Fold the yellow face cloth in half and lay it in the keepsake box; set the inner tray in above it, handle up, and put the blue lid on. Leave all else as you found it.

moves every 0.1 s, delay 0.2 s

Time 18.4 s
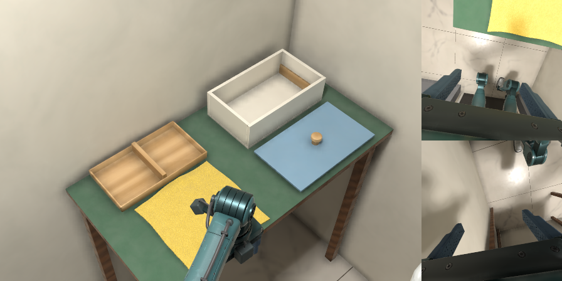C548 R663744442501600500422500438110e715702390 L515742379500600500578500562110e490698309

hold
B504502500
B513507501
B526513503
B538519505
B547524505
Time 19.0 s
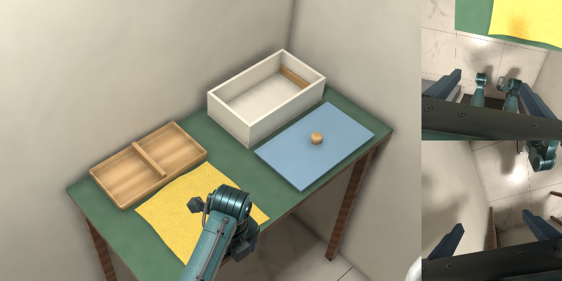C548 R655744446500600500422500437110e709702393 L507742382500600500578500562110e485698311

B553527506
B555528506
B553527506
B548525505
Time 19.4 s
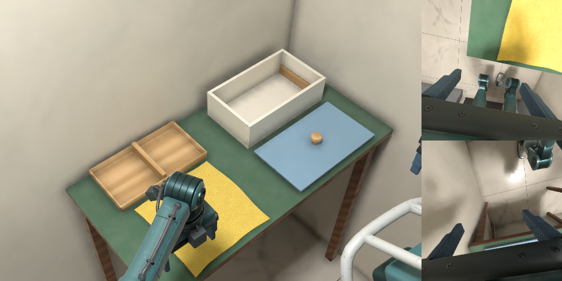C548 R632744456501600500423500436110e686702404 L486742390500600500577500564110e463698319

B541521504
B530515503
B517509502
hold
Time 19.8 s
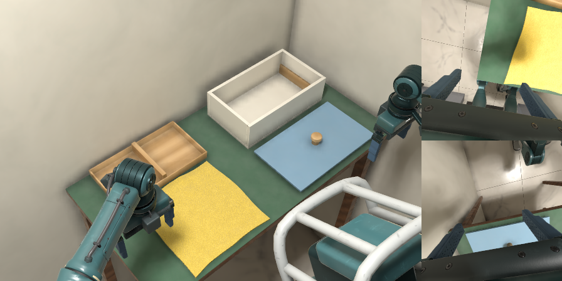C548 R612744465501600500424501435110e666702414 L466743397501600500576500565110e444698326

hold
hold
hold
hold
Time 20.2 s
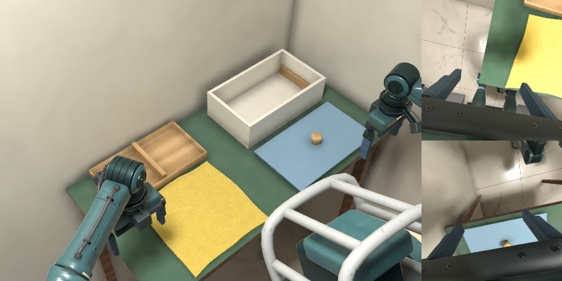C548 R611744465501600500424500435110e664702414 L465742397500600500576500565110e443698326

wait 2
R499501500
R497504501499498502500
R492509501498496504500e499510506
R487514502497495506500e498517510
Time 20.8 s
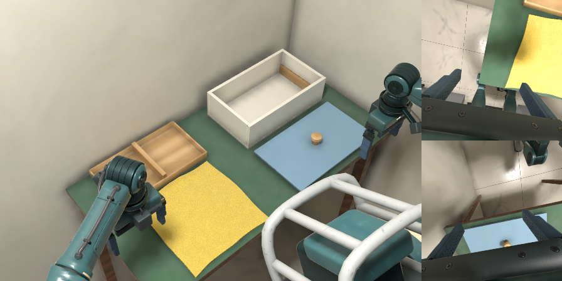C548 R610745465500600499425499434110e664703415 L465742397500600500576500565110e443698326

R481519503495492508500e496521514
R474523503495489510500e494526517
R466525502495487511500e490529521
R458525501495484511500e485528525
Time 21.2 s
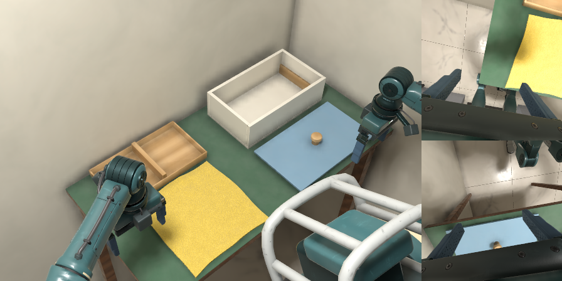C548 R602753466489599492434487426110e663711420 L465742397500600500576500565110e443698326

R450524499495481512500
R443522497496479512500e472525531
R438519494497476511500e465520532 Le500500500
R434515490499474509500e459513533
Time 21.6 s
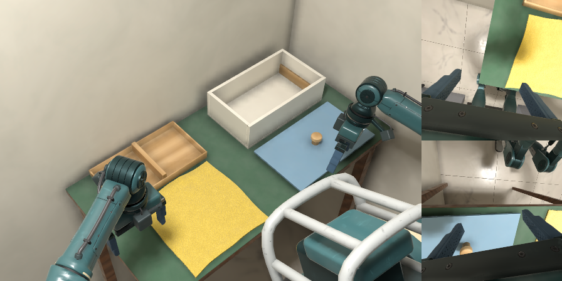C548 R581763465476595480459471413110e654723432 L465742397500600500576500565110e443698326

R431509487502473508500e454505532
R433506484504473506500e451497529
R438503484506473504500e450489525
R443500484508473502500e449484521
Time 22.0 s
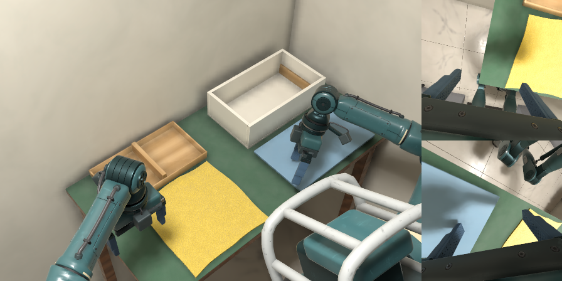C548 R553768460475592470499469405110e634726445 L465742397500600500576500565110e443698326

R450498485510474500500e449477515 Le500499500
R457496487511476499500e451472510
R464495491512479498500e457467504
R470494495512481497500e461468500
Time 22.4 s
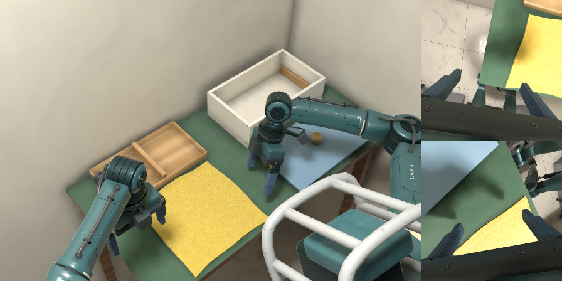C548 R529767453487596477540484410110e612717452 L465742397500600500576500565110e443698326

R477494498512483496500e466471497
R482493500512486496500e472471494
R487493502511490496500e478474493
R490494503509492497500e483480493
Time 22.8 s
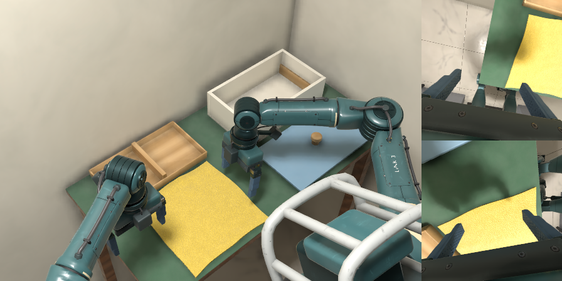C548 R520765452496599490558494419110e597704451 L465742397500600500576500565110e443698326

R494496503506494498500e488486495
R497497502503497499500e494492497
hold
hold
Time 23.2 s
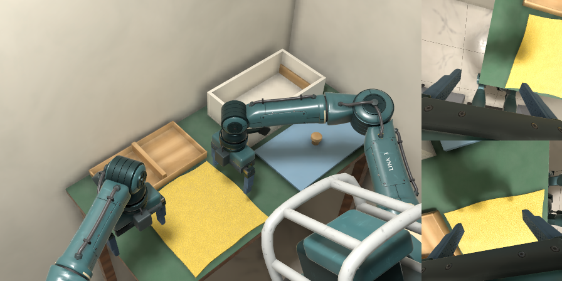C548 R517763454500600500565500424110e592697449 L465742397500600500576500565110e443697326

R500500500500500500500
hold
R500500500500500500495 L500500500500500500495
L501501501500502500500
R500500500500500500489 L502502503500505500491
L503504505500510500500
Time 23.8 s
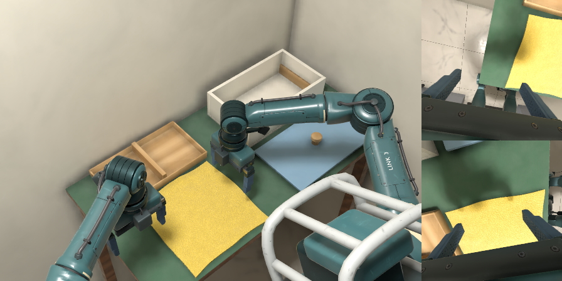C548 R517763454500600500565500424110e592697449 L465742397500600500576500565105e443698326

R500500500500500500483 L504507507500514500494
L505508509500516500500
R500501500500500500492 L506508510500518500495
L506508510500519500500
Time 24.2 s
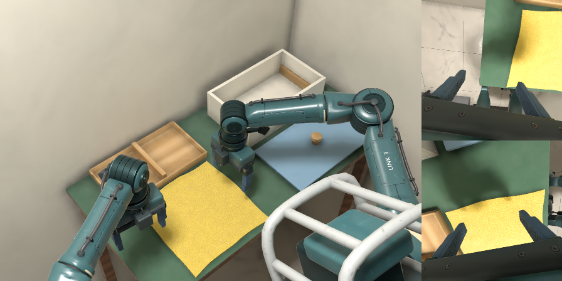C548 R517763454500600500565500424093e592697449 L466744399500600500586500551092e444699329

R500500500500500500495 L506509509500518500494
L506509509500518500500
R500500500500500500494 L506508510500518500494
L506508510500518500500
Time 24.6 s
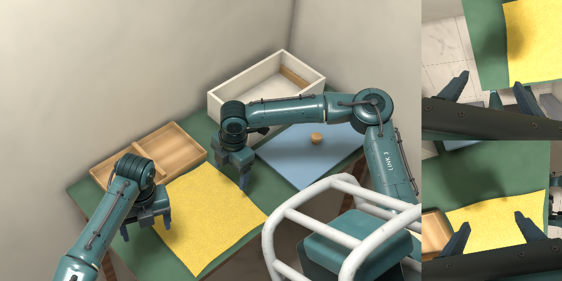C548 R517763454500600500565500424082e592697449 L469748404500600500597500523081e445702334

R500500500500499500494 L505508510501518500495e504501508
L505509509500518500500e504502508
R500500499500500500495 L506509509500518500494
L506509510500518500500
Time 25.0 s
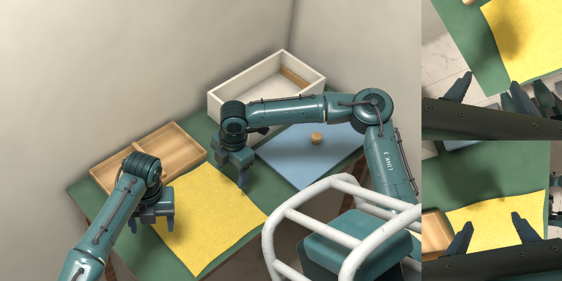C548 R517763454500600500566500425070e592697449 L471752408500600500600500499070e446704338

R500500500500500500494 L506508510500518500494
L506508509500518500500
R500500500500500500494 L506509509501518500495
L505508510501518500500
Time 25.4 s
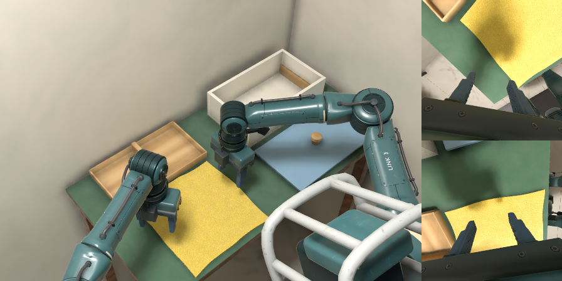C548 R517763453500600500566500425059e592697449 L474755412500600499596500472058e448706342

R500500500500500500495 L505508510500518500494
R500500500 L506509510500518500500
R500500500500500500497 L506509509500518500500e506502509
L506508509500518500500
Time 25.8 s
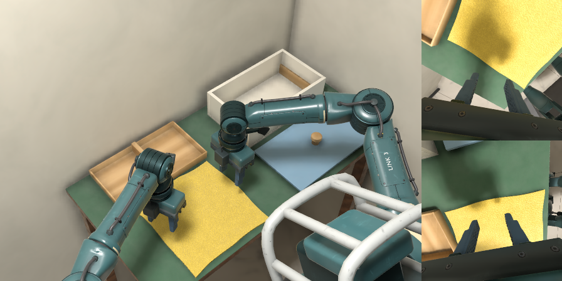C548 R517763453500600500566500425048e592697449 L476759416500600500585500447047e450709346

L505507508500516500500
L504505506500512500500
L502503504500508500497
L501502503
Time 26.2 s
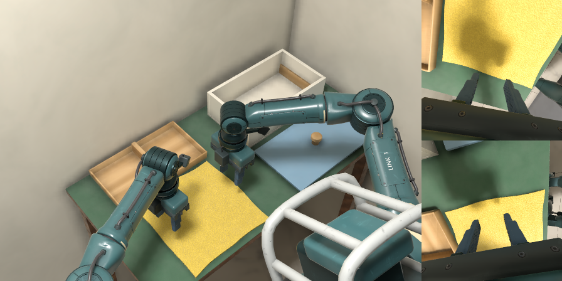C548 R517763453500600500566500425045e592697449 L479762420500600499569499428047e453710350

L501501501501501500500
hold
hold
hold
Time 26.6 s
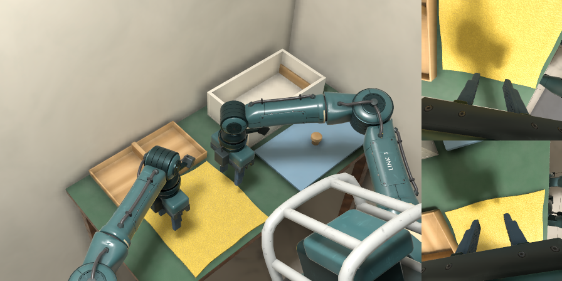C548 R517763453500600500566500425045e592697449 L479763420500600500565500424044e453711350

hold
R500505499 L500505500
R500511499 L500511500
R501519499 L500518499
R501524499 L500523499
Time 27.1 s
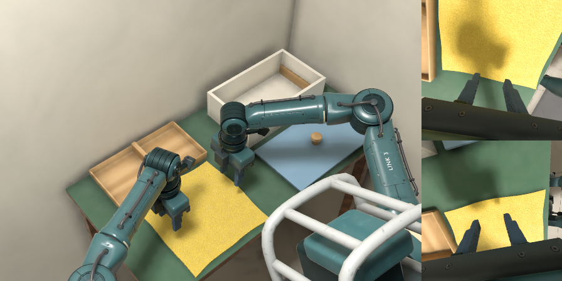C548 R517765453500600500566500425045e592698449 L479765420500600500566500425044e453712350

R500525498 L500525499
R500523499 L500523499
R500518499500499500500e497505501 L500518499
R500513500e497502500 L500514500
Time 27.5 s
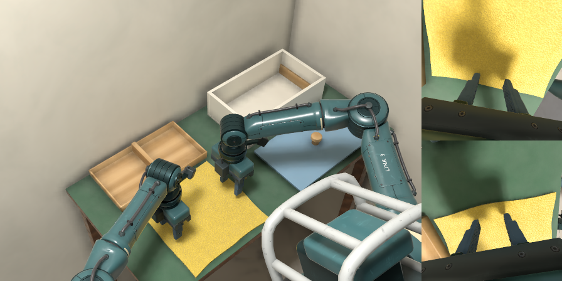C548 R517775452500600500566500425045e591703450 L479775420500600500565500424044e452717350

R500509500 L500509500
R500506500500500500460 L500506500500499500460
R500505500500500500490 L500505500500499500490e501499502
R500505500500500500490 L500505500499500500490
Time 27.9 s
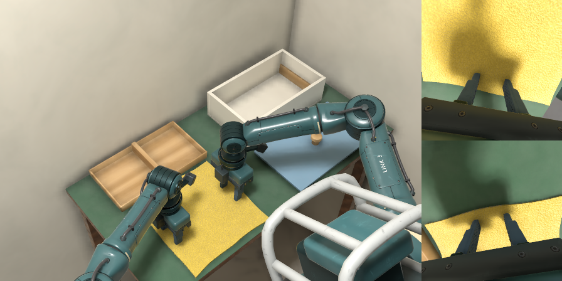C548 R517779452500600500566500425045e590703450 L479779420500600501566500425043e452719350

R500505501500500500490 L499505500499500500490
R500505501500500500490 L499505500499500500490
R500505501500500500490 L500505500500500500490
R500505501500500500490 L500505500500500500490
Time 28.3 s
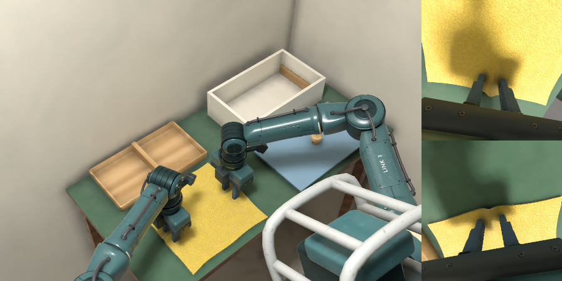C548 R517779452500600500567500425028e590703450 L479779420500600500566500425027e452718350

R500505501500500499490 L500505500499500500490
R500505501500500499490 L499505500499500500491
R501505501500500500494 L499505500499500500495
R501505501500500500495 L500505500500500500495
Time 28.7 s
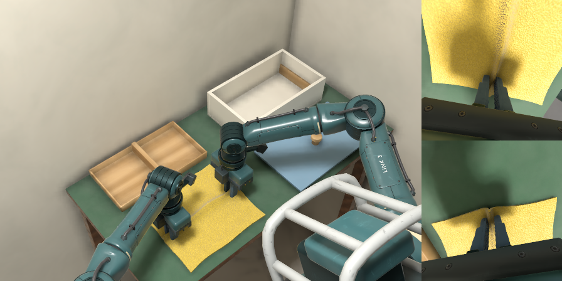C548 R517779452500600500567500425011e590703450 L479779420500600500566500425011e452718350

hold
hold
R500502501 L500502500
R500498501499500499490 L500498500499500499490
R501490500 L500490500
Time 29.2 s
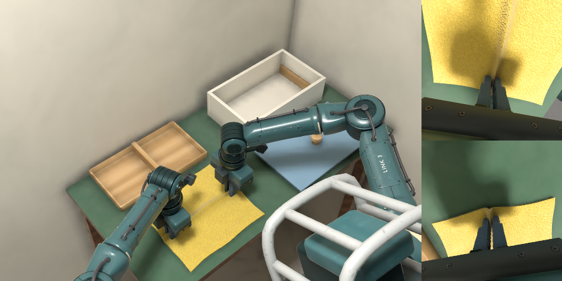C548 R517779452500600500567500425006e590703450 L479779420500600501566501425006e452718350

R501481500500500500500 L500481499
R501472500 L500471499
R500465500 L500465499
R500458500e503481494 L500459500e504477500
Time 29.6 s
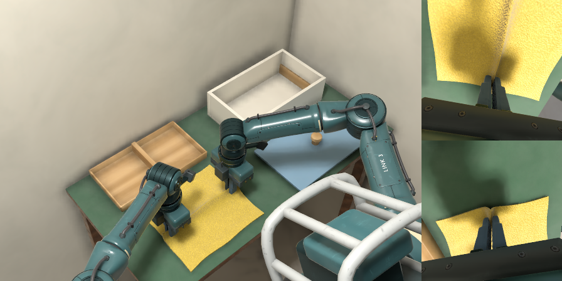C548 R518773452500600500567500425005e591701450 L479773420500600500566500425005e452715350

R500454500e503479493 L500455500
R500452500e502481493 L500451499
R501451500e501481492 L500450499
R501450499e499481491 L501450500
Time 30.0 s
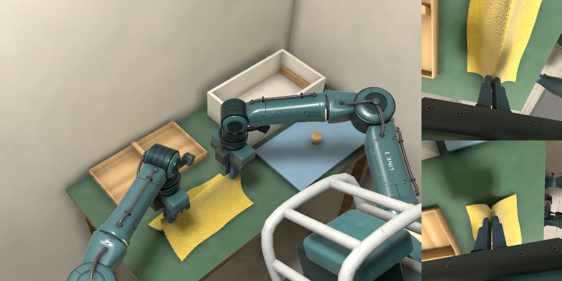C548 R517755452500600500567500425005e592693447 L479755420500600500566500425005e454705349

R500450499e497481491 L500451500
R500455500e496483491 L500455499
R500462500e496486492 L500462499e512478501
R500473500e496490494 L500472500e512479500
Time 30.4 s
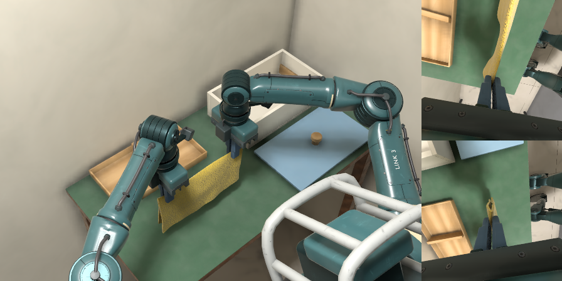C548 R517734452500600500566500425005e592685443 L479733420501600500566500425005e458695350

R500482500 L500482500e508485499
R500491500 L500492500
L500498500
hold
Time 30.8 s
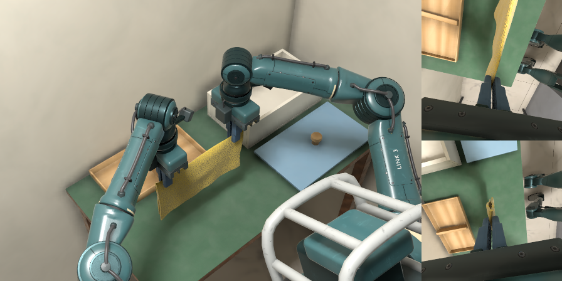C548 R517723452500600500566500425005e590682441 L479723420500600500566500425005e462689350

hold
hold
hold
R501501500
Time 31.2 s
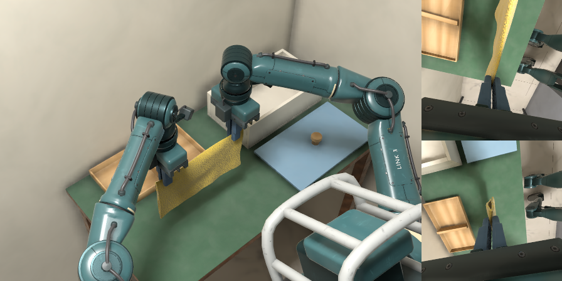C548 R517723452500600500566500425005e590682441 L479722420500600500566500425005e462689350

hold
hold
hold
hold
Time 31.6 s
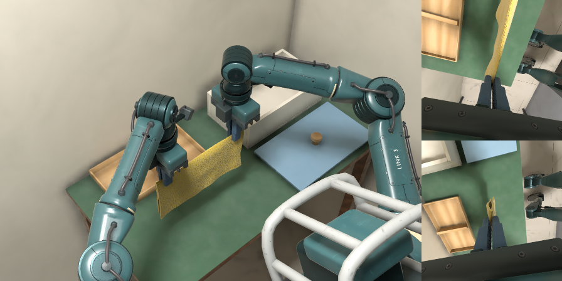C548 R518723452500600500566500425005e591682441 L479723420500600500566500425005e462689350

hold
hold
hold
hold
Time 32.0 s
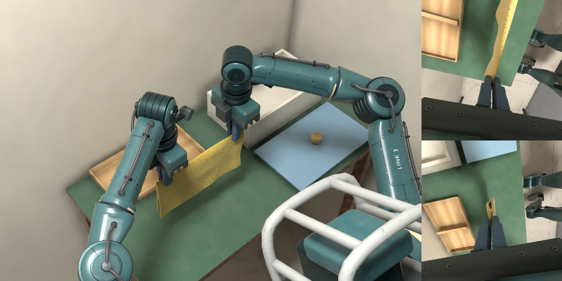C548 R518723452500600500566500425005e591682441 L479723420500600500566500425005e462689350

hold
B500496496
B501490490
B503482482
L501500501 B505476475
B505471470
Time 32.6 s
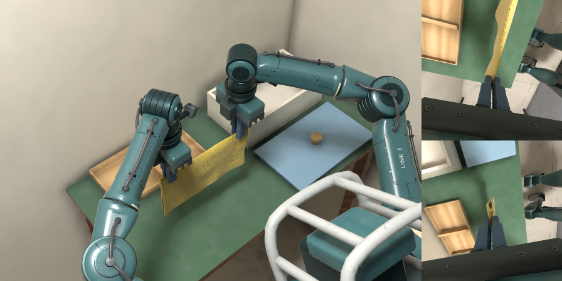C548 R523723456501600500564500423005e596682443 L484723425501600500564500423004e465689356

B505467467
B505466466
L500500500500501501500 B506468467
B505472470
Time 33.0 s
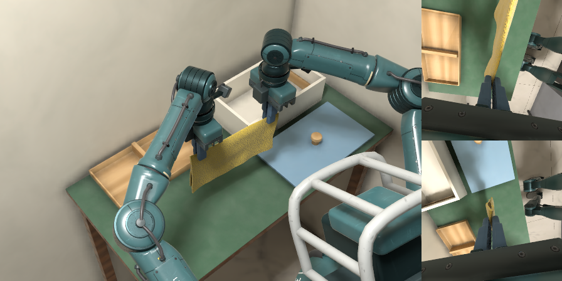C548 R545723470500600500557500418005e616682450 L503723443500600500557500418004e477689375

B504476474
B503482481
B502489489
B503497496
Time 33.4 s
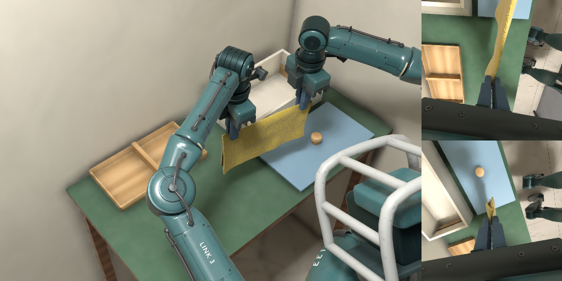C548 R563723480500600500550500414005e633682454 L519723455500600500550500413004e488689390

B512502497
L499500500 B526503494
B541503491
B552504489
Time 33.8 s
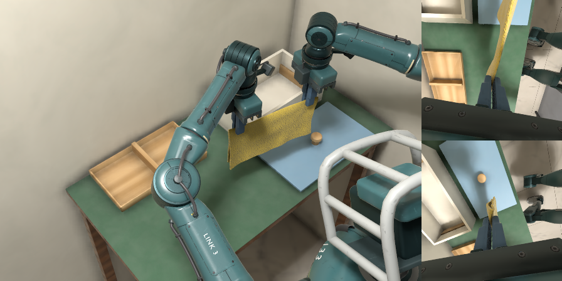C548 R563722484500600500549500413005e632682458 L519722460500600501548501412004e486689396

B558504487
B557504487
B551504488
B541503490
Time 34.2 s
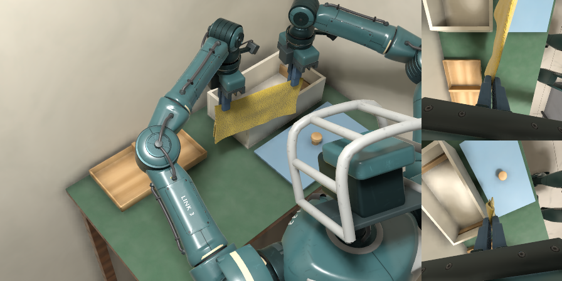C548 R554723508500600500545500411005e623682476 L509723486500600500545500411004e476689420

L500499498500500500500 B528502493
B513501497
hold
hold
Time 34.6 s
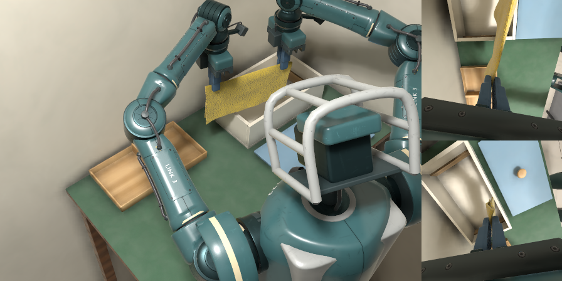C548 R551723517500600500544499410005e619682486 L506723496500600500543500410004e470689433

hold
hold
hold
L500500500
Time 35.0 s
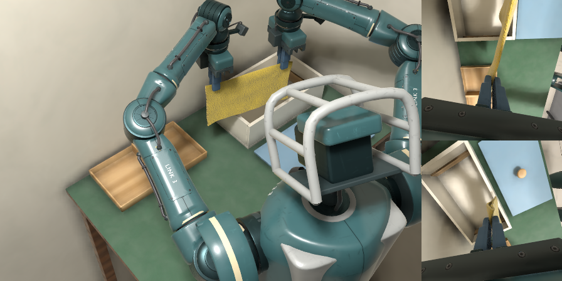C548 R552723516500600500544500410005e619682486 L506723495500600500543500410004e470689433

hold
hold
hold
hold
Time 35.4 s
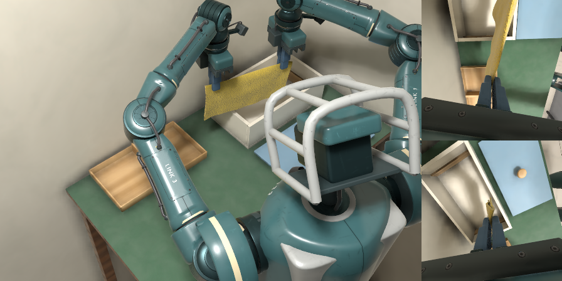C548 R552723516500600500544500410005e619682486 L506723495500600500543500410004e470689433

hold
hold
hold
hold
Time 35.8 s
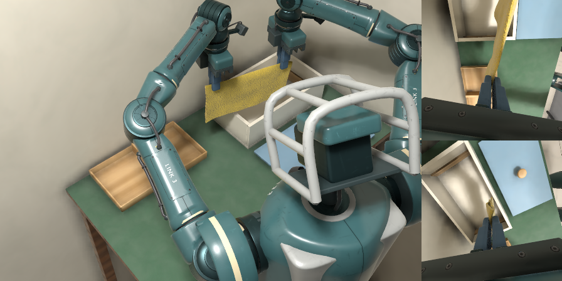C548 R552723516500600500544500410005e619682486 L506723495500600500543500410004e470689433

hold
hold
R503500503500500499500 L503500501500499499500
R506500506501499498500 L507500503
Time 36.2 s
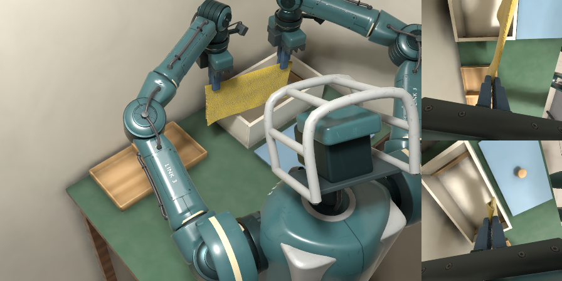C548 R552723516500600500544500410005e619682486 L506723495500600500543500410004e470689433

R511500511501497497500 L514500506501497498500
R516499517502495497500 L520499508502495496500
R522499523503493496500 L528499511503493495500
R526500527504492494500 L534500513504492494500
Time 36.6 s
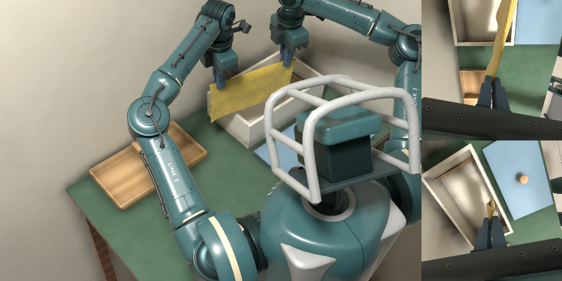C548 R556723521504600502548500412005e620683486 L512722498504600501548499412004e473689435

R528500529504491493500e504500499 L537501515504491494500
R527500529505491493500 L536500515504491494500
R524499525505492494500 L531500513504491494500e517498505
R520500520503493495500 L526500510504493495500
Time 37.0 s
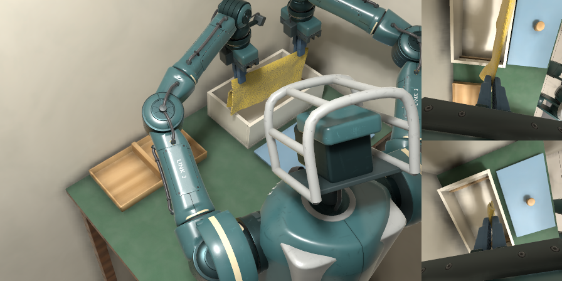C548 R567723533512599508559500419005e621683486 L527722504511599508558500419004e482690439

R514500515502495497500 L518500508503495497500
R509500510502497498500 L512499505502496498500
R504500505
R501500502501499499500 L501499500
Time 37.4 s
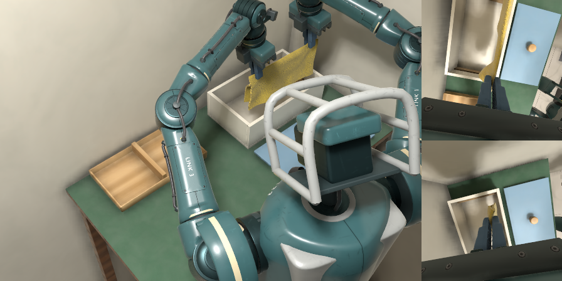C548 R574723540516598513565499424005e623684487 L535723507515598513565500424004e487690440

hold
hold
L499500500
hold
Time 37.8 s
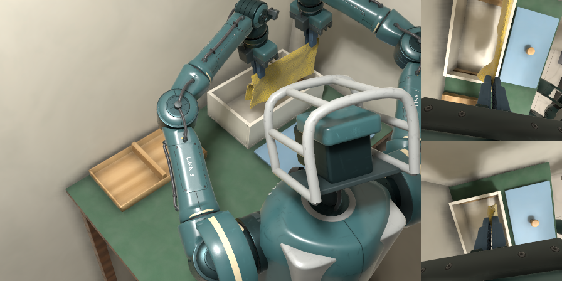C548 R574723540517598513565499424005e622684487 L536722508516598513565500424004e487690440

hold
hold
hold
hold
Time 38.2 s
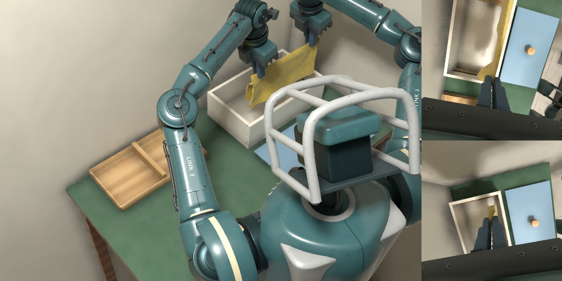C548 R574723540516598513565499424005e622684487 L536722508516598513565500424004e487690440

hold
R501506500 L500506499
R501513499 L500513499
R502524499 L501524499
R502533499e511510503 L501533498
R503540499e511511503 L501540498
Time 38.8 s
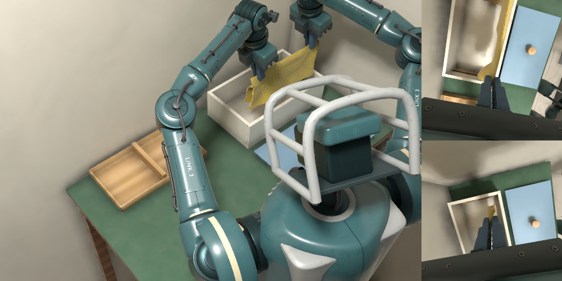C548 R574726540517598514565499424005e625687488 L536726507516598514565500424004e485692441

R502540499 L500541499
R499537503 L498537502
R495532507 L494532506e495514503
R491527511 L490527510e497513503
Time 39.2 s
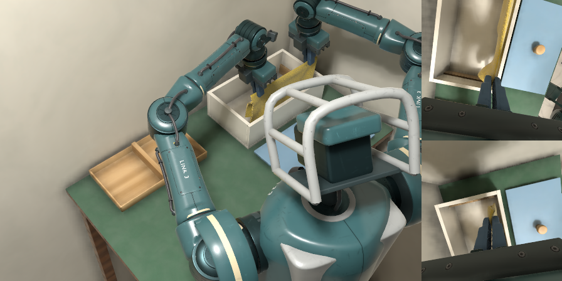C548 R575742539516598513565499424005e628692489 L536742507516598514565500424004e480700442

R489523515 L487522514e500513504
R487521517 L486520516e501512503
R487520517 L487520516e503510503
R487519516 L486520515
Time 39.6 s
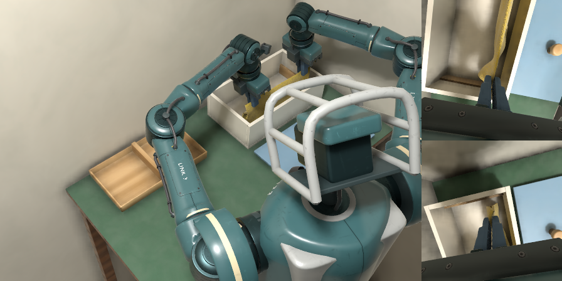C548 R570754545516598513565499424005e621697493 L531754512516598513565500424004e480705444

R487520516 L486520516
R486520517 L486520516
R486520517 L486520516
R487519516 L486519515
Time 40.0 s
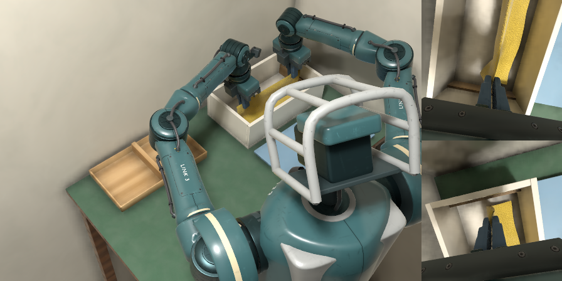C548 R565762550516598513565499424005e612702495 L526762518516598513565500424004e482711445

R488518515 L487518515
R490515513 L489515513
R492513510 L491513511
R494509507 L494509508
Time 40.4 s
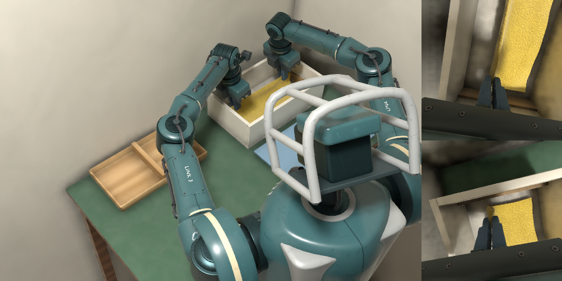C548 R559770557516598513565499424005e602709496 L521770524516598513565500424004e486716447

R496505505 L496506505
R498502503
hold
hold
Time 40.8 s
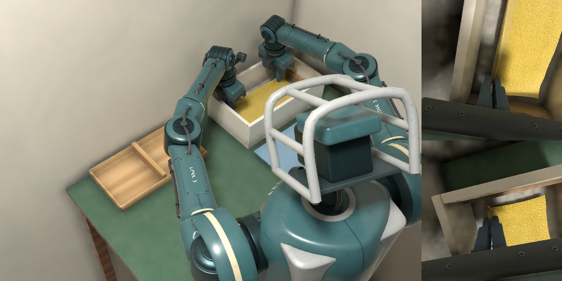C548 R557773560517598513565499424005e597712496 L519773527516598513565500424004e488718448

hold
R500500500500500501516 L499500500500500500515
hold
hold
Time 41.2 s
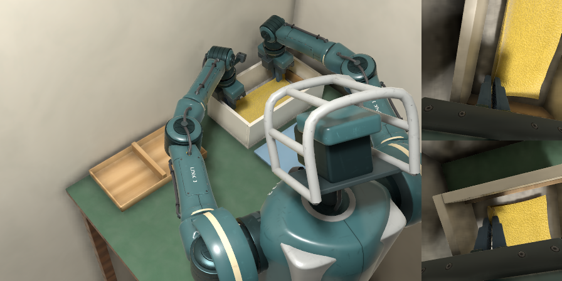C548 R557773560516598513565500424010e598712496 L519773527515598513565500424010e488718448

hold
R500496500 L501496500
R500489500 L501489500
R500478500e497487498 L500478500
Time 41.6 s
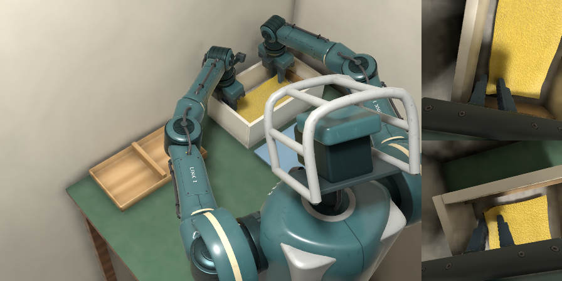C548 R557772560516598513565500424021e598711496 L519772527515598513565500424019e488718448

R500467499 L500467499
R501459498500500500507 L501459499500500500508
R502455497499500500500 L502455497
R506457492498500502520 L506458491498500502523
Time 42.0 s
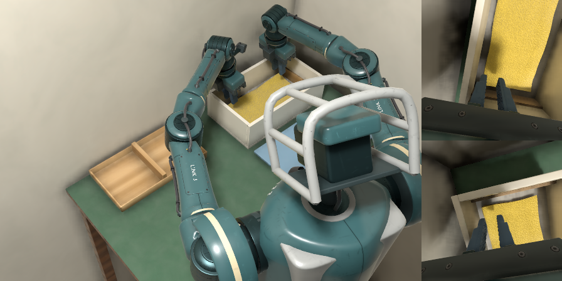C548 R557760559516598513565500424024e598705495 L519760527515598513565500424020e490712448

R512463483496500505500 L512463483496500505500e510475497
R520470476494500507514 L519470475494500507514e510476497
R523476470492500508500e549483495 L522477469492500509500e511479495
R521483471493500508500e545488494 L520484471492500508500
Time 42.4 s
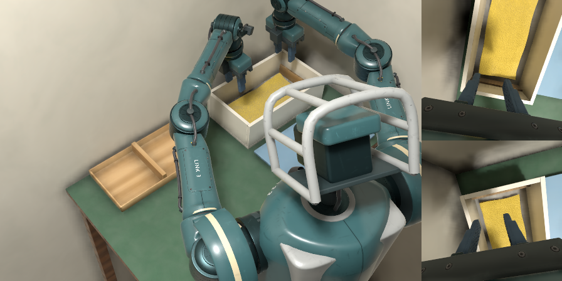C548 R562744553510599508565500424050e607697493 L523743521510599508565500424050e493702446

R516489478494500506500 L516489478495500506500
R509495487496500503500 L509494488497500503500
R503498494
R500500498499500501500 L500500499499500500500
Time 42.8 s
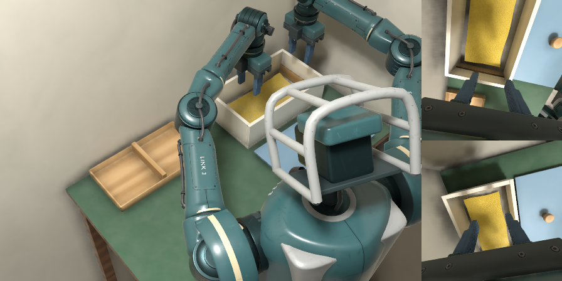C548 R569738544501600500565500424050e622694491 L530738511500600500565500424050e496697445

hold
hold
hold
R498500498500500499503 L496501498500497500500
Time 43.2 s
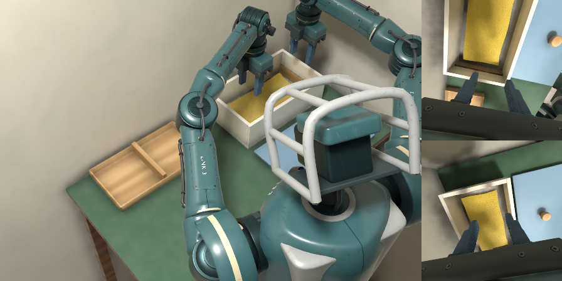C548 R569738543500600500565500424050e622694491 L530738511500600500565500424050e497697445

R496499496500500500507 L491503495500494500500
R493497491500500500500 L483506492500490500500
R490497488500500500503 L478508489500486500500
R488497485 L474509487500483500500
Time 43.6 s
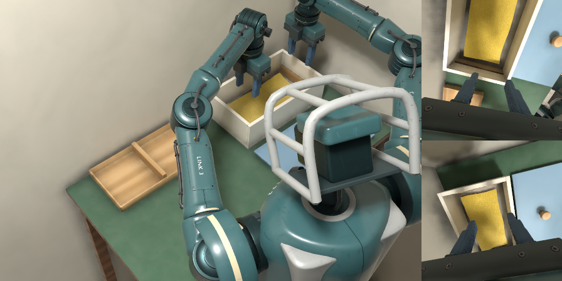C548 R567737541500600500565500424057e622693491 L527739509500600500571500430050e491697444

R486496484500500500504 L471510486500482500500
R486496484 L471510486500482500500
R486496484500500500503 L472510486500482500500e470499486
R487496484 L472510486499481500500e472499485
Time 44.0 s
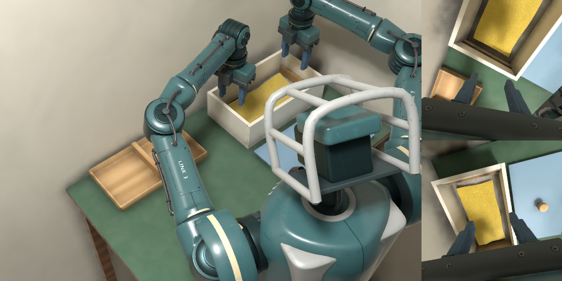C548 R561736534500600500565500424067e622692491 L513744502500600500589500454050e476698440

R487496484500500500504 L471510486499481500500e473502485
R486497484 L471510486500482500500e474502484
R486497484500500500503e494494498 L472510486500482500500e475502483
R487496485e494493497 L472509486500482500500e476502483
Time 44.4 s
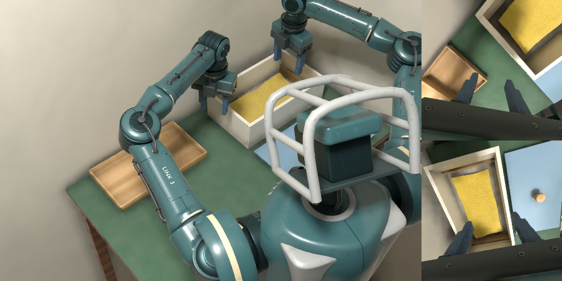C548 R556734528501600500565500424071e620690490 L503748497500600500597500476050e464698433

R487496484499500500504e494494498 L471510486499482500500e477503482
R487497484 L471510486500482500500e478503481
R487496484500500500503 L472510486500482500500e479504481
R486496484 L472510485500482500500e481504481
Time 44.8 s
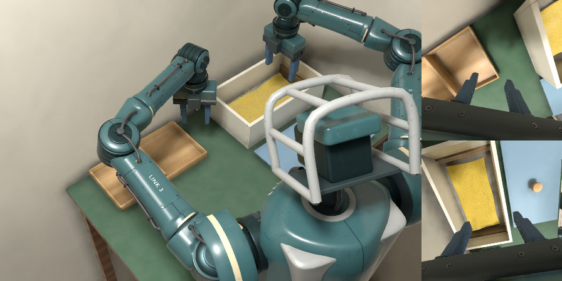C548 R550733521501600500565499424078e618688489 L491752491500600500600500503050e454699425

R486496484500500500504 L472511486499482500500e482504480
R487497485 L472510486500482500500
R487496485500500500503 L471510486500481500500
R487496484 L471510486500481500500
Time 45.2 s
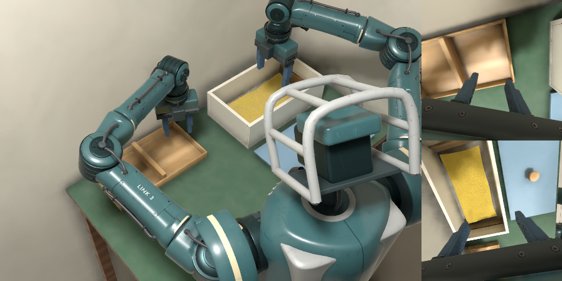C548 R544731514501600500565500424088e614686489 L477757484500600500594500533050e446701417

R487496484 L472510486500482500500
R487497485 L473510486500483500500
R488497486 L475509488499484500500
R491498489 L481507491499488500500e494500488
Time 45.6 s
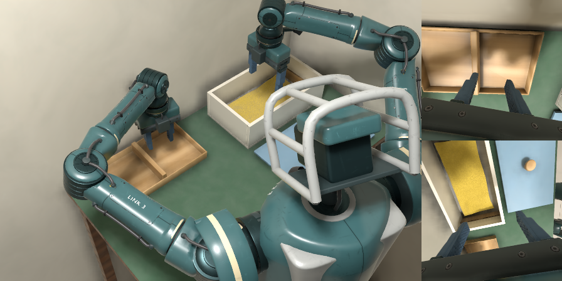C548 R539730508501600500565500424088e611684488 L466761478500600500584500555050e439704408

R495498493500500500503 L488504494500493500500
R498499497 L495501497500497500500
L498500499500499500500
hold
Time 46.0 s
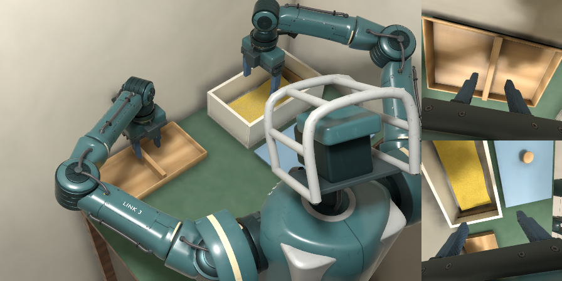C548 R536729504501600500565500424091e609683487 L461763475500600500576500565050e437704404

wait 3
L500504500
L500509500
L500516500
L500521500
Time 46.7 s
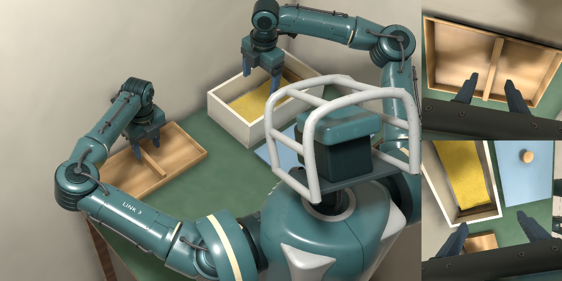C548 R536729504501600500565500424091e609683487 L461765475500600500576500565050e437705404

L500522499
L500520500
L500514500
L500509500
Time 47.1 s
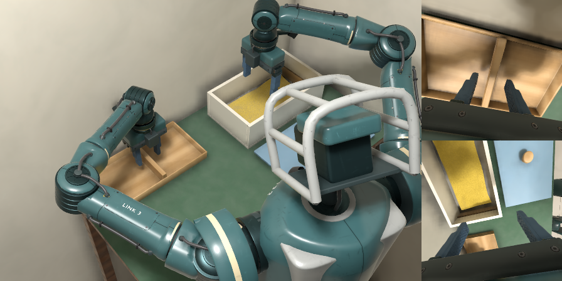C548 R536729504501600500565500424091e609683487 L461773475500600500576500565050e437709405

L500504500
hold
hold
L500500500500500500460
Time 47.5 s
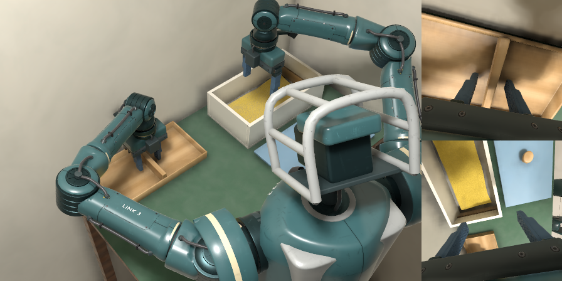C548 R536729504501600500565500424091e609683487 L461776475500600500576500565050e437710405

L500500500500500500460
L500500500500500500460
L500500500500500500460
hold
hold
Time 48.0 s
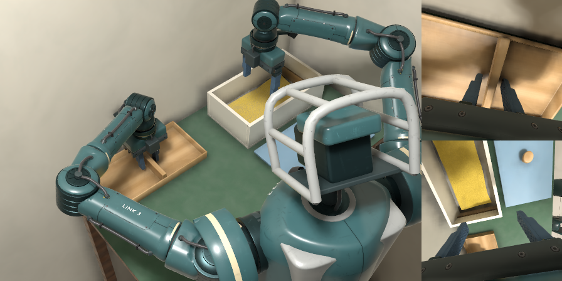C548 R536729504501600500565500424091e609683487 L461776475500600500576500565026e437710405

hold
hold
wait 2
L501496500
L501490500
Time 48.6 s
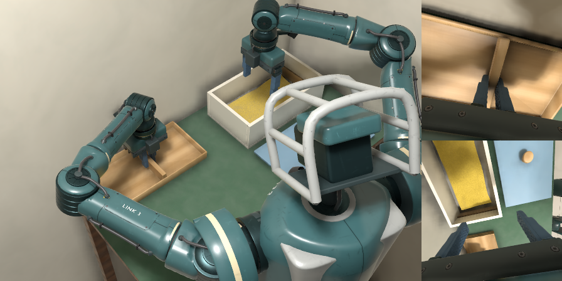C548 R536729504501600500565500424091e609683487 L461776475500600500576500565013e437710405

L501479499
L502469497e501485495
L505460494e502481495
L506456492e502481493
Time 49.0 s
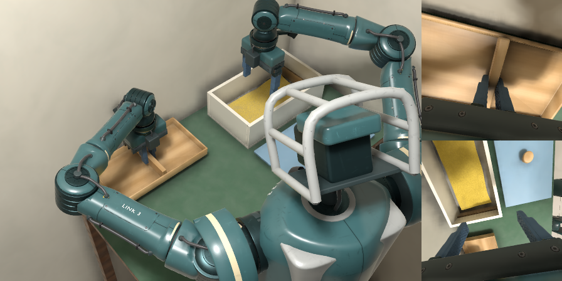C548 R536729504501600500565500424091e609683487 L461768475500600500576500565014e437706404

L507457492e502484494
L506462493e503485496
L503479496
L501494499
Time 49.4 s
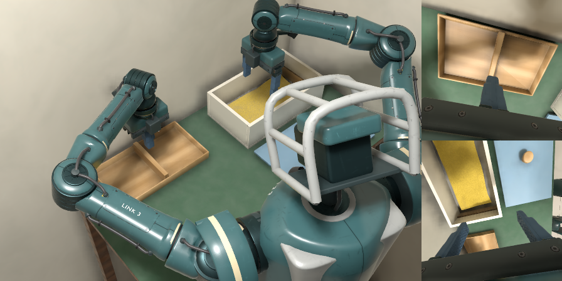C548 R536729504501600500565500424091e609683487 L464750472500600500576500565000e438699401

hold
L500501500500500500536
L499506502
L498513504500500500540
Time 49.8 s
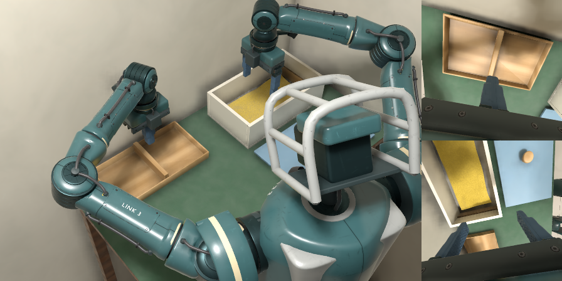C548 R536729504501600500565500424091e609683487 L464748471500600500576500565003e438698401

L496524506500500500538
L495531508
L496528508
L497520506500500500500
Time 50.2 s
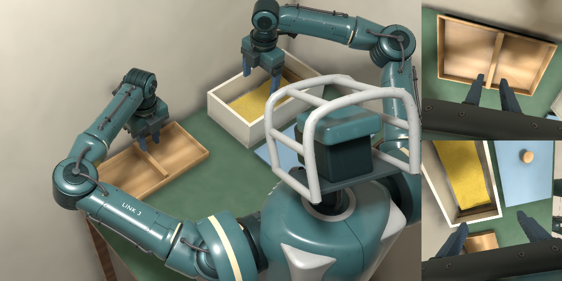C548 R536729504501600500565500424091e609683487 L463758474500600500576500565039e437702403

L499511503
hold
L500500500
hold
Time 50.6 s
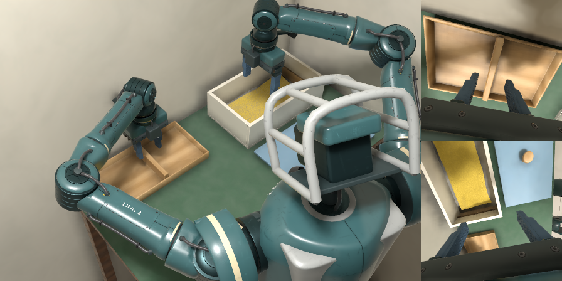C548 R536729504501600500565500424091e609683487 L462763475500600500576500565050e437705404

L500500500
L500504500
L500508500
L500515500
L500520500e500504502
L500522500
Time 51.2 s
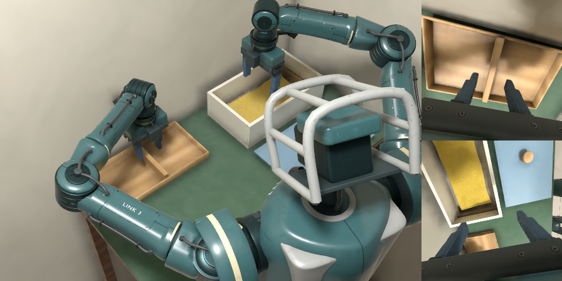C548 R536729504501600500565500424091e609683487 L462765475500600500576500565050e437706405

L500519500
L500515500
L499510500
L500505500
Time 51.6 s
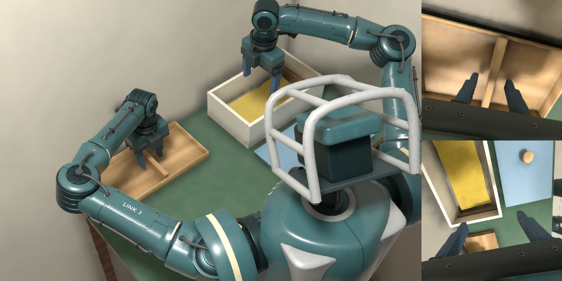C548 R536729504501600500565500424091e609683487 L462774475500600500576500565050e437709405

hold
L500500500
L500500500500500500460
L500500500500500500460
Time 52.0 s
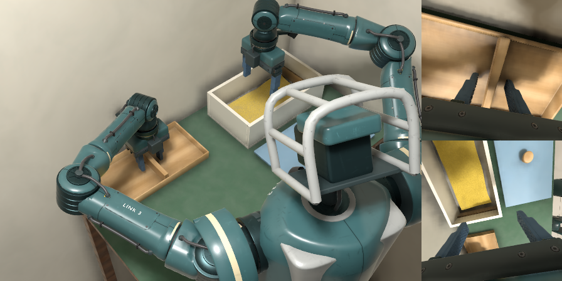C548 R536729504501600500565500424091e609683487 L462776475500600500576500565050e437709405

L500500500500500500460
L500500500500500500460
hold
hold
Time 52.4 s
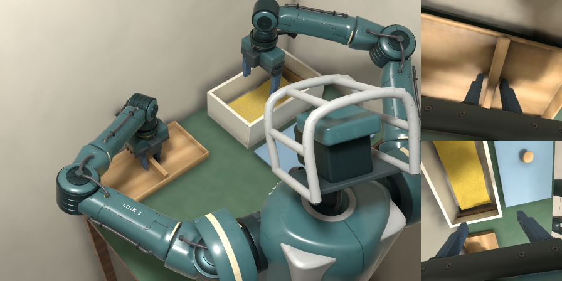C548 R536729504501600500565500424091e609683487 L462776475500600500576500565022e437709405

hold
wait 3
L500496500
L500490500
L501479498
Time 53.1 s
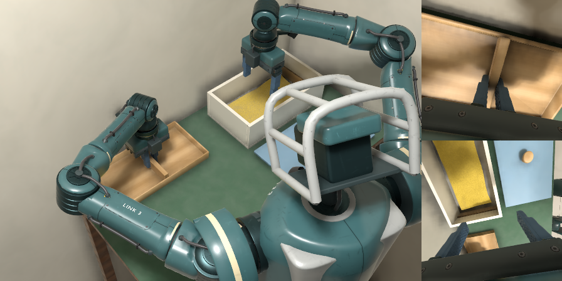C548 R536729504501600500565500424091e609683487 L462776475500600500576500565013e437709405

L503469496
L505460494
L506455493e503480495
L507455493e503480494
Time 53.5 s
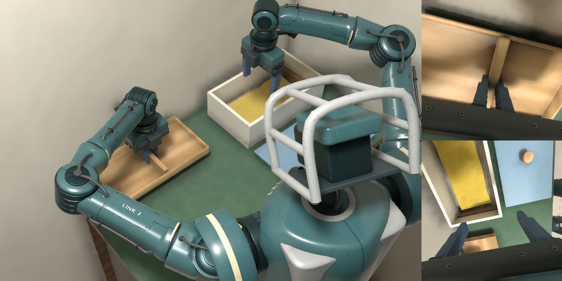C548 R536729504501600500565500424091e609683487 L463766474500600500576500565013e437705403

L507459493e504483497
L505470494e503487497
L503480496
L502490499
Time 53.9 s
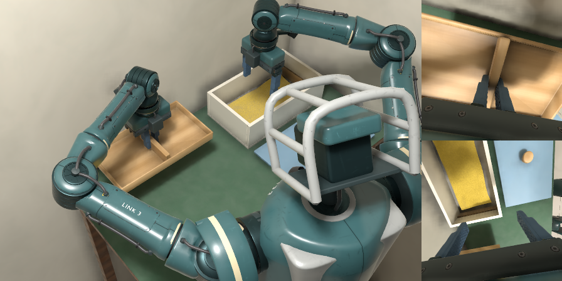C548 R536729504501600500565500424091e609683487 L465748471500600500576500565013e438697401

hold
L500500500
hold
B500500499
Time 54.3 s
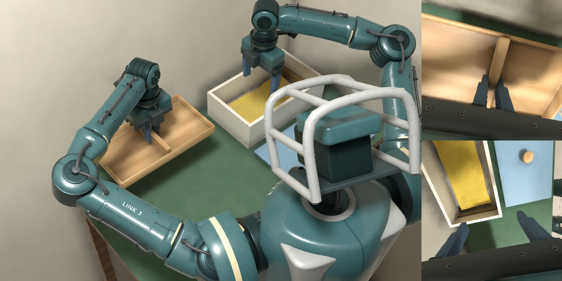C548 R536729504501600500565500424091e609683487 L466744471500600500576500565013e439696401

B498498493
L500499500 B495495481
B492492466
B489489453
B487486442
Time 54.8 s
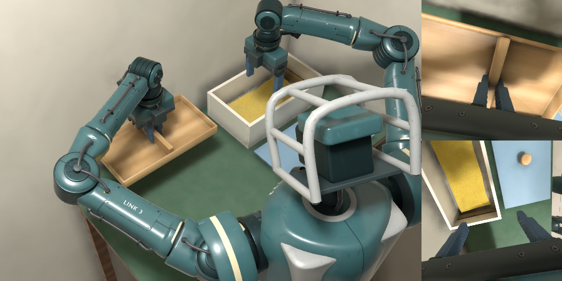C548 R542729505501600500562500422091e616683484 L471745473501600500578500562013e442696407

B484484434
B483484428
B482483425
B482483425
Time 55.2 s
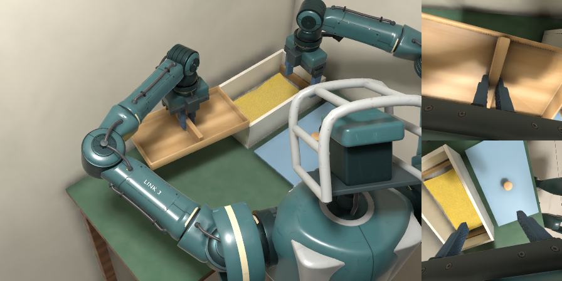C548 R577729503501600500545500411091e643683469 L500744487500600500589500545013e457696426

B483483428
B484485433
B486487441
B488489451
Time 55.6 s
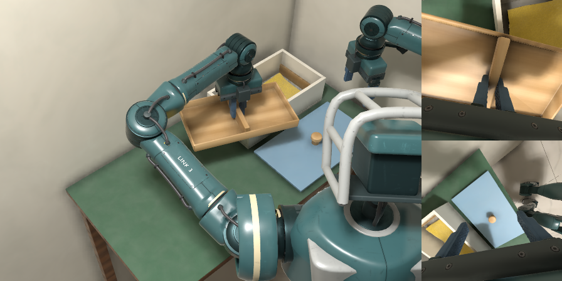C548 R607729494500600500527500404091e668683445 L529744493500600500596500527013e477696444

B492491464
B495494478
hold
hold
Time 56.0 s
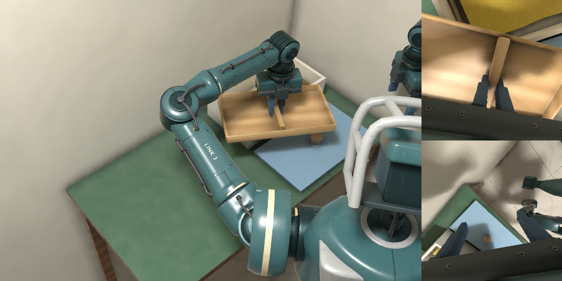C548 R628729485500600500514500401091e680683431 L550744494500600500599500514013e490696451

hold
hold
hold
hold
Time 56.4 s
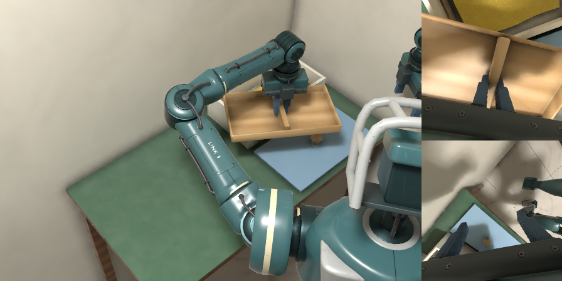C548 R628729485501600500514500401091e680683431 L551744495500600500599500513013e490696451

L500499501
L499499506501498500500
L499499513501495500500
L498499525502490500500
L497498535503486499500
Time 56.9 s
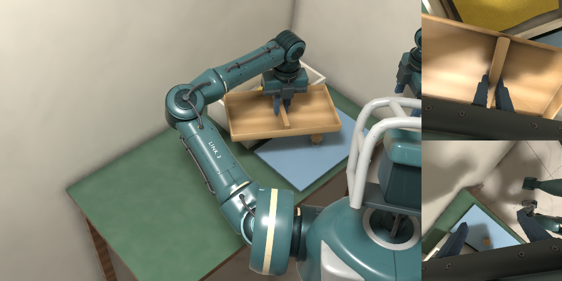C548 R628729485501600500513500401091e680683431 L550744496500600500599500515013e491696452

L496497541504484499500
L495497544504483499500
L495497546504483500500e526498512
L495497546504483500500e529499512
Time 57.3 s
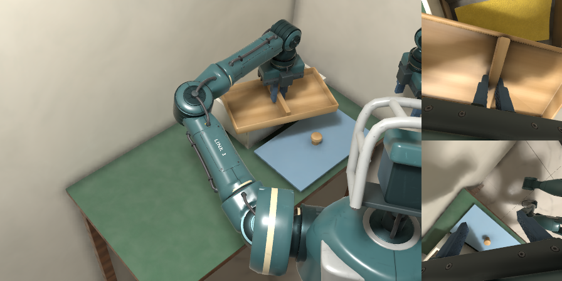C548 R628729485501600500513500401091e680683431 L549743511500600504594498535013e498697456

L496496543505484499500e529501512
L496498539504485499500e530503511
L497498530503489500500
L498498519503493500500
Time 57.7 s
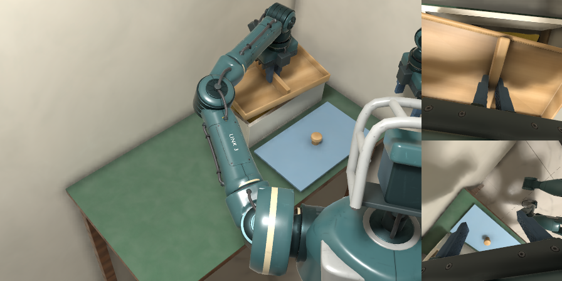C548 R628729485501600500513500401091e680683431 L547743530500600509582495557013e511698461

L499499509502496500500
hold
hold
L500499500
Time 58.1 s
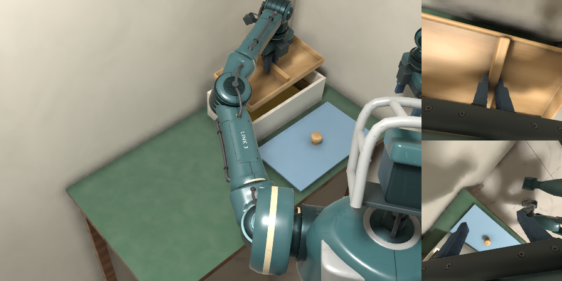C548 R628729485501600500513500401091e680683431 L546743537499599512576493564013e516698463

L500500500
L500505500
L500511499
L500515499
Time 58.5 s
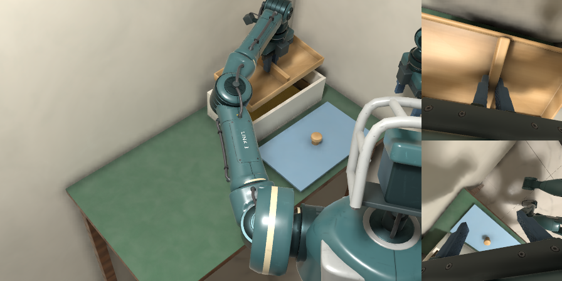C548 R628729485501600500513500401091e680683431 L546743537499599512576493564013e515699463

L500515497
L500511494
L499506490
L499505489499500499500
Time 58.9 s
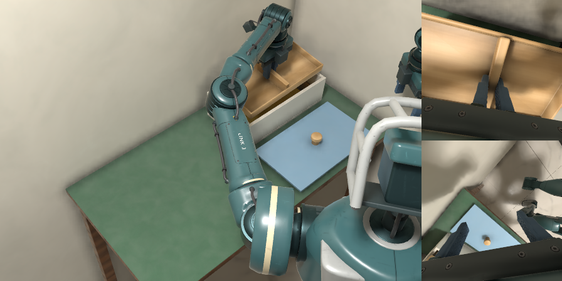C548 R628729485501600500513500401091e680683431 L546749536499599512576493564013e512701463

L499506492
L499511496497500498500
L500516498495500498500
L500520499495500498500
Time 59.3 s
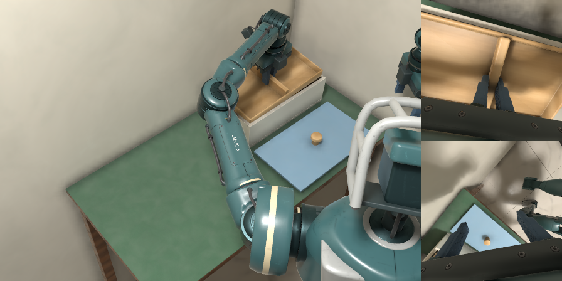C548 R628729485501600500513500401091e680683431 L545752533500599510576493564014e508702462

L501520500495500498500
L501520501495500499500
L501520502497500501500
L500517502498500501500
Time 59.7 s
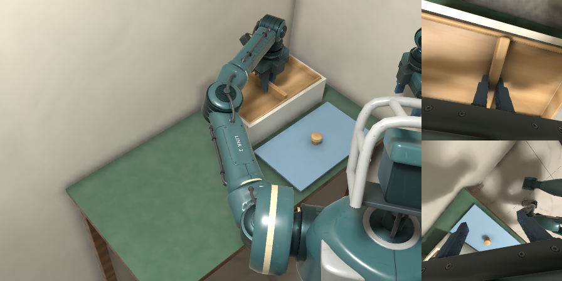C548 R628729485501600500513500401091e680683431 L545760533502600502576497565013e512707464

L500511502498500501500
L500506501499500501500
hold
hold
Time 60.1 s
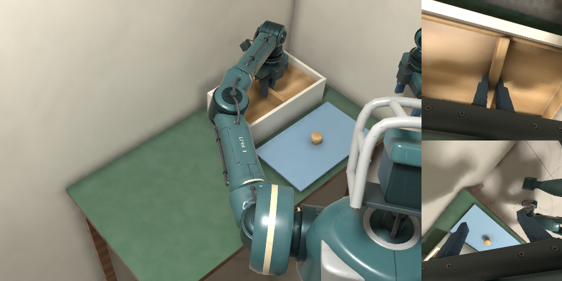C548 R628729484501600500513500401091e680683431 L545765534500600500576500565013e515710465

hold
L500502500500500499526
hold
hold
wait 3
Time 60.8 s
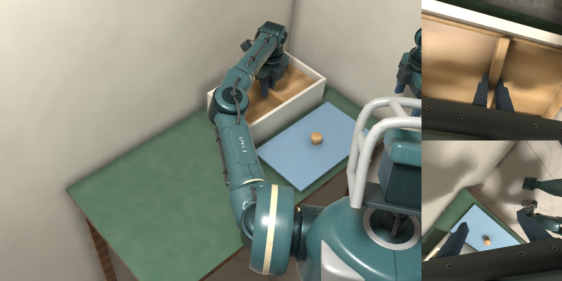C548 R628729485501600500513500401091e680683431 L545765534500600500576500565016e514710465

hold
hold
L500497500500500500508e502495500
L500491500
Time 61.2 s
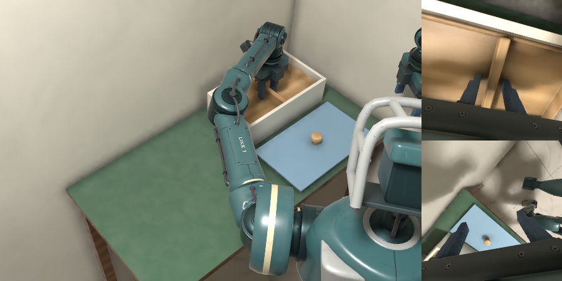C548 R628729485501600500513500401091e680683431 L545766534500600500576500565039e514710465

L501481499500500501506
L502472497
L506467492500500500505
L512466485
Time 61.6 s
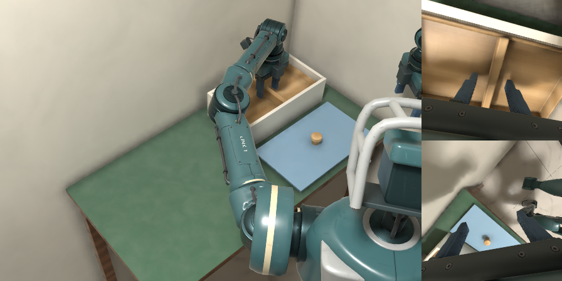C548 R628729485501600500513500401091e680683431 L546760533500600500576500565053e515706465

L517468477500501500505
L522471471e492479493
L524474469
L523477471
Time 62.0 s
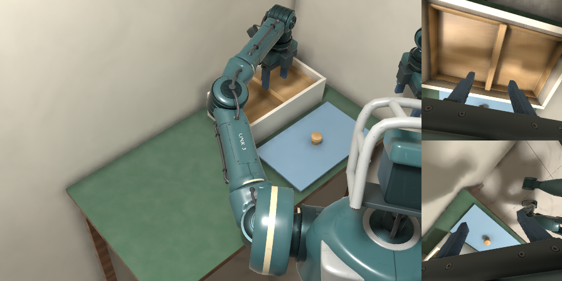C548 R628729485501600500513500401091e680683431 L551746526500600500577500564063e512698462

L519481476
L513486483
L508493490
L503497496
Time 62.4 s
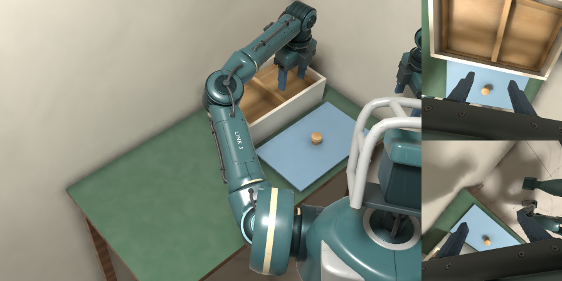C548 R628729485501600500513500401091e680683431 L561737515500600500577500564063e511693459

hold
hold
hold
hold
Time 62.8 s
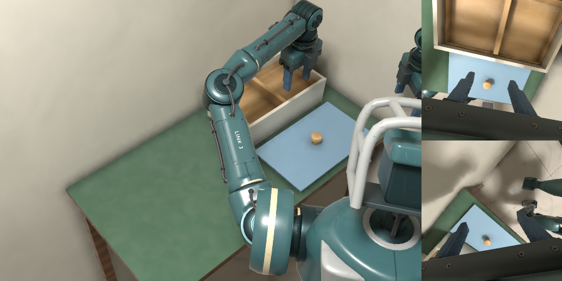C548 R628729485501600500513500401091e680683431 L562735513500600500577500564063e511692459

L503505497
L507512492
L513520486
L518527481e497505501
L521533477e499506502
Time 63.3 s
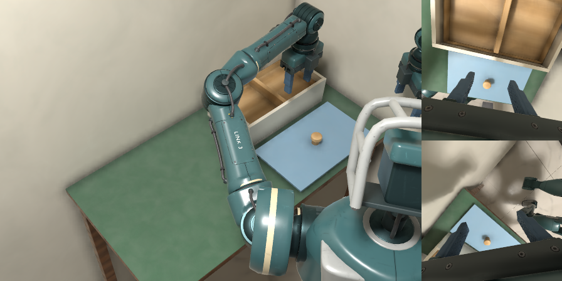C548 R628729485501600500513500401091e680683431 L564739511500600500577500564063e510694460

L522535475500499501500
L522535476
L520531478
L515523484
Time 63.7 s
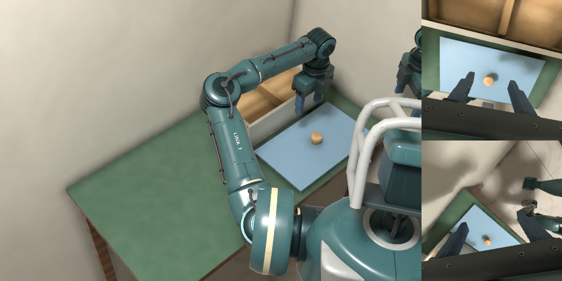C548 R628729485501600500513500401091e680683431 L574754500499600500576500565063e510697461

L509515490499500499500
L504507495
hold
hold
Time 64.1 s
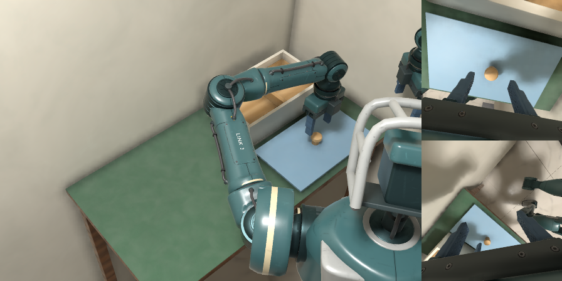C548 R628729485501600500513500401091e680683431 L579762495500600500576501565063e511700462

L500500500
L500501500
L500504500
L500509500
L500515500
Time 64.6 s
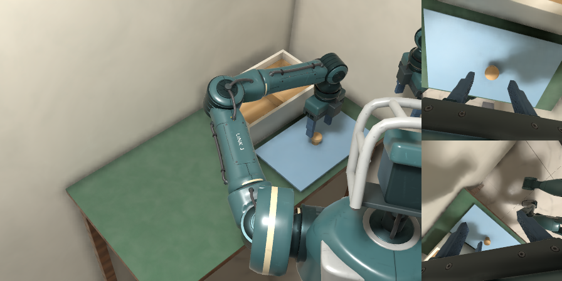C548 R628729485501600500513500401091e680683431 L579762495500600500576500565063e511700462

L500520500e501506502
L500521500
L500520500
L500515501
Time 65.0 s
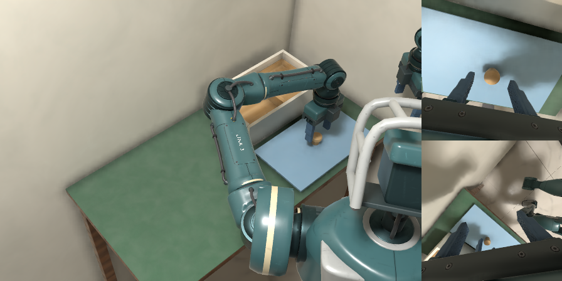C548 R628729485501600500513500401091e680683431 L579769495500600499576500565063e512703463

L500509501
L500504500
hold
hold
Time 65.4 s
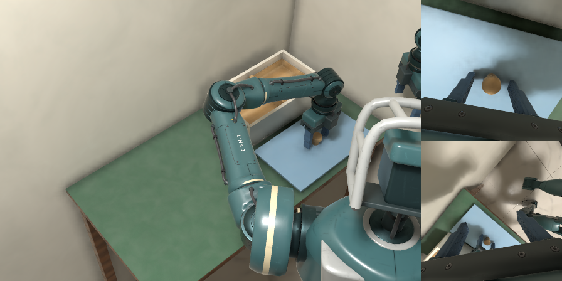C548 R628729485501600500513500401091e680683431 L579774495500600499576500565063e512705464

L500500500500500500460
L500500500500500500460
L500500500500500500460
L500500500500500500460
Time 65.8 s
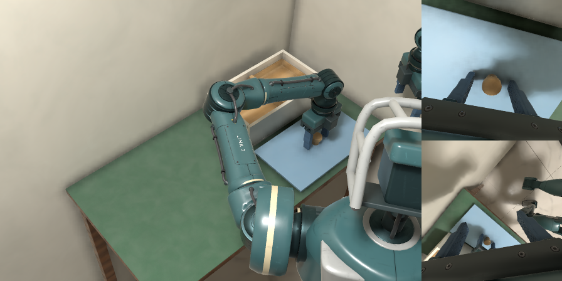C548 R628729485501600500513500401091e680683431 L579774495500600499576500565055e512705464

L500500500500500500460
L500500500500500500463
hold
hold
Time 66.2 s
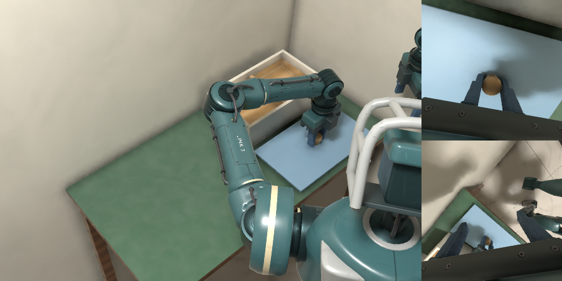C548 R628729485501600500513500401091e680683431 L579774495500600499576500565031e512705464

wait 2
L500496500
L500490500
L501477500
L500466500
L500455500e500478494
L499450501e502476493
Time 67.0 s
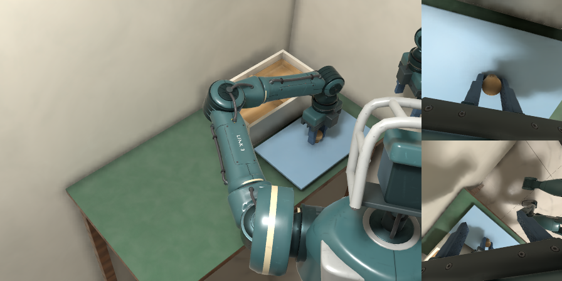C548 R628729485501600500513500401091e680683431 L579768495500600499576500565031e511702463

L497451504e501479493
L491459511501500500500e500485494
L482472522e497492496
L474484532502500500500
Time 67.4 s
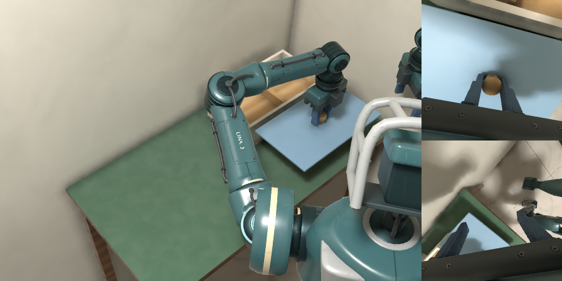C548 R628729485501600500513500401091e680683431 L577747497500600500576500565031e512694460

L468493540503500500500
L466497542503500500500
L466498543503500500500
L466498543503499500500
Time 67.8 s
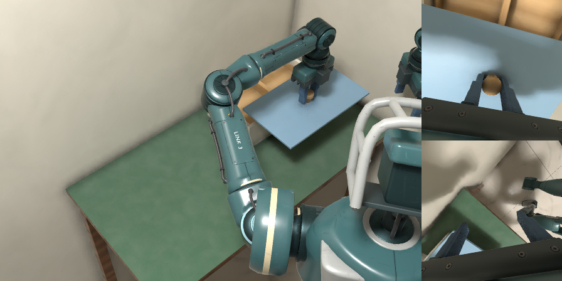C548 R628729485501600500513500401091e680683431 L564743513500600503576498565031e510695460

L467497541503499500500
L470498538503500500500e514503505
L477498529
L486498519502500501500
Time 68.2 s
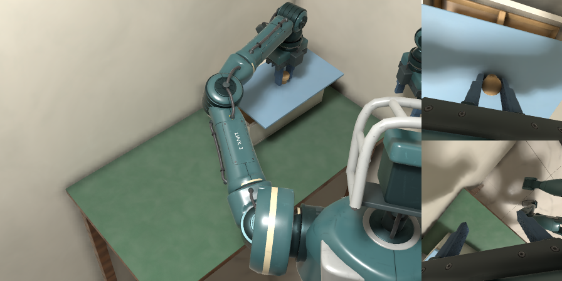C548 R628729485501600500513500401091e680683431 L551742528500600506576496565031e513698462

L494498509
hold
L500499500
L500499500
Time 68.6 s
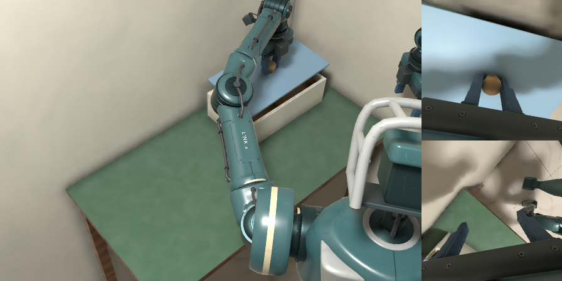C548 R628729485501600500513500401091e680683431 L546742535500600507576496565031e516699463

hold
L500504500
L500509499
L499513499
L500513499
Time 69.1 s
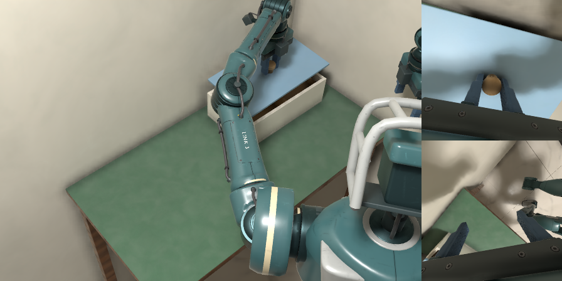C548 R628729485501600500513500401091e680683431 L546744535499600507576496565031e515700463

L500510496
L500506493
L499502492
L499500492
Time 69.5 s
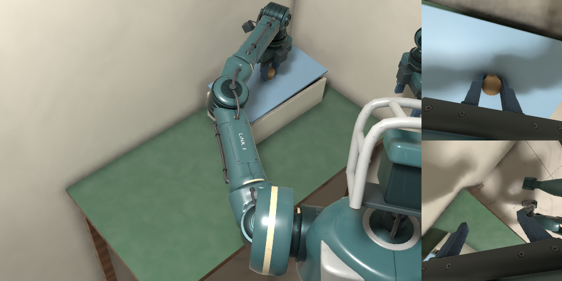C548 R628729485501600500513500401091e680684431 L545749534499600508576496565031e512701463

L499501495498500498500
L500504496495500497500
L500506498495500498500
L500506499496500500500
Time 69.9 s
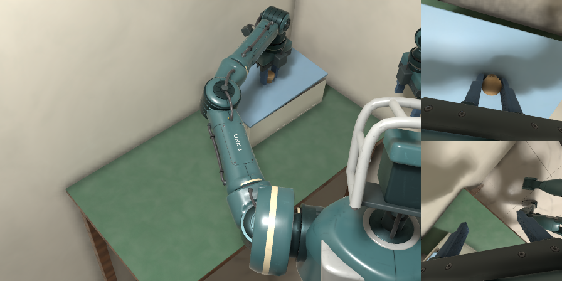C548 R628729485501600500513500401091e680683431 L545750532501600506576495565031e510702462

L501505499496500501500
L501505499497500502500
L501505500
L500503501499500501500
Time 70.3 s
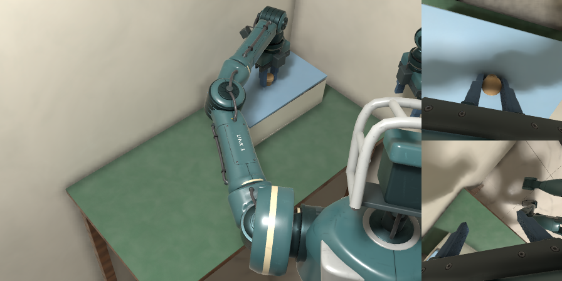C548 R628729485501600500513500401091e680683431 L545752532501600500576499565031e514704464

L500502501
hold
hold
L500503501500500500519
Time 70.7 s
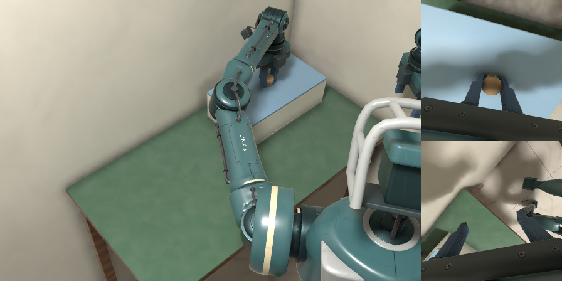C548 R628729485501600500513500401091e680683431 L545753532500600500576500565031e515704464

hold
hold
hold
hold
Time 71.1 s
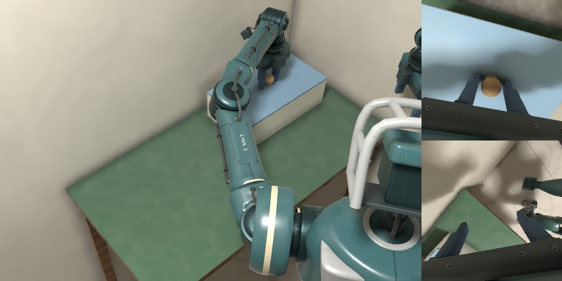C548 R628729485501600500513500401091e680684431 L545754533500600500576500565050e515704464

hold
L500497499
L500490499
L502480498500500500516
L505470494e504484497
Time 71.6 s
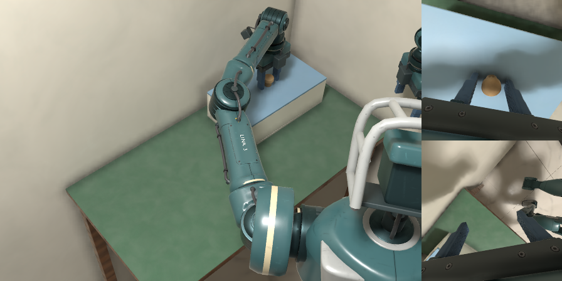C548 R628729485501600500513500401091e680683431 L545752532500600499576500565050e515704464

L510465487500500500531e500479494
L516465479
L520468474499500500519
L522470472
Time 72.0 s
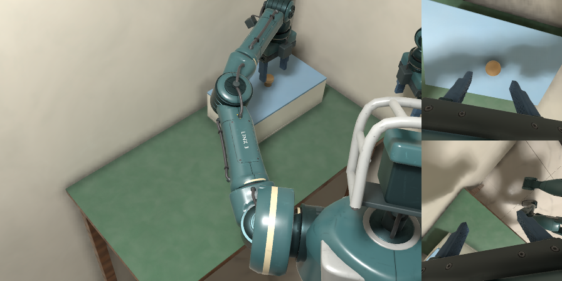C548 R628729485501600500513500401091e680683431 L549738527500600500576500565079e515696462

L519476476
L513483483
L508491490
hold
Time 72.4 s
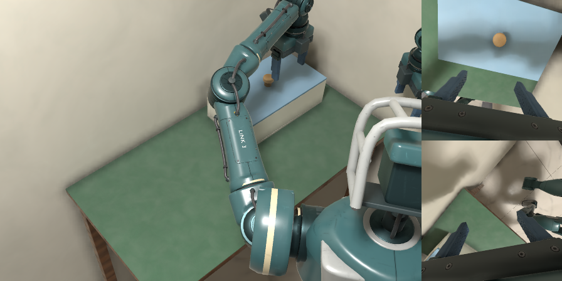C548 R628729485501600500513500401091e680683431 L557728518500600499576500565089e514690459

L501499499
hold
L500500500
hold
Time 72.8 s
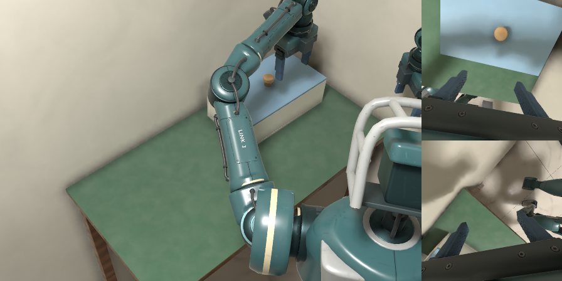C548 R628729485501600500513500401091e680683431 L558727516500600499576501565089e514690459

hold
hold
hold
hold
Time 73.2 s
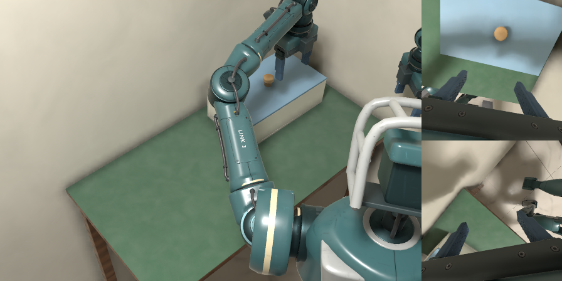C548 R628729485501600500513500401091e680683431 L558727516500600499576501565089e514690459

hold
hold
hold
hold
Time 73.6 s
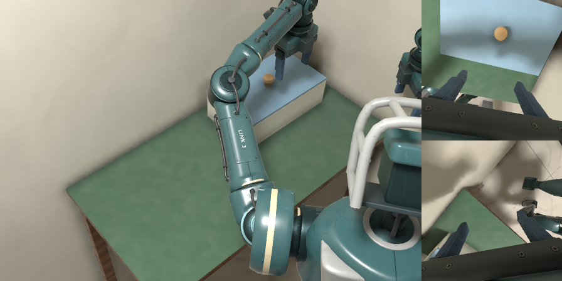C548 R628729485501600500513500401091e680683431 L558727516500600499576501565089e514690459

done
